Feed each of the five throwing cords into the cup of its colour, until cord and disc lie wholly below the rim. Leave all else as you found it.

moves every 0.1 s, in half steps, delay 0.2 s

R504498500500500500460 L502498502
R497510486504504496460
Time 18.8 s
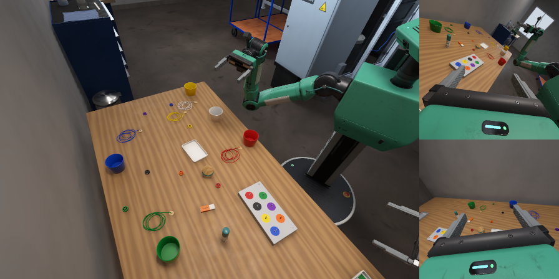C548 R522616443435522428425495566110e572692504 L630649305427525563554464576110e747677301

R489532465509508489460
R481550446512514481460
R475562432516518476461
R475566428518518474500 L504498500
R477568428518518474500e470444501 L504498500
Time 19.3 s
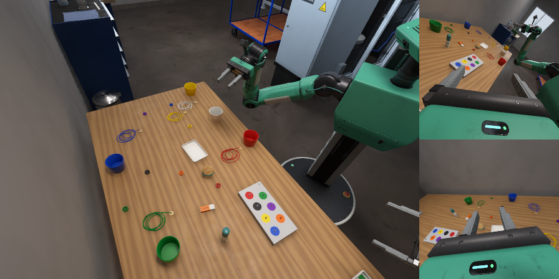C548 R519622436433531433429498570048e571690506 L630648305427525563554464576110e747677301

R475570426518520474500e465442489
R475570428520520474500e461444474
R475568430520518474500e463460447
R477568428517518472500e466482419
R477566424514516479500e475504408
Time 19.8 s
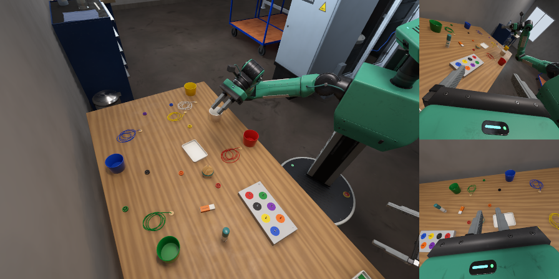C548 R510643414434560455443500583030e563676505 L630649305427525563554464576110e747677301

R476564420509510487500
R476562420
R476560420
R474560422
R474558422
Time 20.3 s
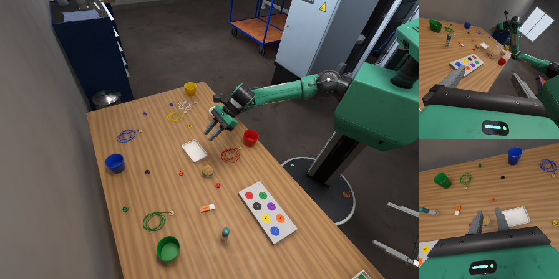C548 R503662394440573467452500588030e558676485 L630649305427525563554464576110e747677301

R480548434
R485536447
R491520469
R497508486
R502500496
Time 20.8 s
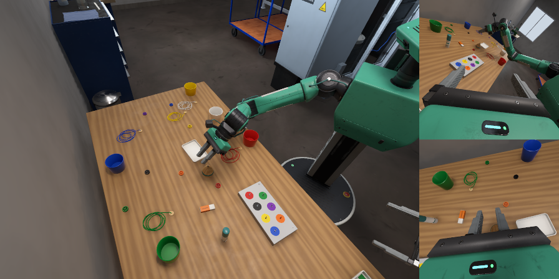C548 R497676376440573467452499587030e559681471 L630649305427525563554464576110e748677301

hold
R502498500
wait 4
R502494502
hold
R504496502
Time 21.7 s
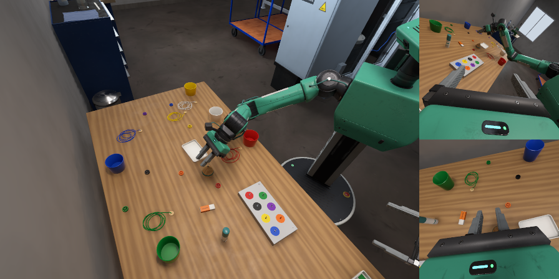C548 R497676375439572467451500587030e559682469 L630649305427525563554464576110e748677301

hold
R502498502
B500500499
B500497490
B500493475
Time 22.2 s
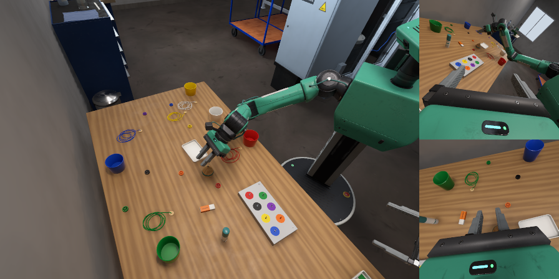C548 R497676375439572467451500587030e559682469 L630649305427525563554464576110e748677301

B501489459
B501486447
B501483436
B500482431
B500482430
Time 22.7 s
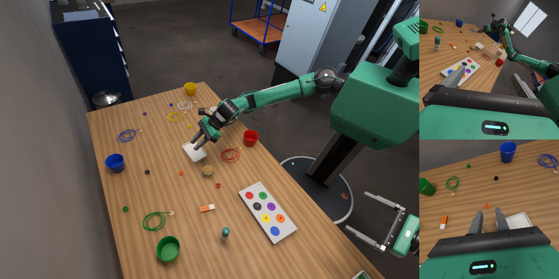C548 R487676401436572474461500592030e559682488 L612649317434525571562464570110e728677300

B501483434
B501485442
B501488454
B500492468
B500496485
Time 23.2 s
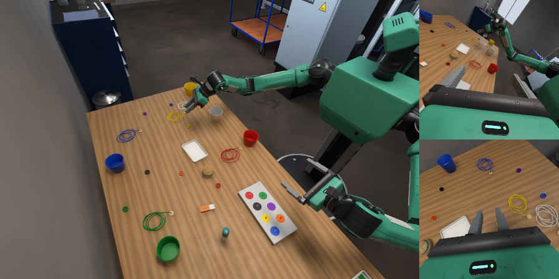C548 R476676462432572489484500599030e567682528 L576648350453525585577464553110e686677306

hold
hold
hold
hold
hold
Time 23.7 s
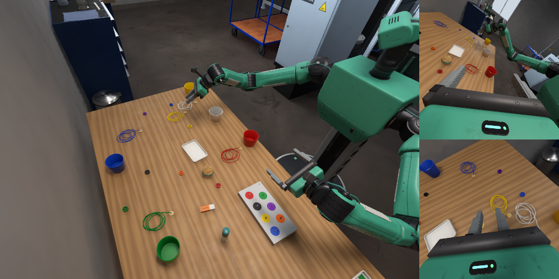C548 R476676476431572493490500600030e570682538 L570649359458525587580464548110e676677308

hold
hold
R486518499500500500497
R466540499
R451556497
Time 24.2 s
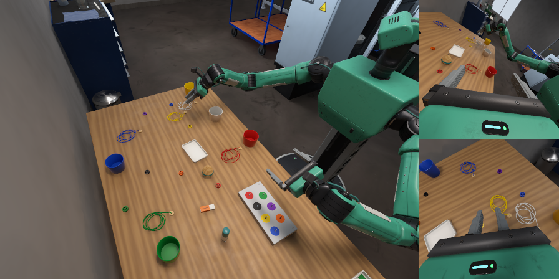C548 R475676477431572493490500600030e570682538 L570648359458525587580464548110e676677309

R447560497
R445566495
R445566497500502502500e490496477
R447564497e488492477
R454560498
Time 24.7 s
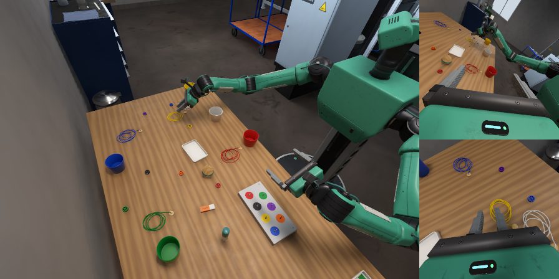C548 R461693476432573494491500600027e570684533 L570649359458525587580464548110e676677308

R470558497
R484550500
R496538500
R500526500
R502514500
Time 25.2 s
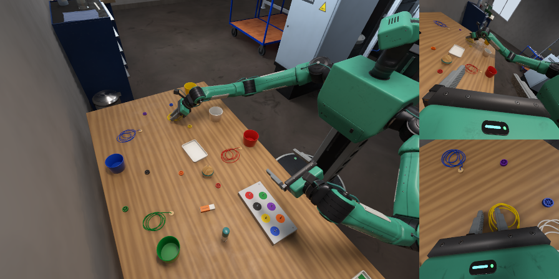C548 R452709476431572494491499600027e568685528 L570649359458525587580464548110e676677308

hold
hold
R502500500500500500473
hold
hold
R502500504
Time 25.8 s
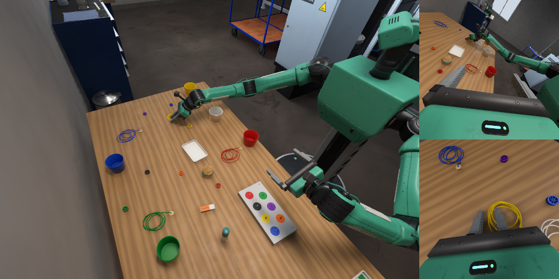C548 R452712476431572494491500600027e569686527 L570648359458525587580464548110e676677308

hold
hold
R502474504
R503446506
R503418508
R505408508
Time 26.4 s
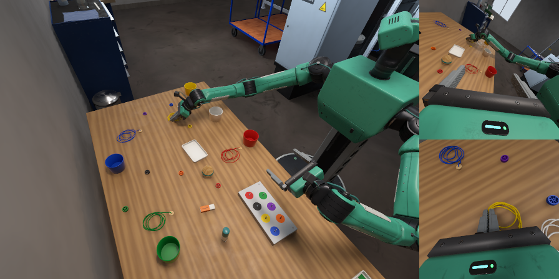C548 R452712475431572494491500600002e569686527 L570649359458525587580464548110e676677308

R505396506
R505390508
R503386510500504500500
R503386510500508498500
R505388510500510498500e475434490
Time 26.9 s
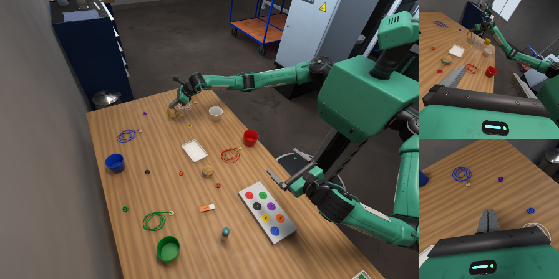C548 R453686477431572494491500600003e564676529 L570649359458525587580464548110e676677308

R508388515500510500500
R511390531500512500500
R516398545500512498500
R524416564500512498500
R532434581500512500500
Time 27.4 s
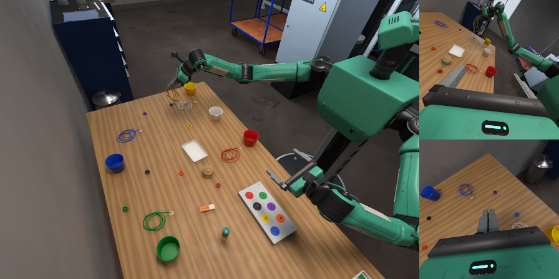C548 R454656482431573500500500600003e559661528 L570649359458525587580464548110e676677308

R537456597500512500500
R540476603500512498500
R542490606500512498500
R542498604500512498500
R542498604500512498500
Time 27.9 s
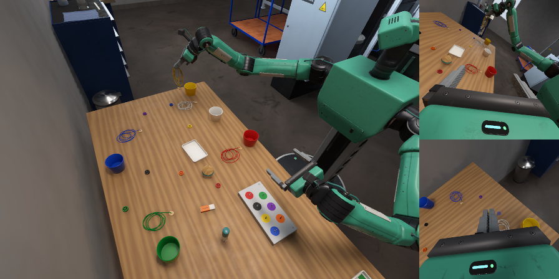C548 R461641504432573507511500599003e562655541 L570648359458525587580464548110e676677308

R542498604500512498500e541500566
R539498595500510498500e540500558
R534498583500508498500
R529498568502506500500
R523496552
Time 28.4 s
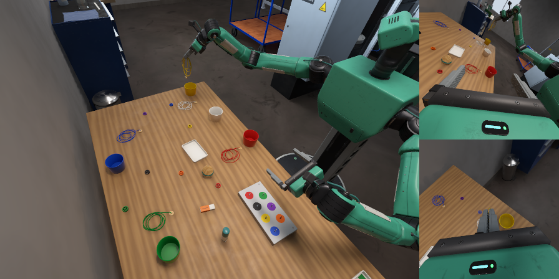C548 R472641531434574514521500598003e574655561 L570648359458525587580464548110e676677308

R518498536500502500500
R512496525
R507498511
hold
hold
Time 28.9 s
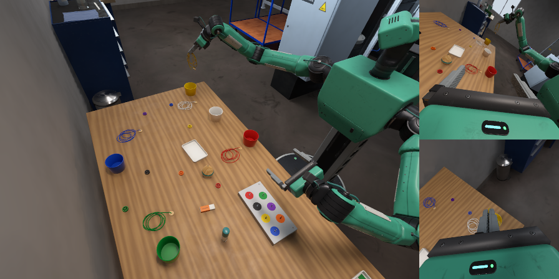C548 R477641544435574516524500597003e581653571 L570648359458525587580464548110e676677309

hold
hold
hold
hold
hold
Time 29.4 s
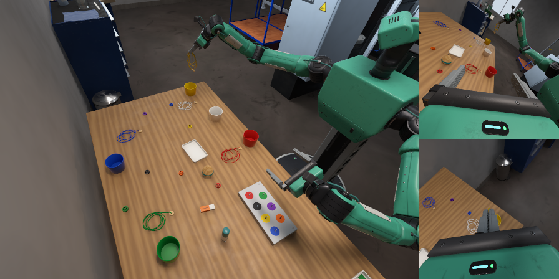C548 R477641545435574516524500597003e582652571 L570649359458525587580464548110e676677309

hold
R506522499
R510550497
R508572499500500498500
R506582499
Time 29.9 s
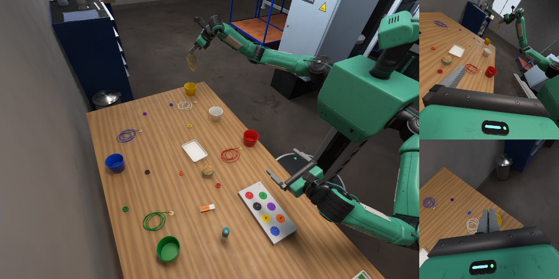C548 R477642545435574516524500597003e583653572 L570648359458525587580464548110e676677309

R502588498497500492500
R498592498497500488500
R496594500497500488500
R496596500497498488500
R498594502497498488500
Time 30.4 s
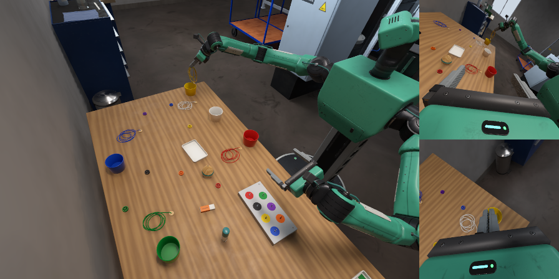C548 R478663545438577515524500597003e589655577 L570648359458525587580464548110e676677309

R498590500497500488500
R498586500499500490500
R498582498499500490500e492538481
R500568500e496536484
R500554500
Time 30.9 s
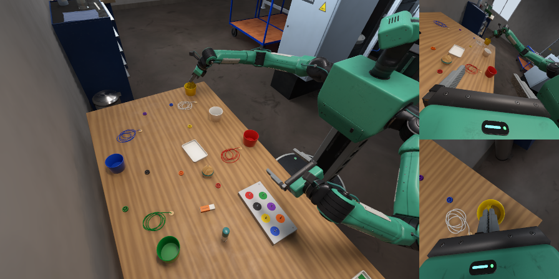C548 R476692545448584513524500597003e589661575 L570648359458525587580464548110e676677309

R502542502
R502530500
R502514500
hold
hold
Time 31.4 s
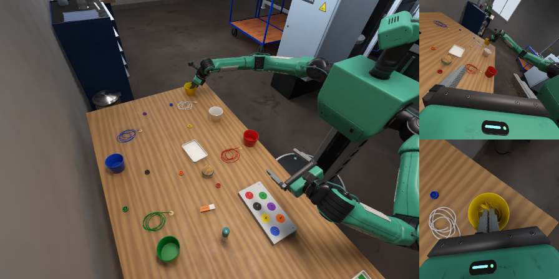C548 R476706545450586513524500597003e589667574 L570648359458525587580464548110e676677309

hold
hold
R502498498500500500519
hold
R504496500
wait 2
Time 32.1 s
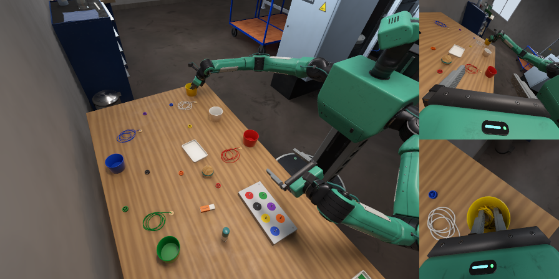C548 R475707545450586513524500597022e589667573 L570649359458525587580464548110e676677309

hold
hold
hold
R518470496
R533442491500500502500
R545418488501496508500
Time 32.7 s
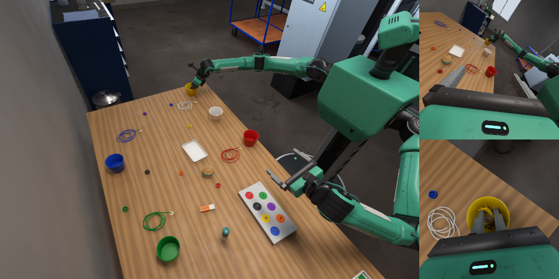C548 R476707545450586513524500597022e589667574 L569649359458525587580464548110e676677309

R548416477501494512500
R539438450503492514500
R525468421503492514500
R509500405501494514500
R499514406501494514500
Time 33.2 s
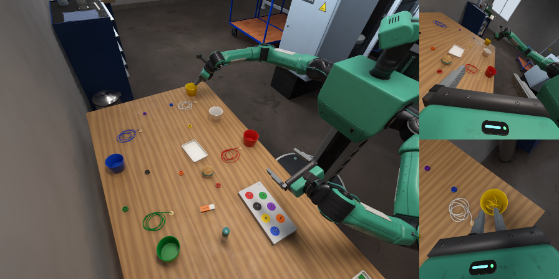C548 R486689537442580512519500598022e595655582 L570648359458525587580464548110e676677309

R497518424503494512500
R499510444501496510500
R501506468
R503502486500498502500
hold
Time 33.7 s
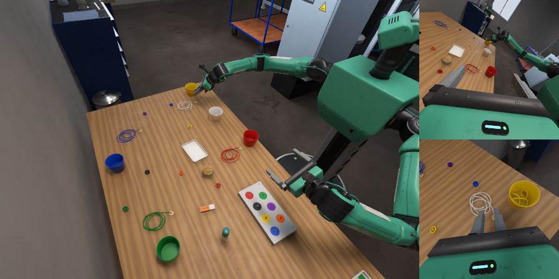C548 R485692517434574510515500599022e590667574 L569648359458525587580464548110e676677309

hold
hold
R480514502500500500513
R454532504
R438546506
R438550508
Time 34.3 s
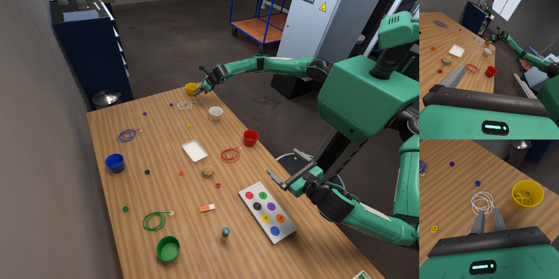C548 R485693516433574510514500599022e589669572 L570648359458525587580464548110e676677309

R456554504
R476552502
R492540501
R500528500
R502514500
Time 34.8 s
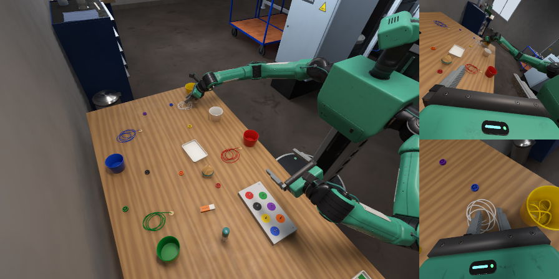C548 R470708518434574510514500599035e584677563 L569649359458525587580464548110e676677308

hold
hold
hold
R502504500500500498465
hold
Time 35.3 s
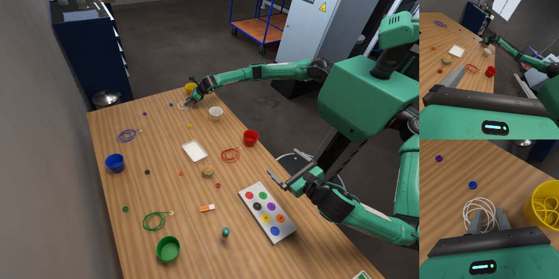C548 R470711518433574510514500599034e585679563 L570648359458525587580464548110e676677309

hold
hold
hold
hold
hold
hold
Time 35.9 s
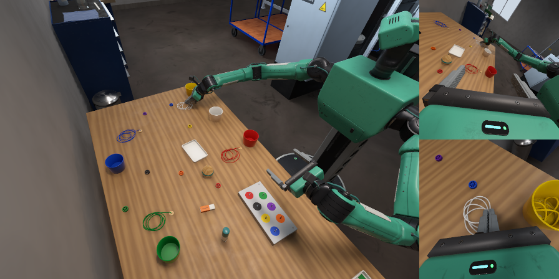C548 R470711517433574510514500599002e585679563 L570649359458525587580464548110e676677309

R502478498
R500450496
R500420496
R503406494
R503392494
R501388492
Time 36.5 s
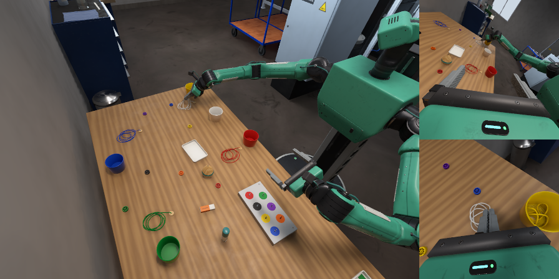C548 R470703517434574510514500599002e583676563 L569649359458525587580464548110e676677309

R499384492500496500500
R501386490500492498500
R503384492500490498500
R507386489500488498500
R520390480502488498500
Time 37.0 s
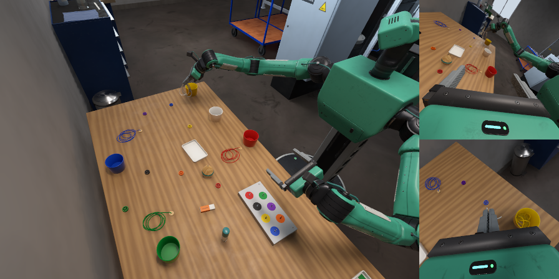C548 R469671514434575507510500599002e577668560 L569649359458525587580464548110e676677308

R535398470502490496500
R556414458500490496500
R574434451500488496500
R587458445500488498500
R595478443500490498500
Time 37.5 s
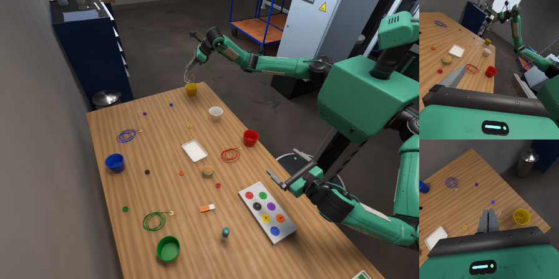C548 R478645507436577500500500600002e570659555 L569649359458525587580464548110e676677309

R599494440500490496500e508490515
R599500442499490494500e510474525
R591502447500490496500e508474519
R580502452500490496500e503476510
R567502461e501482506
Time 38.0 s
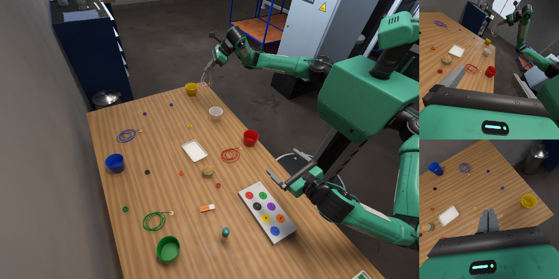C548 R502641491438578494490499600002e572655559 L570649359458525587580464548110e676677309

R553502469e498486502
R538500478500498498500e496488496
R527500485e498492500
Re500494502
R506498497
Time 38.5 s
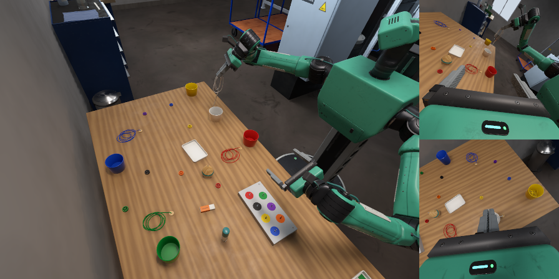C548 R516641483439579492486500599002e573650561 L570649359458525587580464548110e676677309

hold
R504498500
hold
hold
hold
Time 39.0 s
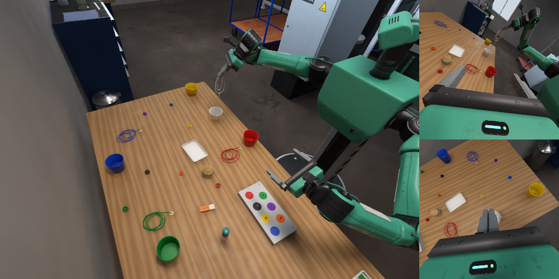C548 R517641482440579492486500599002e573649561 L570649359458525587580464548110e676677309

R502498500
hold
hold
hold
hold
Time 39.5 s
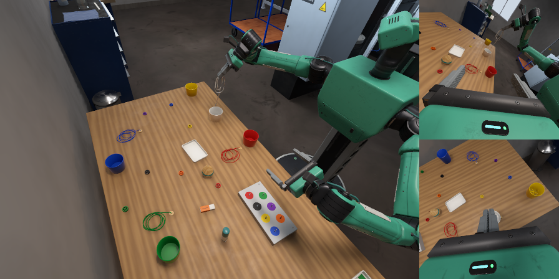C548 R517641482440579492486500599002e573649561 L570649359458525587580464548110e676677309

R502524500
R502552500
R500572500
R498582500500500498500
R498590498500500496500
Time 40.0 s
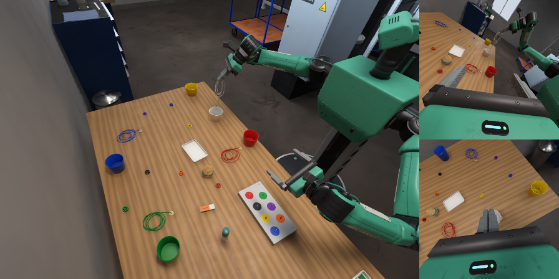C548 R517649482440579492486500599002e575650563 L570649359458525587580464548110e676677308

R498592498501500494500
R498592498501500492500
R496592498501500492500
R496594500499500494500
R498592500499500494500
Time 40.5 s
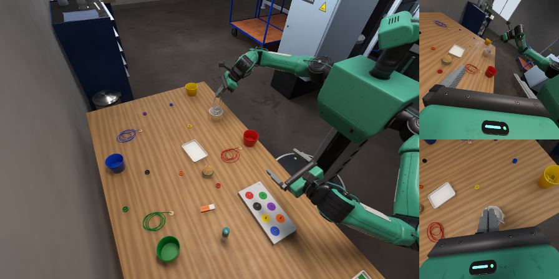C548 R516674482444582492486500599002e580655568 L570649359458525587580464548110e676677309

R498588500501500494500
R498582498501500494500
R498568498
R500556498
R502542500
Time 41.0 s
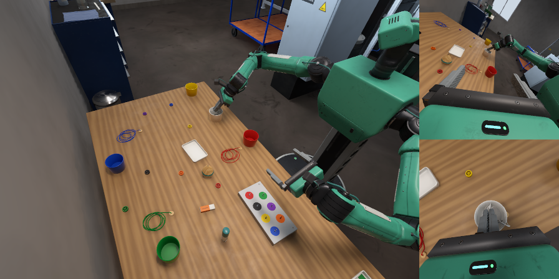C548 R514698482449586493486500599002e582661569 L570649359458525587580464548110e676677309

R502530500
R500514500
hold
R502498500
hold
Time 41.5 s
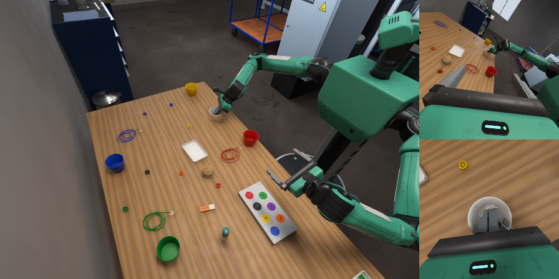C548 R514707482449586493486500599002e584664569 L570649359458525587580464548110e676677309

hold
hold
hold
R502466500
R502432500
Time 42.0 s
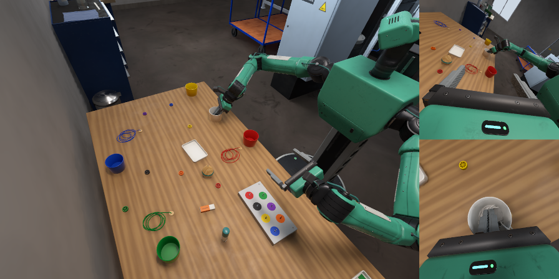C548 R514707482449586493486500599002e583664569 L570649359458525587580464548110e676677309

R504408500
R504398500
R502392500e478474484
R502392500
R502390502500500502500
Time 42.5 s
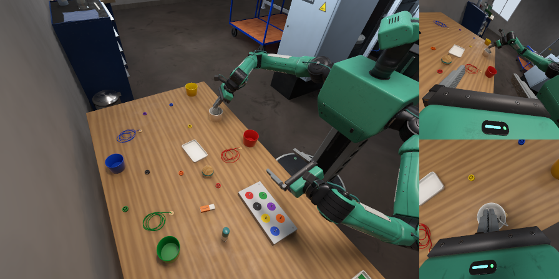C548 R514687482449585493486500599002e581660569 L570648359458525587580464548110e676677309

R502390500500500504500
R502390502501500506500
R504390500499500506500
R508390501
R508390501498500504500e473462470
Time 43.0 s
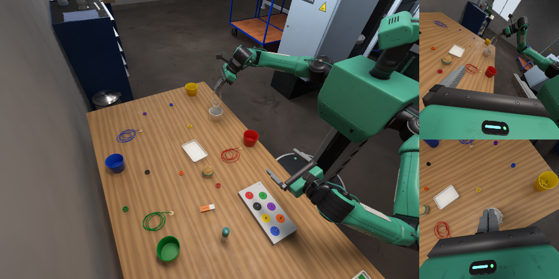C548 R514658482446584493486500599002e576654564 L570649359458525587580464548110e676677309

R508392501501500506500e480438482
R510392501501500506500e485428487
R512392501499500506500e491424489 Le496502502
R510394501499500506500e495422488
R508404501e497428488
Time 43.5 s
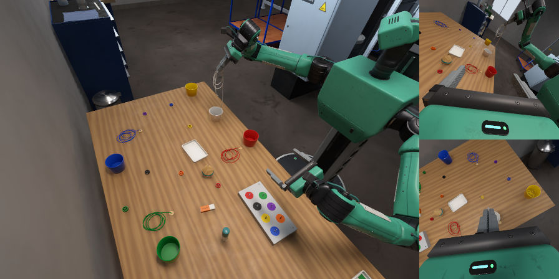C548 R516629482443582492486500599002e570641559 L570649359458525587580464548110e676677308

R508418501498500504500e501440492
R506438499e503450494
R506456501e504464496
R504476502500500502500e502482498
hold
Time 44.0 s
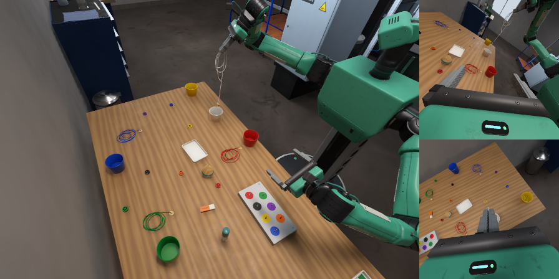C548 R517609482440580491486500599002e570623557 L570649359458525587580464548110e676677309

hold
hold
hold
hold
hold
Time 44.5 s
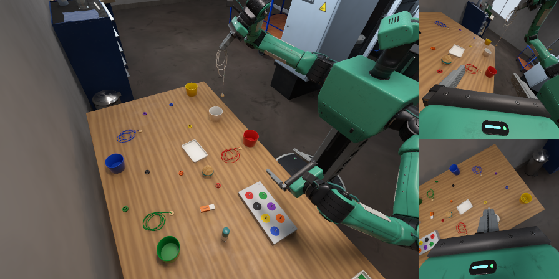C548 R517606482439579492486500599002e571621557 L570649359458525587580464548110e676677309

hold
hold
hold
hold
hold
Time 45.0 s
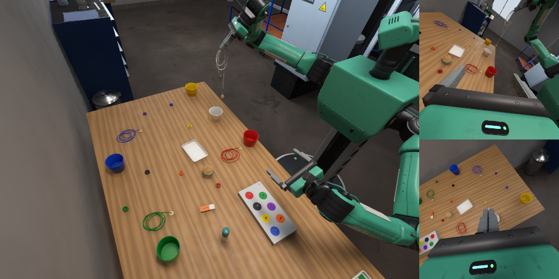C548 R517606482439579492486500599002e571621557 L570649359458525587580464548110e676677309

hold
hold
hold
hold
hold
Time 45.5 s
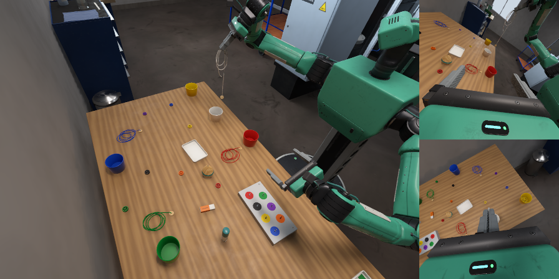C548 R517606482439579492486500599002e571621557 L570649359458525587580464548110e676677309

hold
hold
hold
hold
hold
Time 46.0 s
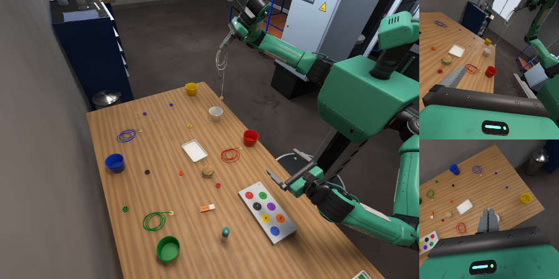C548 R517606482439579492486500599002e571621557 L570649359458525587580464548110e676677309

hold
hold
hold
hold
hold
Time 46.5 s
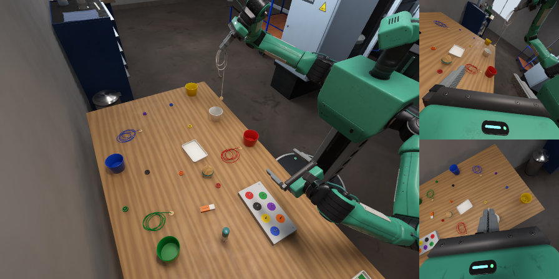C548 R517606482439579492486500599002e571621557 L570649359458525587580464548110e676677309

hold
hold
hold
hold
hold
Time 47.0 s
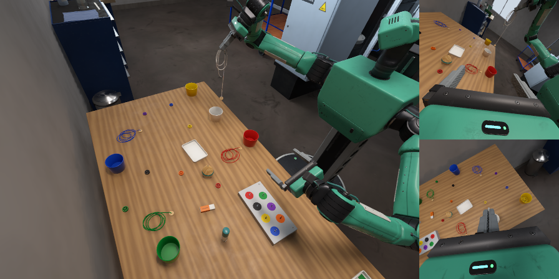C548 R517606482439579492486500599002e571621557 L570649359458525587580464548110e676677309

hold
hold
hold
hold
hold
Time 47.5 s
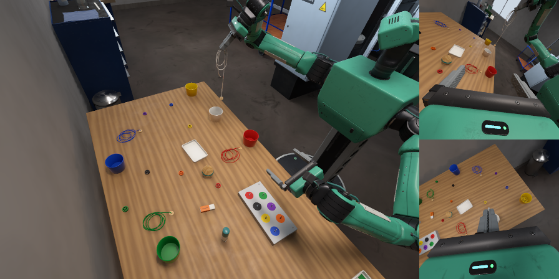C548 R517606482439579492486500599002e571621557 L570649359458525587580464548110e676677309

R500510500
R498526498
R494538499
R494546499
R492558499
R492566499
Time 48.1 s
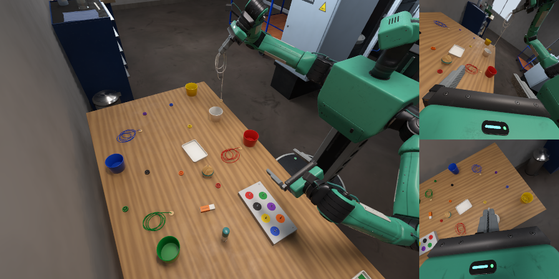C548 R516611482439579492486500599002e571623558 L570649359458525587580464548110e676677309

R494572497
R496576498
R498580498
R500580500
R504580500
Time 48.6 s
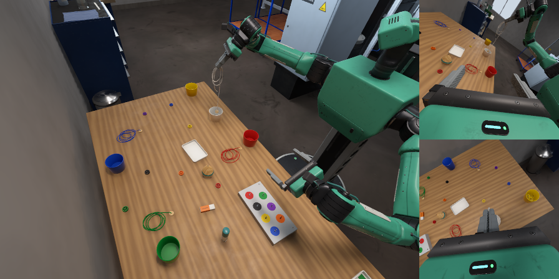C548 R514630482439579492486500599002e574631564 L570649359458525587580464548110e676677309

R506580501
R508580501e516516517
R510580501e516512517
R512580499500500498500
R510580501499500494500
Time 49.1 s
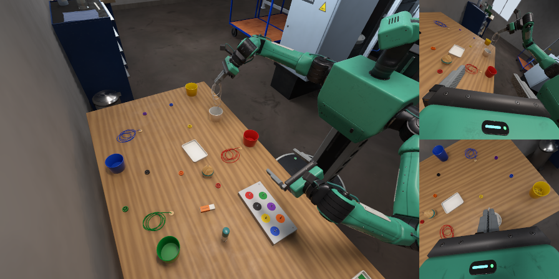C548 R514652482439579492486500599002e579637570 L570648359458525587580464548110e676677309

R506580499499500494500
R504580500501500494500
R502580500501500492500
R500580500501500492500
R498576500501500494500
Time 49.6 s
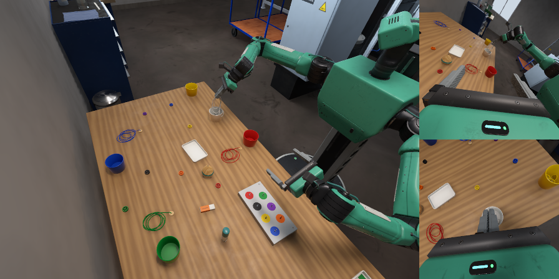C548 R515672482442581492486500599002e582641572 L570649359458525587580464548110e676677309

R498572498501500494500
R498564498499500494500
R500558498e493510491
R500550500e493504491
R500540500e495506494
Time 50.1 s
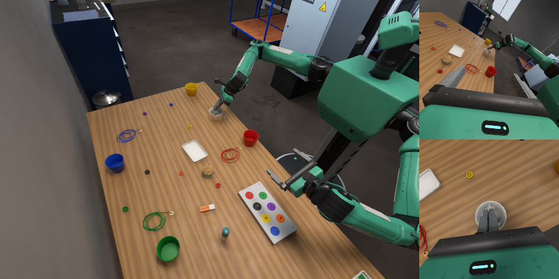C548 R514695482448585493486500599002e581645571 L570649359458525587580464548110e676677309

R500532500
R502524500
R502512500
hold
hold
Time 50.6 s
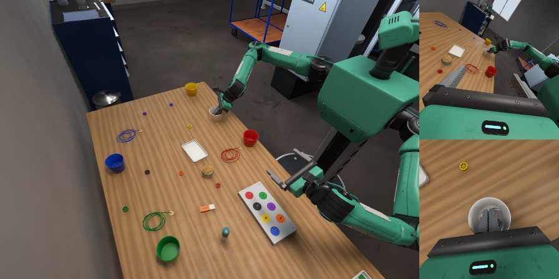C548 R514706482449585493486500599002e580647571 L570649359458525587580464548110e676677309

hold
R502466500
R502432500
R502408500
R500396500
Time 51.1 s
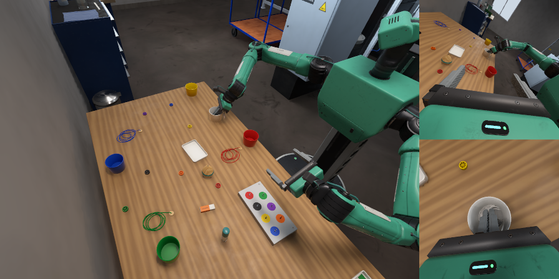C548 R514705482448585493486500599002e580647571 L569649359458525587580464548110e676677309

R496394498
R492394497
R490392497502500500500
R488394497e480474478 Le496502502
R488402499
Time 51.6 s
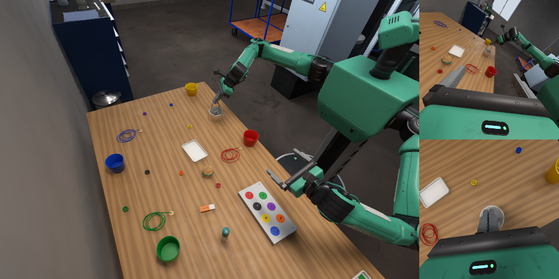C548 R513678482449585492486500599002e580642570 L570648359458525587580464548110e676677309

R490418499500500500500
R492438499
R496458498
R500476500
R502492500
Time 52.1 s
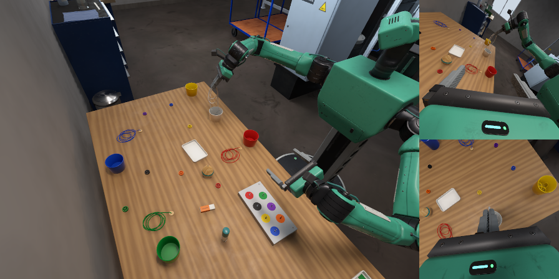C548 R509656481449586493486500599002e576636566 L570649359458525587580464548110e676677309

hold
hold
hold
hold
hold
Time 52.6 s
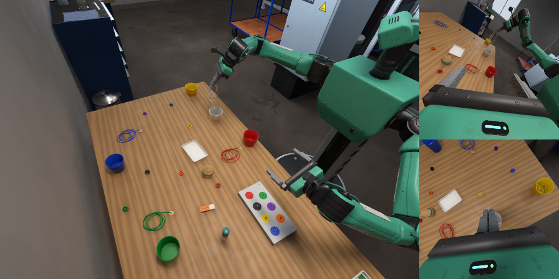C548 R509653481449586493486500599002e575636565 L570649359458525587580464548110e676677309

hold
hold
hold
hold
hold
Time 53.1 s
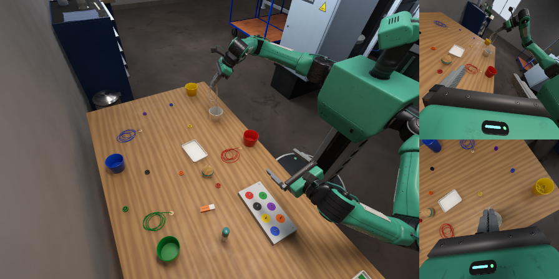C548 R509653481449586493486500599002e575636565 L570649359458525587580464548110e676677309

hold
hold
hold
hold
hold
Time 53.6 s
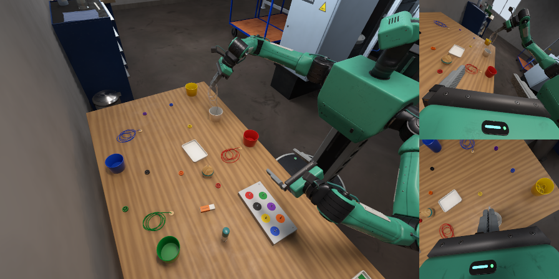C548 R509653481449586493486500599002e575636565 L570649359458525587580464548110e676677309

hold
hold
hold
hold
hold
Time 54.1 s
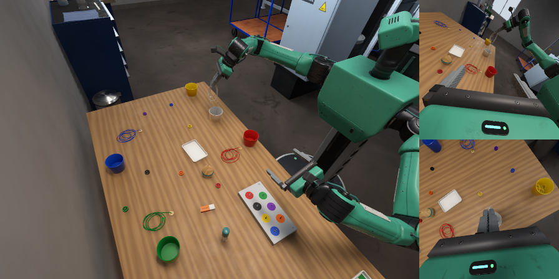C548 R509653481449586493486500599002e575636565 L570649359458525587580464548110e676677309

hold
hold
hold
hold
hold
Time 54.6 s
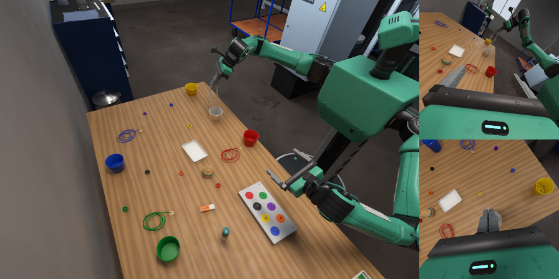C548 R509653481449586493486500599002e575636565 L570649359458525587580464548110e676677309

hold
R504512496
R505528493
R505538491
R507542491
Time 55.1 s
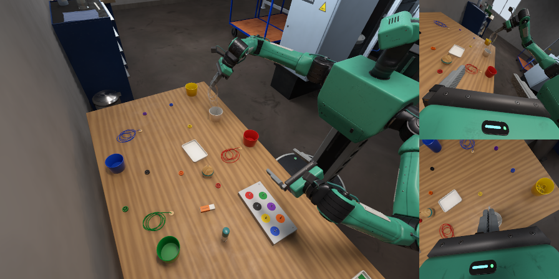C548 R509654481449586493486500599002e575636565 L570648359458525587580464548110e676677309

R507546491
R505544493
R505546493
R504544498
R504546502
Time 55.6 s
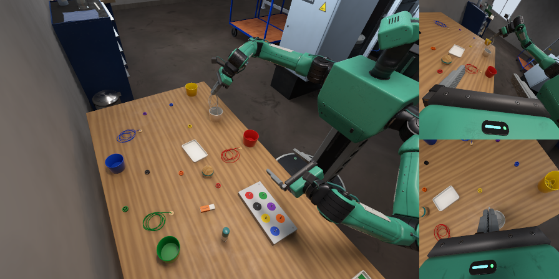C548 R510666479449586493486500599002e576639566 L570649359458525587580464548110e676677309

R502544504
R503544506
R503540506
R503532508e505500506
R503522506
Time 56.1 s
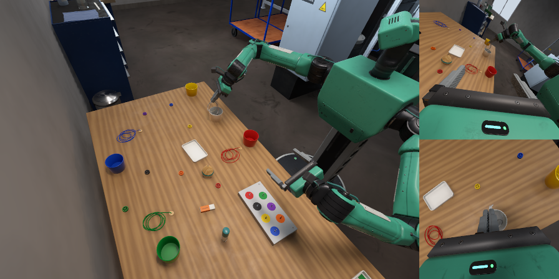C548 R510677479449586493486500599002e577642567 L570648359458525587580464548110e676677309

R502510504
hold
hold
hold
hold
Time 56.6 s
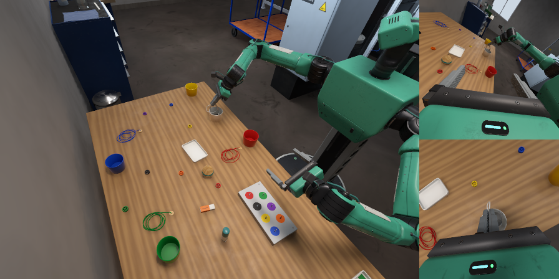C548 R510684480449586493486500599002e578642569 L570648359458525587580464548110e676677309

hold
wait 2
R518498504
R531502509
R535514511
R527528507
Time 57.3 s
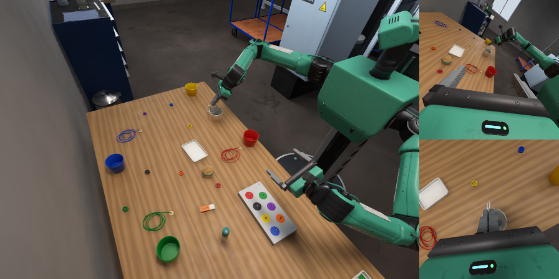C548 R511684481449586493486500599002e579642569 L569649359458525587580464548110e676677309

R510540503
R498548498
R492550499
R494548499
R496546498
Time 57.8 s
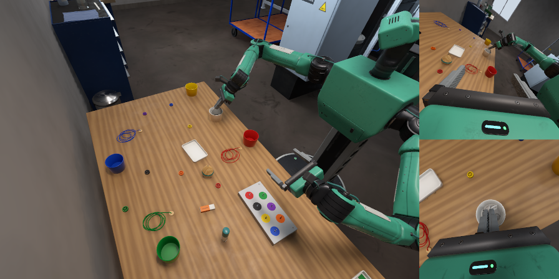C548 R516693482449586493486500599002e581644572 L570649359458525587580464548110e676677309

R498544498
R500534500
R502524500
R502510500
hold
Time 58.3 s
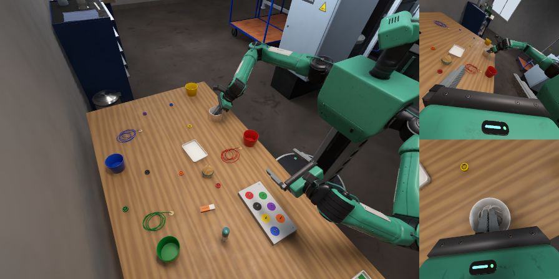C548 R514705482449586493486500599002e580647571 L570649359458525587580464548110e676677309

hold
R502498500500500500520
hold
hold
hold
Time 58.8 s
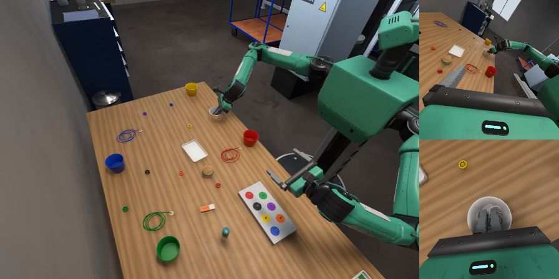C548 R514707482449586493486500599018e580648570 L570649359458525587580464548110e676677309

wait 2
R516472502
R531444505
R545424504500494502500
R550418497498488504500
R552430473498484504500
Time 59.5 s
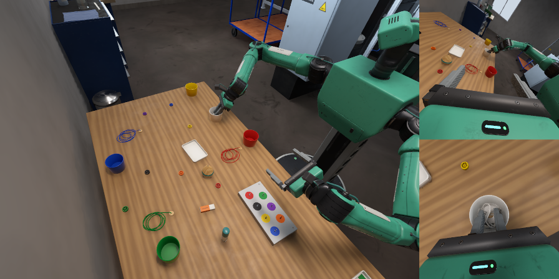C548 R516704482449586493486500599022e582646572 L569649359458525587580464548110e676677309

R549450443498480504500e482494484
R542480416498478504500e460502458
R533500402499478506500e451514448
R530510399499478506500e448522439
R531512401496478504500e452520436
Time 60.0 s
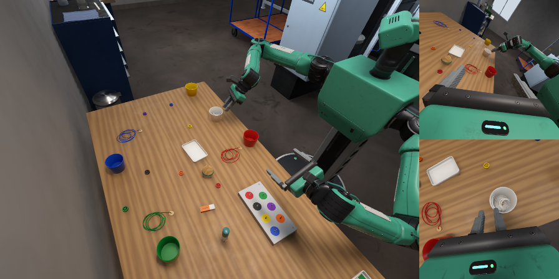C548 R528687474447584485473501596022e581643571 L570648359458525587580464548110e676677309

R531512401497478506500e453520432
R531510401497478506500e455520428
R529510405499478506500e459520428
R528510411498480504500e465522427
R523506429498484504500e474516442
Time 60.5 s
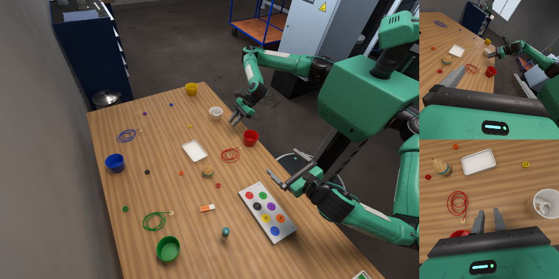C548 R537690445448580471452501588022e568648554 L570649359458525587580464548110e676677309

R517504448496486504500e484510457
R509502471
R507500487
hold
R502498500
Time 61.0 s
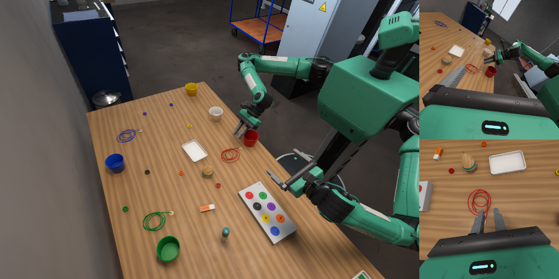C548 R541693428449578463441500581022e562652541 L570649359458525587580464548110e676677309

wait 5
R502500502
hold
hold
hold
R481514486500500500513
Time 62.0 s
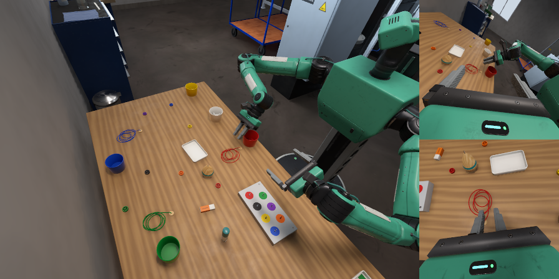C548 R542693427449578463441500581022e562652541 L570649359458525587580464548110e676677309

R459532468
R446546457
R443550455500498500500
R457552466e492520463
R476552480
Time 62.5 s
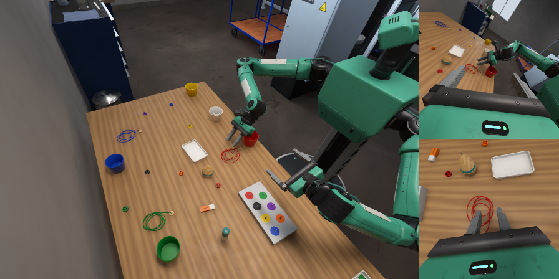C548 R533701421450578463441500581035e560655536 L570649359458525587580464548110e676677309

R491542493
R498532498
R500516500
hold
hold
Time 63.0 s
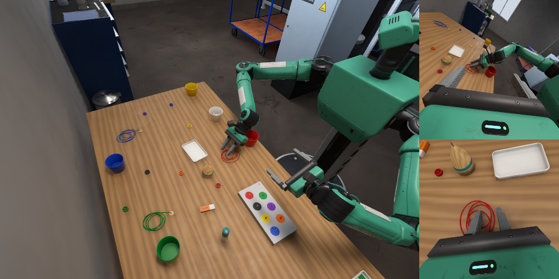C548 R528711417450578462440500580035e560660530 L570648359458525587580464548110e676677309

hold
R500508500502500500465
R500504500
hold
hold
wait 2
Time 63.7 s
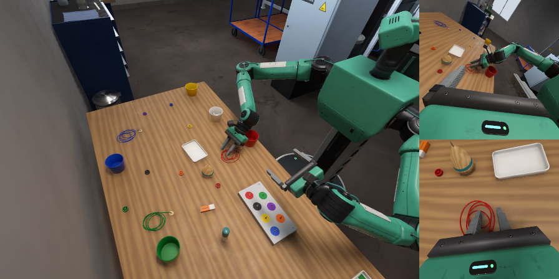C548 R528711417450578462440500580034e560660531 L570649359458525587580464548110e676677309

R497504506
hold
hold
hold
R498480504
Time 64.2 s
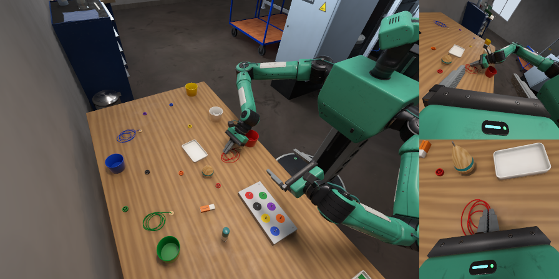C548 R528711416450578462440500580002e559661530 L570648359458525587580464548110e676677309

R500454502
R504426498
R508414497e489458495
R506402497
R506398497
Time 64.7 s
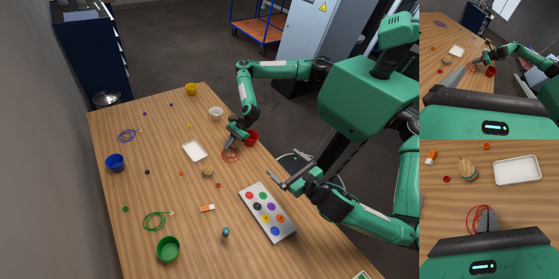C548 R528700416450578462440500580002e559657530 L569649359458525587580464548110e676677309

R508392495502502498500
R508392495
R508392497502500498500
R510394499502500498500e492446483
R518396504502500498500
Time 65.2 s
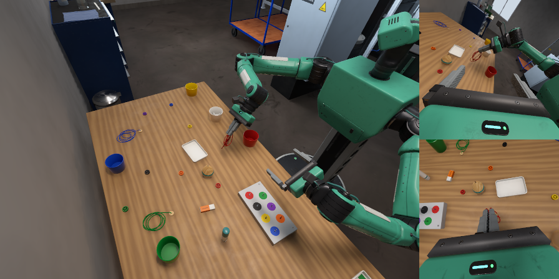C548 R529673415450579463441500581002e556645528 L570648359458525587580464548110e675677309

R529398511502500498500
R547412526502502498500
R562428538502502498500
R575448549502500498500
R582468554502500498500
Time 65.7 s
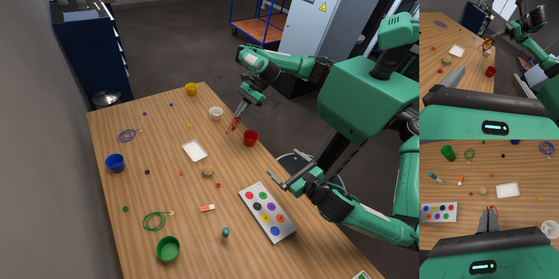C548 R535649417452580465441500581002e556632526 L570649359458525587580464548110e675678309

R577488553502500498500
R569496548502502498500e511486527
R556502539
R545502532502500498500
R532502523
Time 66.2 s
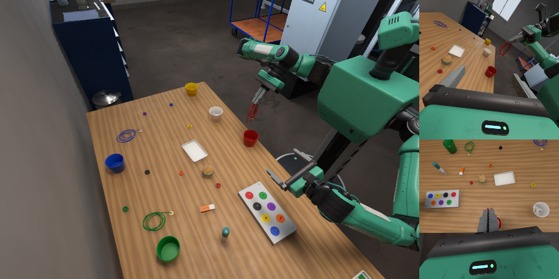C548 R555641430452581466441500581002e558627534 L570648359458525587580464548110e675677309

R522500516
R513498507
hold
hold
hold
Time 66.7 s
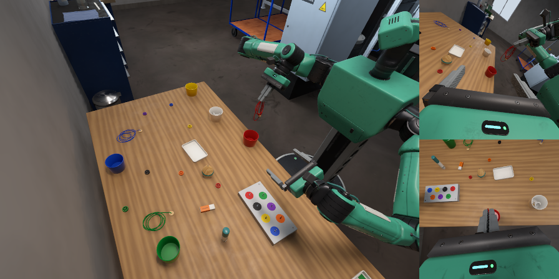C548 R562642435453582466441500581002e560626537 L570649359458525587580464548110e676677309

hold
hold
hold
hold
hold
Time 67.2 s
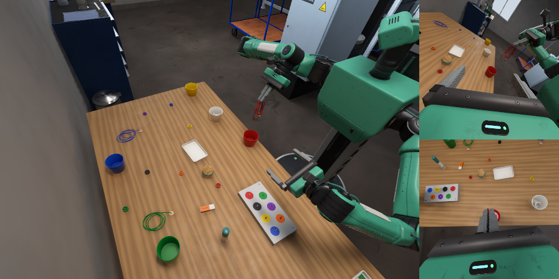C548 R562642435453582466441500581002e560626537 L570648359458525587580464548110e676677309

hold
hold
hold
hold
hold
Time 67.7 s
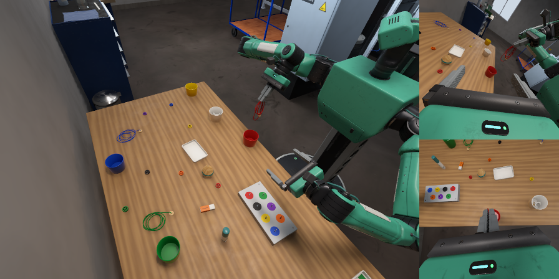C548 R562642435453582466441500581002e560626537 L570649359458525587580464548110e676677309

hold
R502524500
R502552500
R500574500
R500584498
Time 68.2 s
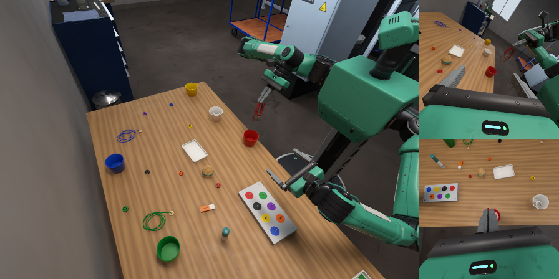C548 R562643435453582467441500581002e560627537 L570648359458525587580464548110e676677309

R500590498502500498500
R498592498502500496500e503540508
R498594498502500496500
R498594498504500496500
R498594498
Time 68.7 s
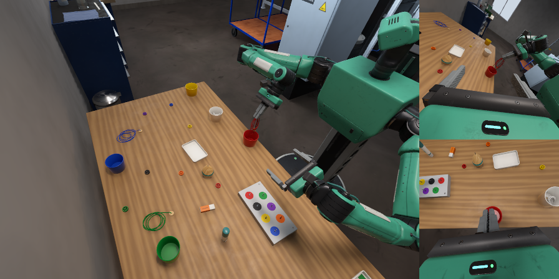C548 R561669434455583468442500581002e560638540 L570649359458525587580464548110e675678309

R498594496502500496500
R498586498502500496500e506536499
R498582498e506532497
R500570498
R502558500
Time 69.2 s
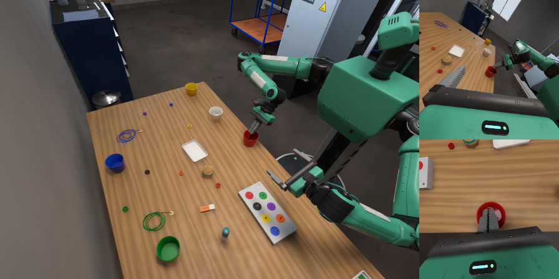C548 R560694434458585470442500581002e561650541 L570648359458525587580464548110e675677309

R500542500
R500530500
R500516500
hold
hold
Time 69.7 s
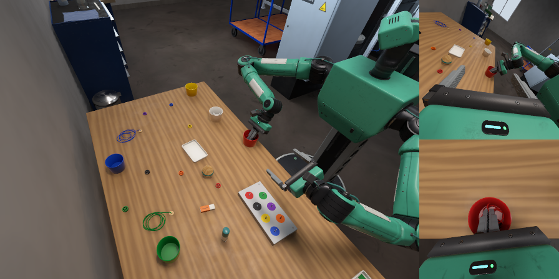C548 R560707433458585470442500581002e562656541 L570649359458525587580464548110e676677309

hold
R502498500502500500520
hold
hold
hold
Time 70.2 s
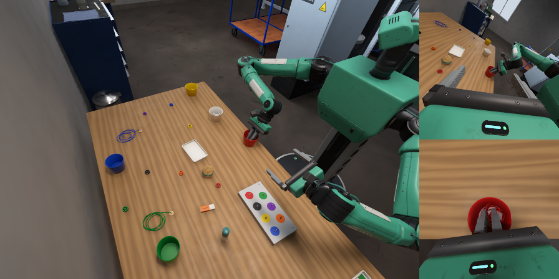C548 R560707433458586470442500581021e562657541 L570648359458525587580464548110e676677309

hold
hold
hold
hold
hold
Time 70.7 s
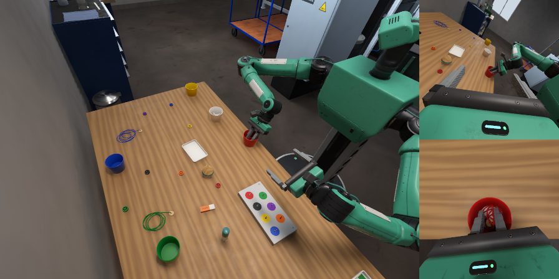C548 R560707433458586470442499581022e562657540 L570649359458525587580464548110e676677309

hold
R515470511
R528440521
R535416529498500502500e502462518
R527410532e502454526
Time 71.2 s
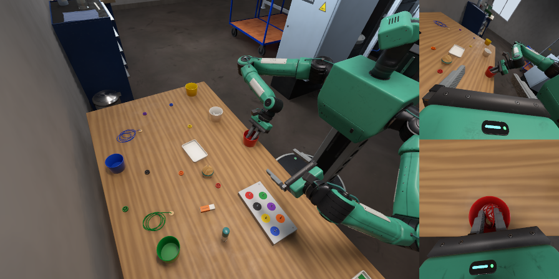C548 R562703435458586470442500581022e562656541 L569649359458525587580464548110e676677309

R485422530496502504500e511458535
R436442526497502506500
R406464521497502506500
R393478518494502505500
R391484517495502507500
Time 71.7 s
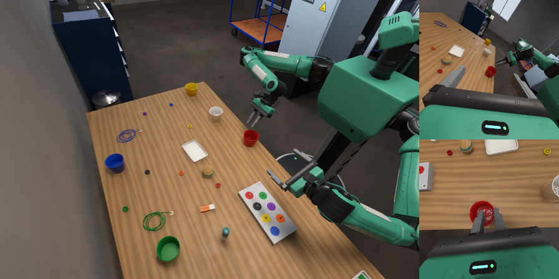C548 R560685441455584469442499582022e565646549 L570648359458525587580464548110e676677309

R393484514497502506500
R393484514497502506500e505492508
R391484515495502509500
R391484515495502509500
R391484515495502507500
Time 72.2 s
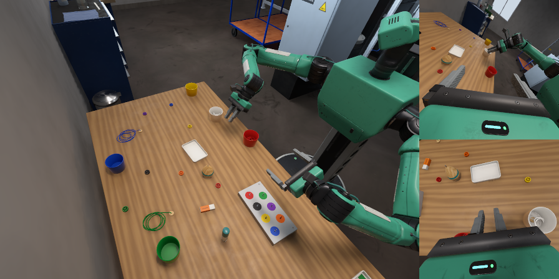C548 R527680446450580466444500583022e569644556 L570649359458525587580464548110e676677309

R395486514495502507500
R401486512495502509500
R421488510497502506500
R442490508498502504500e490496485
R468492503498502504500
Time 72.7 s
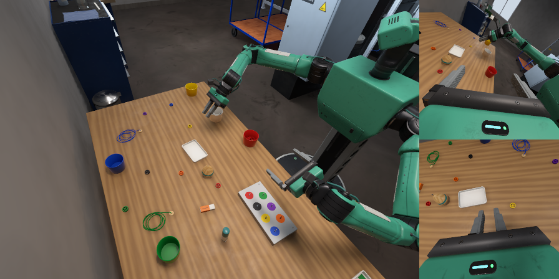C548 R499677450445575464445500584022e568645555 L570649359458525587580464548110e675677309

R488494501
R498498500
hold
hold
hold
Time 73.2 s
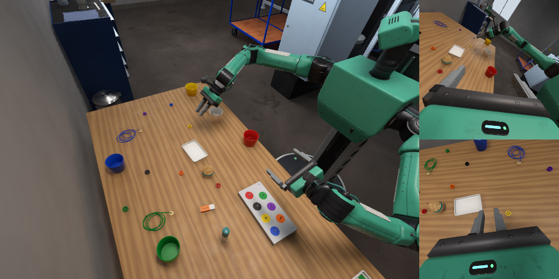C548 R493676451443574464446500584022e567644554 L570649359458525587580464548110e676677309

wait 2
B505497499
B513492499
R498500500 B522485500
B531480500
B539475499
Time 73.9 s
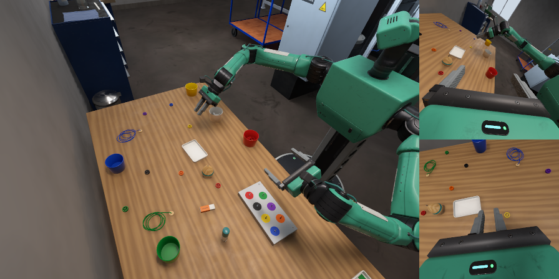C548 R489676451443573464446500584022e565644554 L566648359458525587580464548110e672677309

B545471499
B551467500
B555465499
B556464499
B557463499
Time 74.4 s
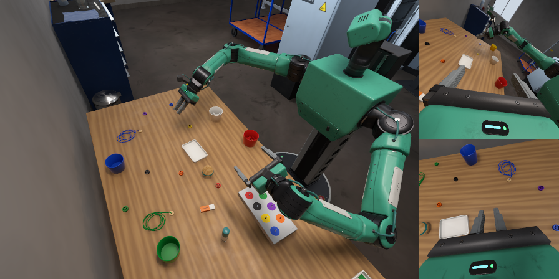C548 R461676454443574464447500584022e539644556 L538648362458525587580464548110e647677311

B556464499
B553466499
B549468499
B544471499
B536477500
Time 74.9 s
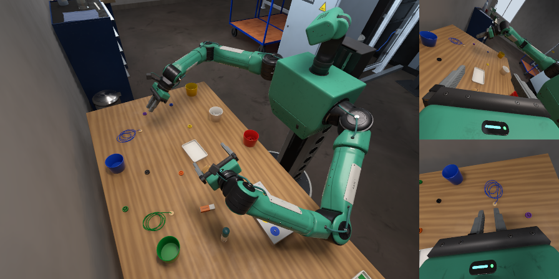C548 R426677457443574464447500585022e505644559 L502649365459525588580464548110e611677313

B528482500
B519488500
B510494500
hold
hold
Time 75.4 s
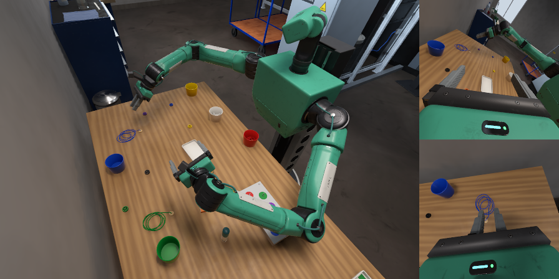C548 R407677459443574464447500585022e484644561 L483649366459525588580464548110e590677315

hold
hold
hold
hold
hold
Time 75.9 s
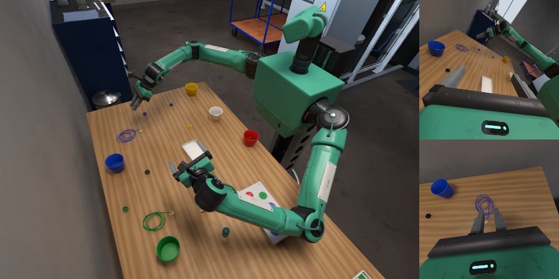C548 R407676459443574464447500585022e483644561 L484648366459525588580464548110e589677315

R489518491500500500518
R474540482
R461558476
R457562472
R457566472
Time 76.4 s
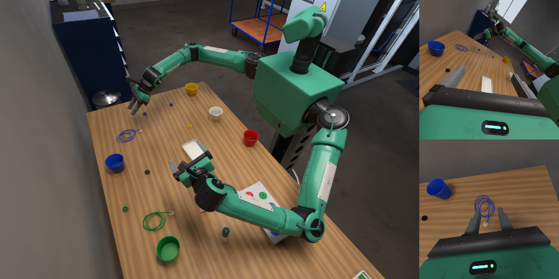C548 R403682456443574464447500585040e481646558 L484649366459525588580464548110e589677315

R457564472500500500500
R459566474
R464564477
R476558484e491520465
R489548493
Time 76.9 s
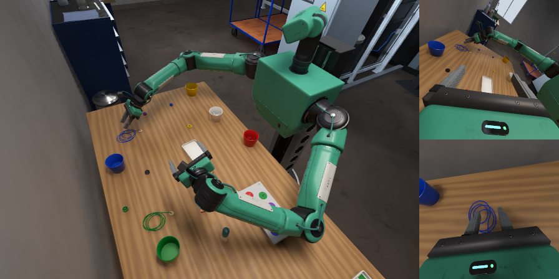C548 R391701449444574464447500585040e477653547 L483649366459525588580464548110e589677315

R498536498
R502526500
R502510500
hold
hold
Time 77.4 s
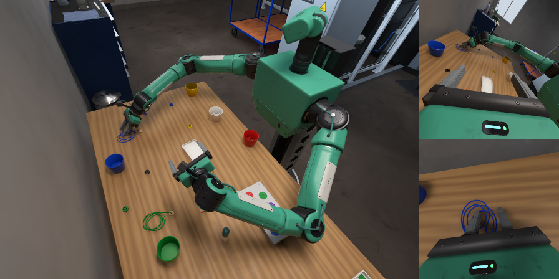C548 R389711447443574464447500585040e476658542 L484648366459525588580464548110e589677315

R502506500502498500460
hold
hold
hold
hold
hold
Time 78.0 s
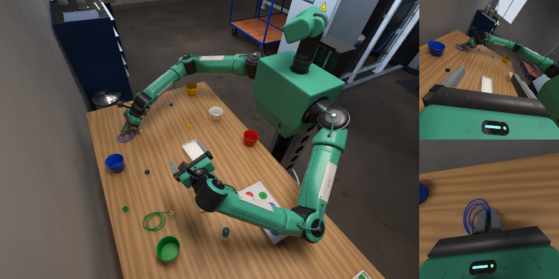C548 R390711446443574463446500584009e476658541 L484648366459525588580464548110e589677315

hold
hold
R500480504
R500454504
R504424500
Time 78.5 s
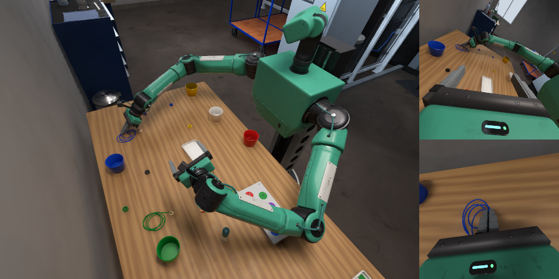C548 R389711447443574463446500584002e476658542 L484649366459525588580464548110e589677315

R508408495
R510398495
R508390495
R508386495e493454495
R508386495e493456491
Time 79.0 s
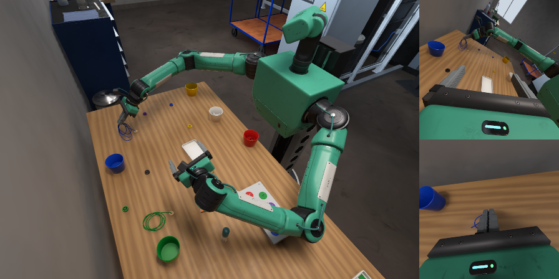C548 R390692446443574464446500584002e475651543 L484648366459525588580464548110e589677315

R507386493e492460485
R509390489498498502500e492460483
R510394479
R511398465
R512412441500498502500
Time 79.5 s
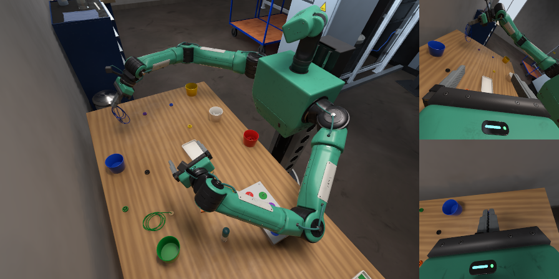C548 R391660444443573463445500584002e473640542 L484648366459525588580464548110e589677315

R514428420
R517452404
R518470398498498502500
R518486394
R516494396
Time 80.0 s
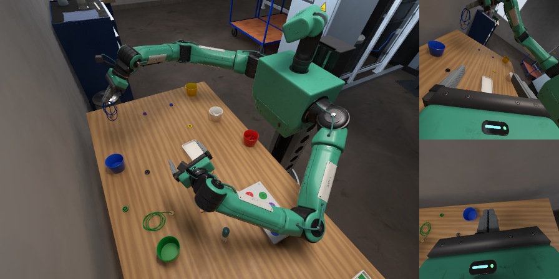C548 R394642427443573462444500583003e469630526 L484649366459525588580464548110e589677315

R515496404498500502500
R514496416498498502500
R514498432 L502498502
R511498449
R506498463
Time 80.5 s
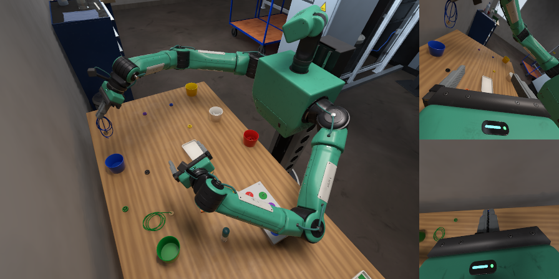C548 R398641399443572460443500582003e468628503 L484649366459525588580464548110e589677315

R506496475500500502500
hold
hold
hold
R502500502
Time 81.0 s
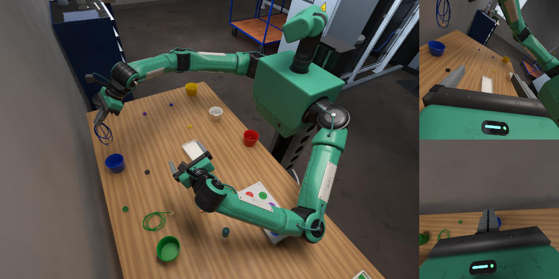C548 R399641391443572461443500582003e469627494 L484649366459525588580464548110e589677315

hold
R502500500
hold
hold
hold
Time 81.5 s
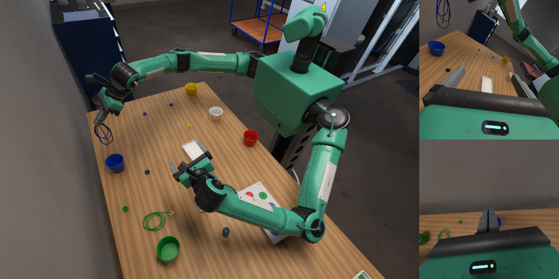C548 R399641391443572460443500582003e469627494 L484649366459525588580464548110e589677315

hold
hold
hold
hold
hold
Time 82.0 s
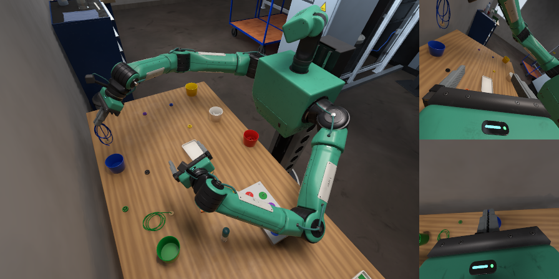C548 R399641391443572460443500582003e469627494 L484649366459525588580464548110e589677315

hold
hold
hold
hold
hold
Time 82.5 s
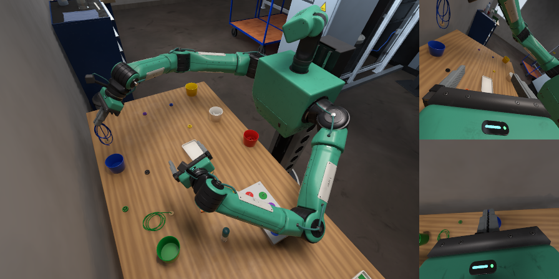C548 R399641391443572460443500582003e469627494 L484649366459525588580464548110e589677315

hold
hold
hold
hold
hold
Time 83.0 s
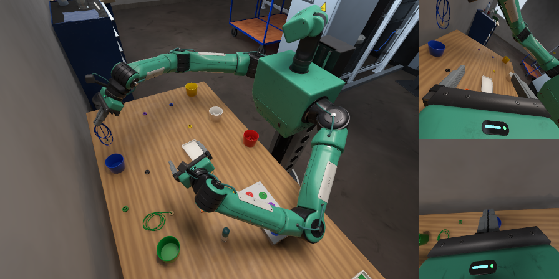C548 R399641391443572460443500582002e469627494 L484649366459525588580464548110e589677315

hold
hold
hold
hold
hold
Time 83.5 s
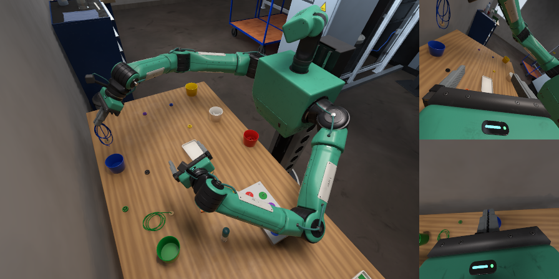C548 R399641391443572460443500582003e469627494 L484649366459525588580464548110e589677315

hold
hold
hold
hold
hold
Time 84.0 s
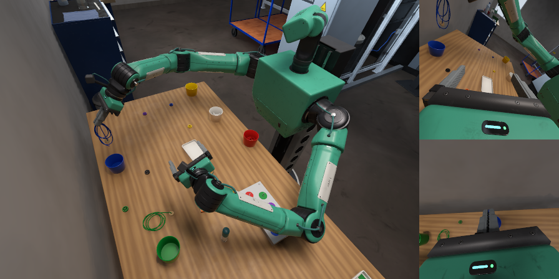C548 R399641391443572460443500582002e469627494 L484649366459525588580464548110e589677315

hold
hold
hold
hold
hold
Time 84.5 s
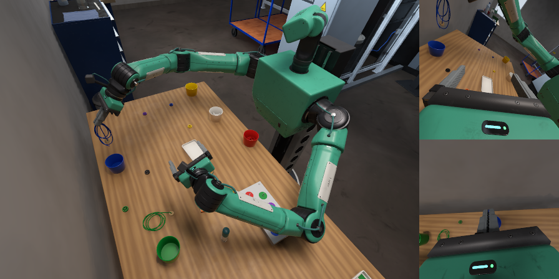C548 R399641391443572460443500582002e469627494 L484649366459525588580464548110e589677315

hold
hold
hold
hold
hold
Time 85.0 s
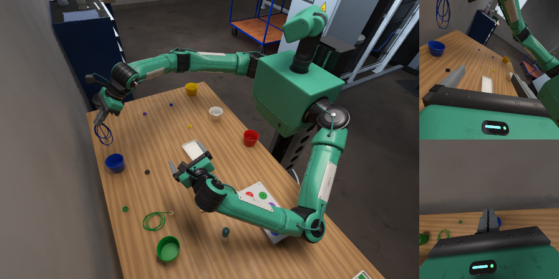C548 R399641391443572460443500582002e469627494 L484649366459525588580464548110e589677315

hold
hold
hold
hold
hold
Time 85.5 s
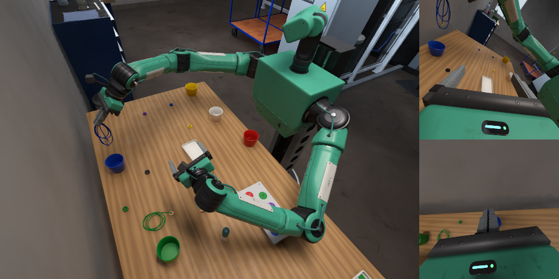C548 R399641391443572460443500582002e469627494 L484649366459525588580464548110e589677315

hold
hold
hold
hold
hold
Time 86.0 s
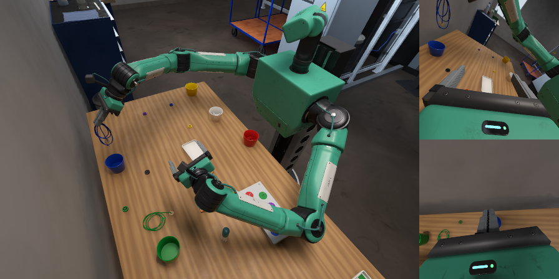C548 R399641391443572460443500582002e469627494 L484649366459525588580464548110e589677315

hold
hold
hold
hold
hold
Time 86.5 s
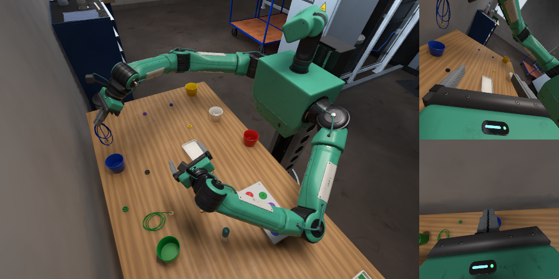C548 R399641391443572460443500582002e469627494 L484649366459525588580464548110e589677315

hold
hold
hold
R500522500
R496548498e500518500
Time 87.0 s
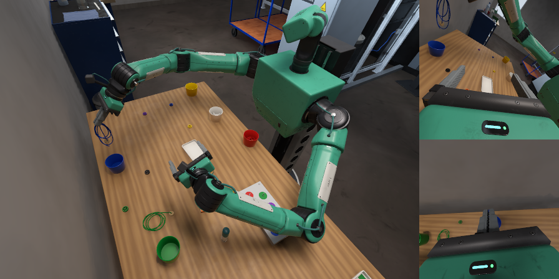C548 R399641391443572460443500582002e469627494 L484649366459525588580464548110e589677315

R494570499500500498500e498528496
R494576497502500496500
R496588496503500494500
R496596498507500491500
R496598498509500489500
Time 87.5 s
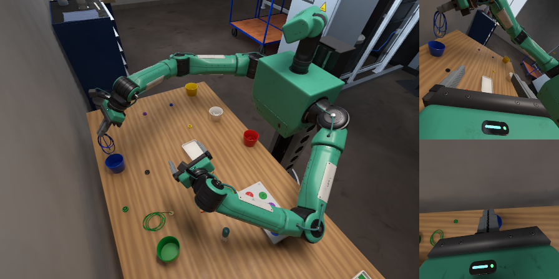C548 R397657390444573461443500582002e469632495 L484648366459525588580464548110e589677315

R496596498509500487500
R498596500509500487500
R500598500509500487500
R502592502509500489500
R504580502507500491500
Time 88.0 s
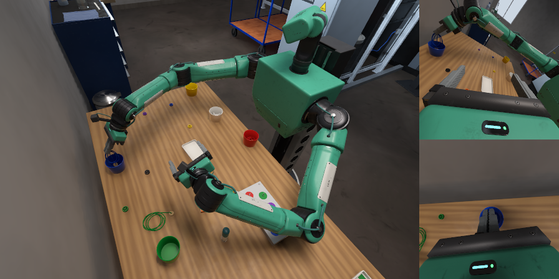C548 R396684389453582467443500582002e470642489 L484649366459525588580464548110e589677315

R504570502
R502556502
R500544504500500500500
R500530502
R502516502
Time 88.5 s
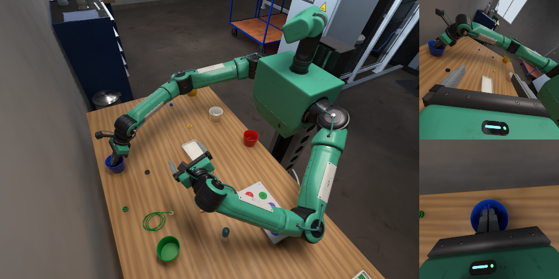C548 R396702389457586471443500582002e472651483 L484649366459525588580464548110e589677315

hold
hold
hold
hold
R500496502
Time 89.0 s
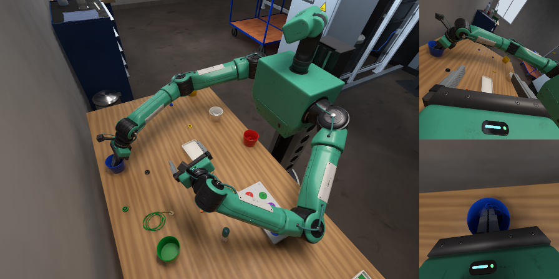C548 R396707389457586471443500582002e472653483 L484649366459525588580464548110e589677315

R500494502
hold
hold
hold
R502498502500500500520
hold
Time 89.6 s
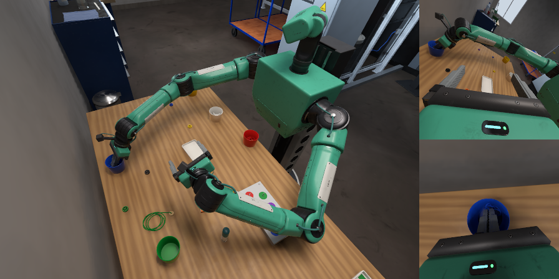C548 R396706389457586471443500582002e472653483 L484649366459525588580464548110e589677315

hold
hold
hold
hold
R515472511 L493514493494488497460
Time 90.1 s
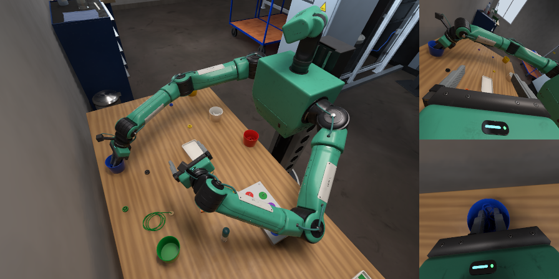C548 R396706389458586471443500582022e472653483 L484649366459525588580464548110e589677315

R528446521 L485528485489474491460
R535422531 L482534482487468489460
R541418534498502502500 L482534482487468489460
R544418542496504504500 L480536480487468489461
R549430554496506504500 L480536480487470489500
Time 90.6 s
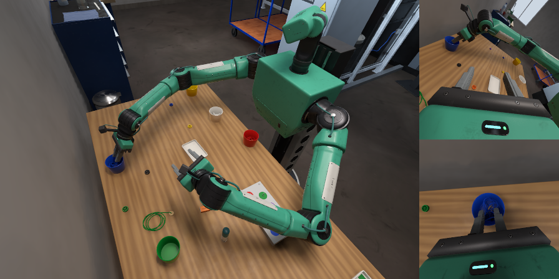C548 R401697392457586471443500582022e470649491 L481654363448532579570464561069e593676313

R553440567496506504500 L480536482485470489500
R553452575498506504500 L482536480485468487500
R554458579498506504500 L484536479487468489500
R556460581496506504500 L484536477487468489500
R556462581496506504500 L486536477487468489500
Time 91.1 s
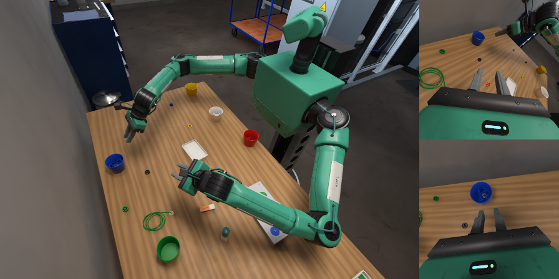C548 R415679409451582470447499585022e468643512 L475665357431549554543468584030e597672309

R556462579496506504500 L486534479485470489500
R556462579497506506500e518484579 L486536479485470489500e490496501
R556462579497506506500 L486536477487468487500
R554462577498506504500 L486534477487468487500
R549466572498506502500 L488532479487468489500
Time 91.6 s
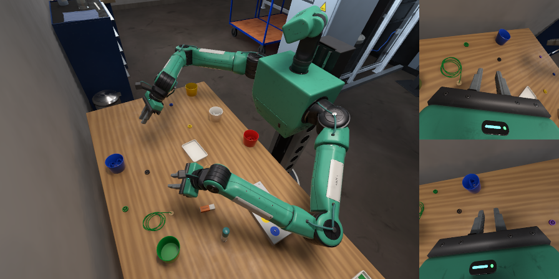C548 R429668429445578470452500588022e471640535 L470675351425561526514476596030e597669308

R540472556498504502500 L488536479487470489500
R528480541498502502500 L490536477485470489500
R516486525500502502500 L490536477485468489500
R509494513 L492536479487468489500
L494534480487470489500
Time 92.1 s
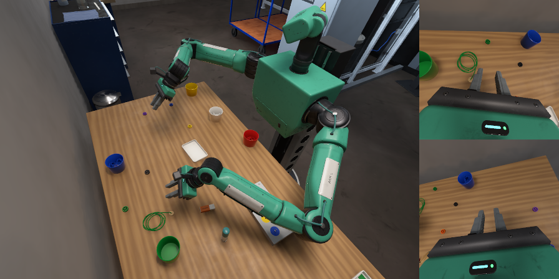C548 R440661444442575470455500589022e477638551 L467685344428570497484489598030e590669311

L496530482487470489500
L497518490491480493500
L500506498
R504496500
hold
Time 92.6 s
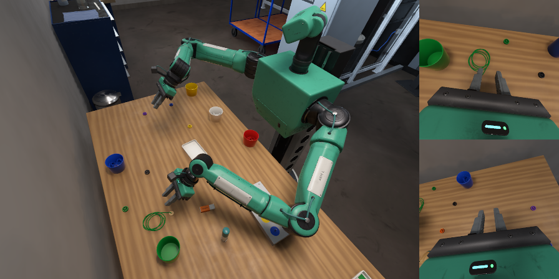C548 R440661445441576471455500590022e478637552 L464692341438574474462500592030e582670316

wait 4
R504498498 L504498500
hold
hold
hold
L481514490
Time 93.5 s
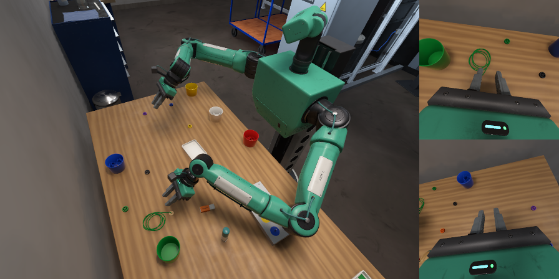C548 R440661445441576471455500590022e478637552 L465692340438574474462500592030e582670316

L458532480
R500500500 L444546477
L441550476
L456552482
L475550490
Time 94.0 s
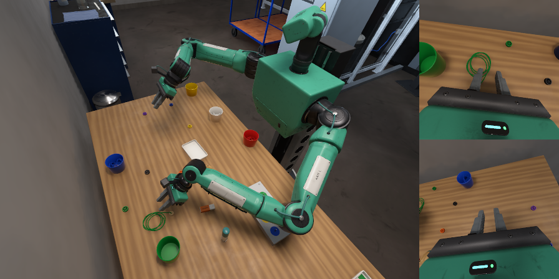C548 R440661445441576471455500590022e478637552 L457698337438574474461500592030e578672319

L491542495
L500532498
L502516500
hold
hold
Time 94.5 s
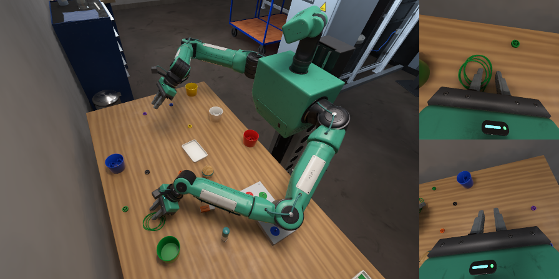C548 R440661445441576471455500590022e478637552 L450710334438574474462500592030e574676323

hold
L502506500502500500470
L502502500
hold
hold
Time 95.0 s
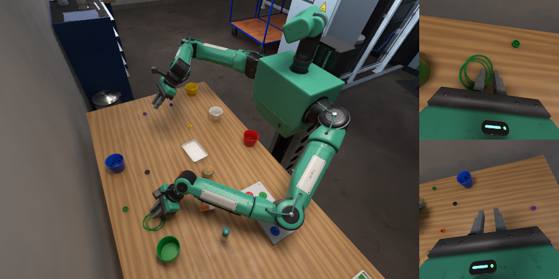C548 R440661445441576471455500590022e478637552 L451710333437573473461501592008e574676323

hold
hold
hold
hold
hold
hold
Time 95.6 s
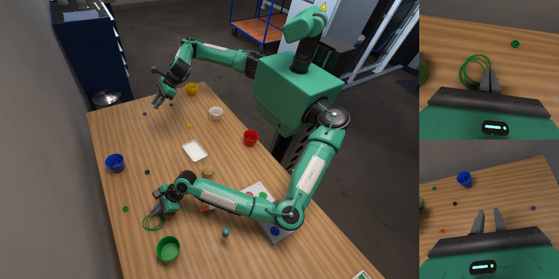C548 R440661445441576471455500590022e478637552 L450710334437573474462500592003e574676323

hold
L502478500
L502452498
L502428496
L504416496e489458489
L505404493
L505398491
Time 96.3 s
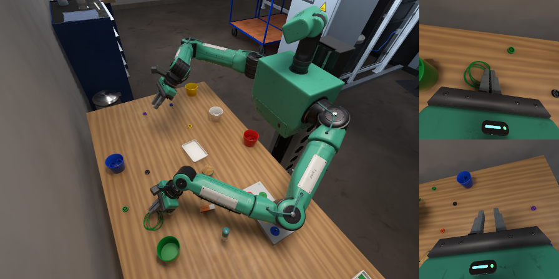C548 R440661445441576471455500590022e478637552 L450700333437574474462500592002e574673322

L503394492500496498500
L503392494500492498500
L505394493500492500500
L507394489500492500500
L512396483500492500500
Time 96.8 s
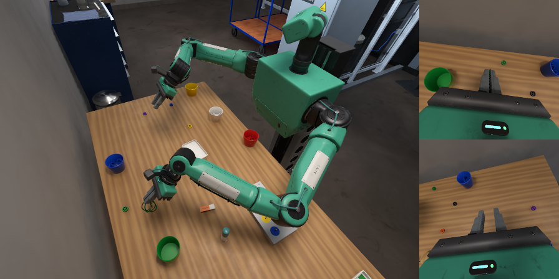C548 R440661445441576471455500590022e478637552 L451673331439574472458500591003e570659319

L517398472500492500500
L530410457500492500500
L541424442500492500500
L549446429500492500500
L555464422500492500500
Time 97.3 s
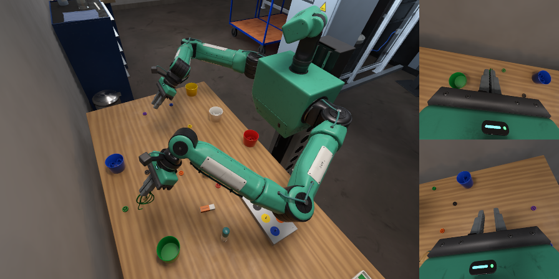C548 R440661445441576471455500590022e478637552 L456647324441574468452500588003e569646318

L553482427500494500500
L548492437500494500500
L541498446
L532498459
L521498472500498500500
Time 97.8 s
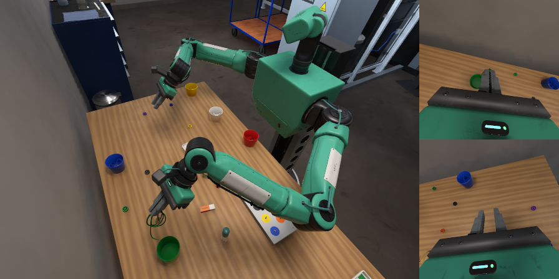C548 R440661445441576471455500590022e478637552 L468641305443574464447500585003e580643311

L516498480
L509498491
hold
hold
hold
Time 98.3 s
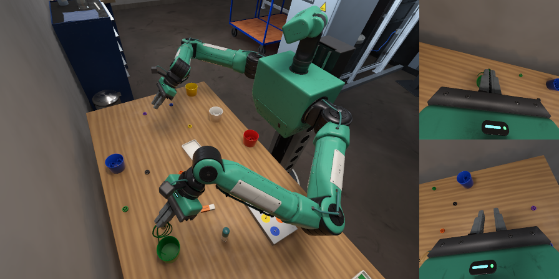C548 R440661445441576471455500590022e478637552 L472641299444574464446500584003e585643308

hold
hold
hold
hold
hold
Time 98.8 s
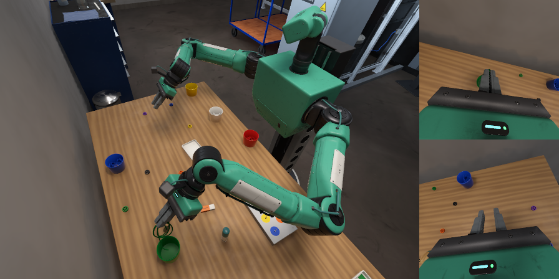C548 R440661445441576471455500590022e478637552 L472641299444574464446500584003e585643308

hold
hold
hold
hold
hold
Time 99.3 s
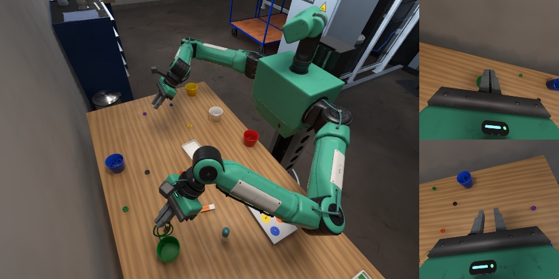C548 R440661445441576471455500590022e478637552 L472641299444574464446500584003e585643308

hold
hold
hold
hold
hold
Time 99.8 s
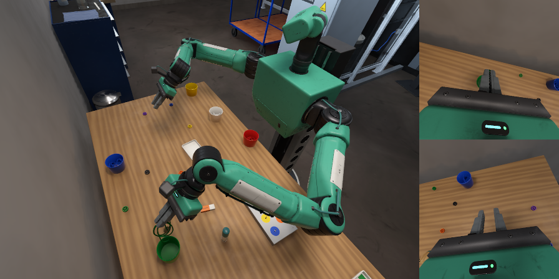C548 R440661445441576471455500590022e478637552 L472641299444574464446500584003e585643308

hold
hold
hold
hold
hold
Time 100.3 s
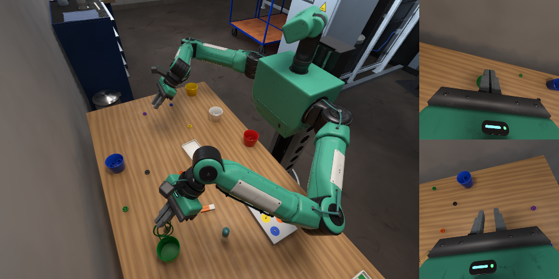C548 R440661445441576471455500590022e478637552 L472641299444574464446500584003e585643308

hold
hold
hold
hold
hold
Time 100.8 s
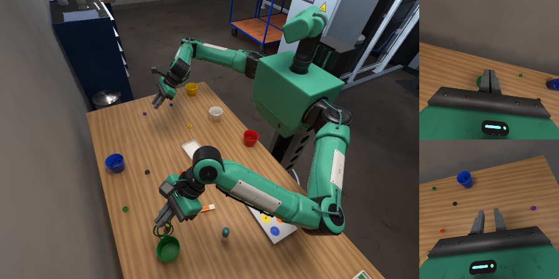C548 R440661445441576471455500590022e478637552 L472641299444574464446500584003e585643308

hold
hold
hold
hold
hold
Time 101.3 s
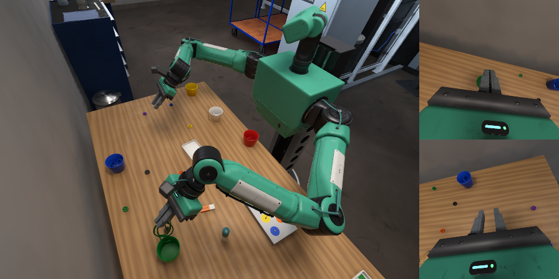C548 R440661445441576471455500590022e478637552 L472641299444574464446500584003e585643308

hold
hold
hold
hold
hold
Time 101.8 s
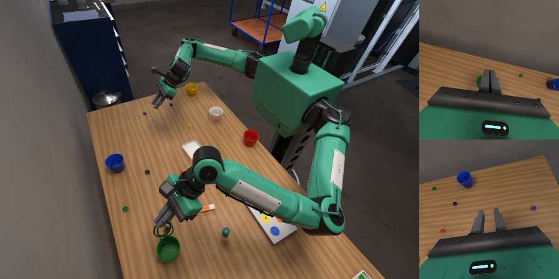C548 R440661445441576471455500590022e478637552 L472641299444574464446500584003e585643308

hold
hold
hold
hold
hold
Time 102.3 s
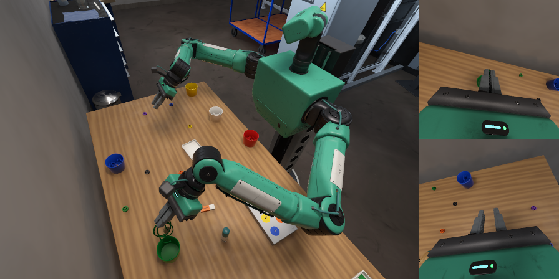C548 R440661445441576471455500590022e478637552 L472641299444574464446500584003e585643308

hold
hold
hold
hold
hold
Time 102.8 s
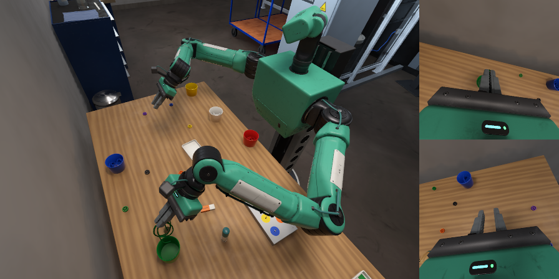C548 R440661445441576471455500590022e478637552 L472641299444574464446500584003e585643308

hold
hold
L502524502
L502552502
L502574500
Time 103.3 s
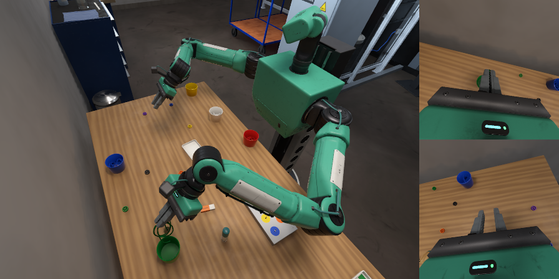C548 R440661445441576471455500590022e478637552 L472641299444574464446500584003e585643308

L500582498502500498500
L498590498505500493500
L498594498507500489500
L496596498507500489500
L496596498507500489500
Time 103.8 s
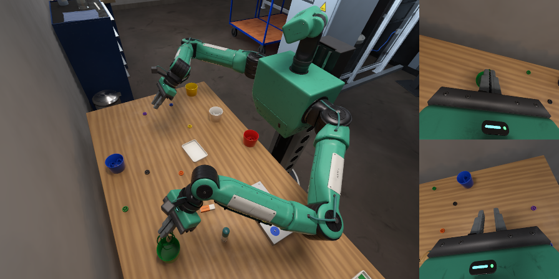C548 R440661445441576471455500590022e478637552 L472662299446577465446500584003e588652308

L498596498507500489500
L500594496507500489500
L500588498505500491500
L500580500505500493500
L500570500
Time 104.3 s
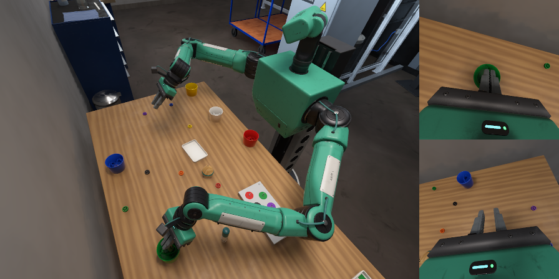C548 R440661445441576471455500590022e478637552 L471689298455584471446500584003e587661310

L500556498
L500544500
L500530500
L502516500
hold
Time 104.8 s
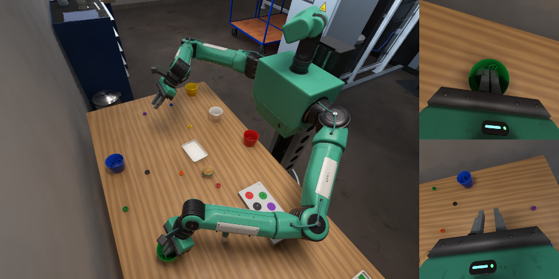C548 R440661445441576471455500590022e478637552 L470705298456586472446500584003e587668312

hold
hold
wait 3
L500498500500500500520
hold
L502498502
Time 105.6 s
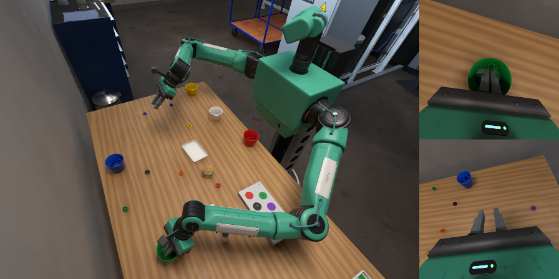C548 R440661445441576471455500590022e478637552 L470706297456586472446500584003e587669312

hold
hold
hold
hold
hold
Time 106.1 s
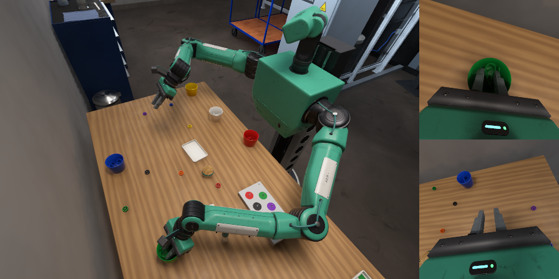C548 R440661445441576471455500590022e478637552 L470706298456586472446500584023e587669312

hold
hold
hold
hold
hold
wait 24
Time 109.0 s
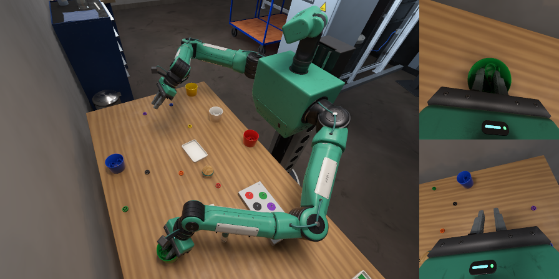C548 R440661445441576471455500590022e478637552 L470706298456586472446500584023e587669312

hold
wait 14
L513472509
L526446516
L536424523498500502500
L541420526496500504500
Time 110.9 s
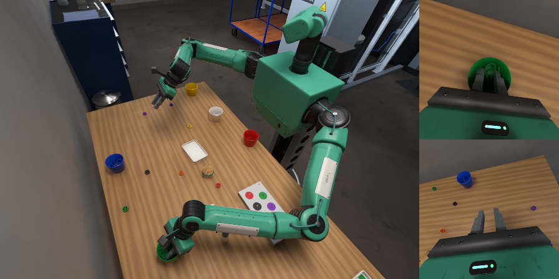C548 R440661445441576471455500590022e478637552 L471705298457586472446500584023e588668312

L547416528497500506500
L553422531497498506500
L564428534495498507500
L568434536495500507500
L572436537497500506500
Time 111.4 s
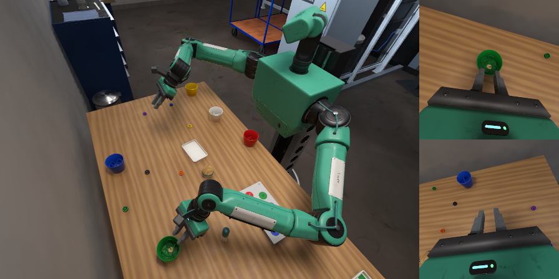C548 R440661445441576471455500590022e478637552 L482684305453583469445500584023e597662306

L572440537497498506500
L568444536497498506500e545476486
L564448534497498506500
L553458527496500504500
L538468520496500504500
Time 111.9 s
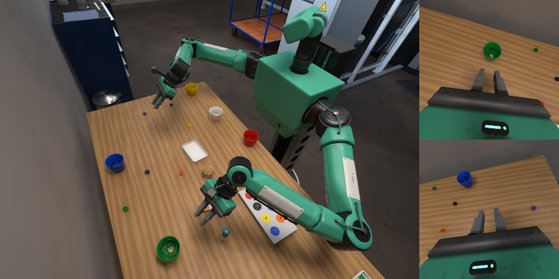C548 R440661445441576471455500590022e478638552 L499669313448578465444500583023e611657302

L521482512
L511490505
L504496502
hold
L502498502
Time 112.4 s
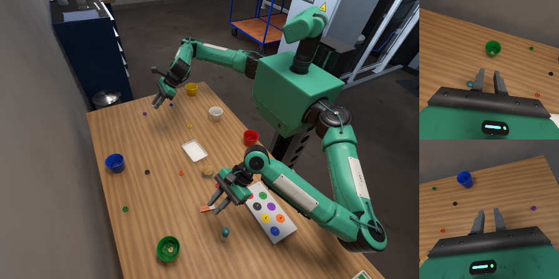C548 R440661445441576471455500590022e478638552 L509661319445575463444500583023e616654300

hold
hold
hold
hold
hold
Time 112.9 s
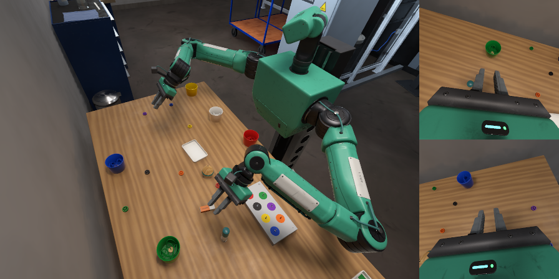C548 R440661445441576471455500590022e478638552 L509661319445575463444500583023e616654300

hold
hold
hold
hold
hold
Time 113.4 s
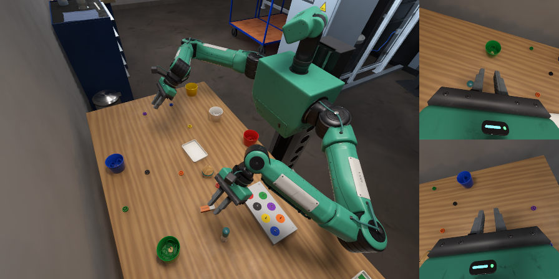C548 R440661445441576471455500590022e478638552 L509661319445575463444500583023e616654300

done
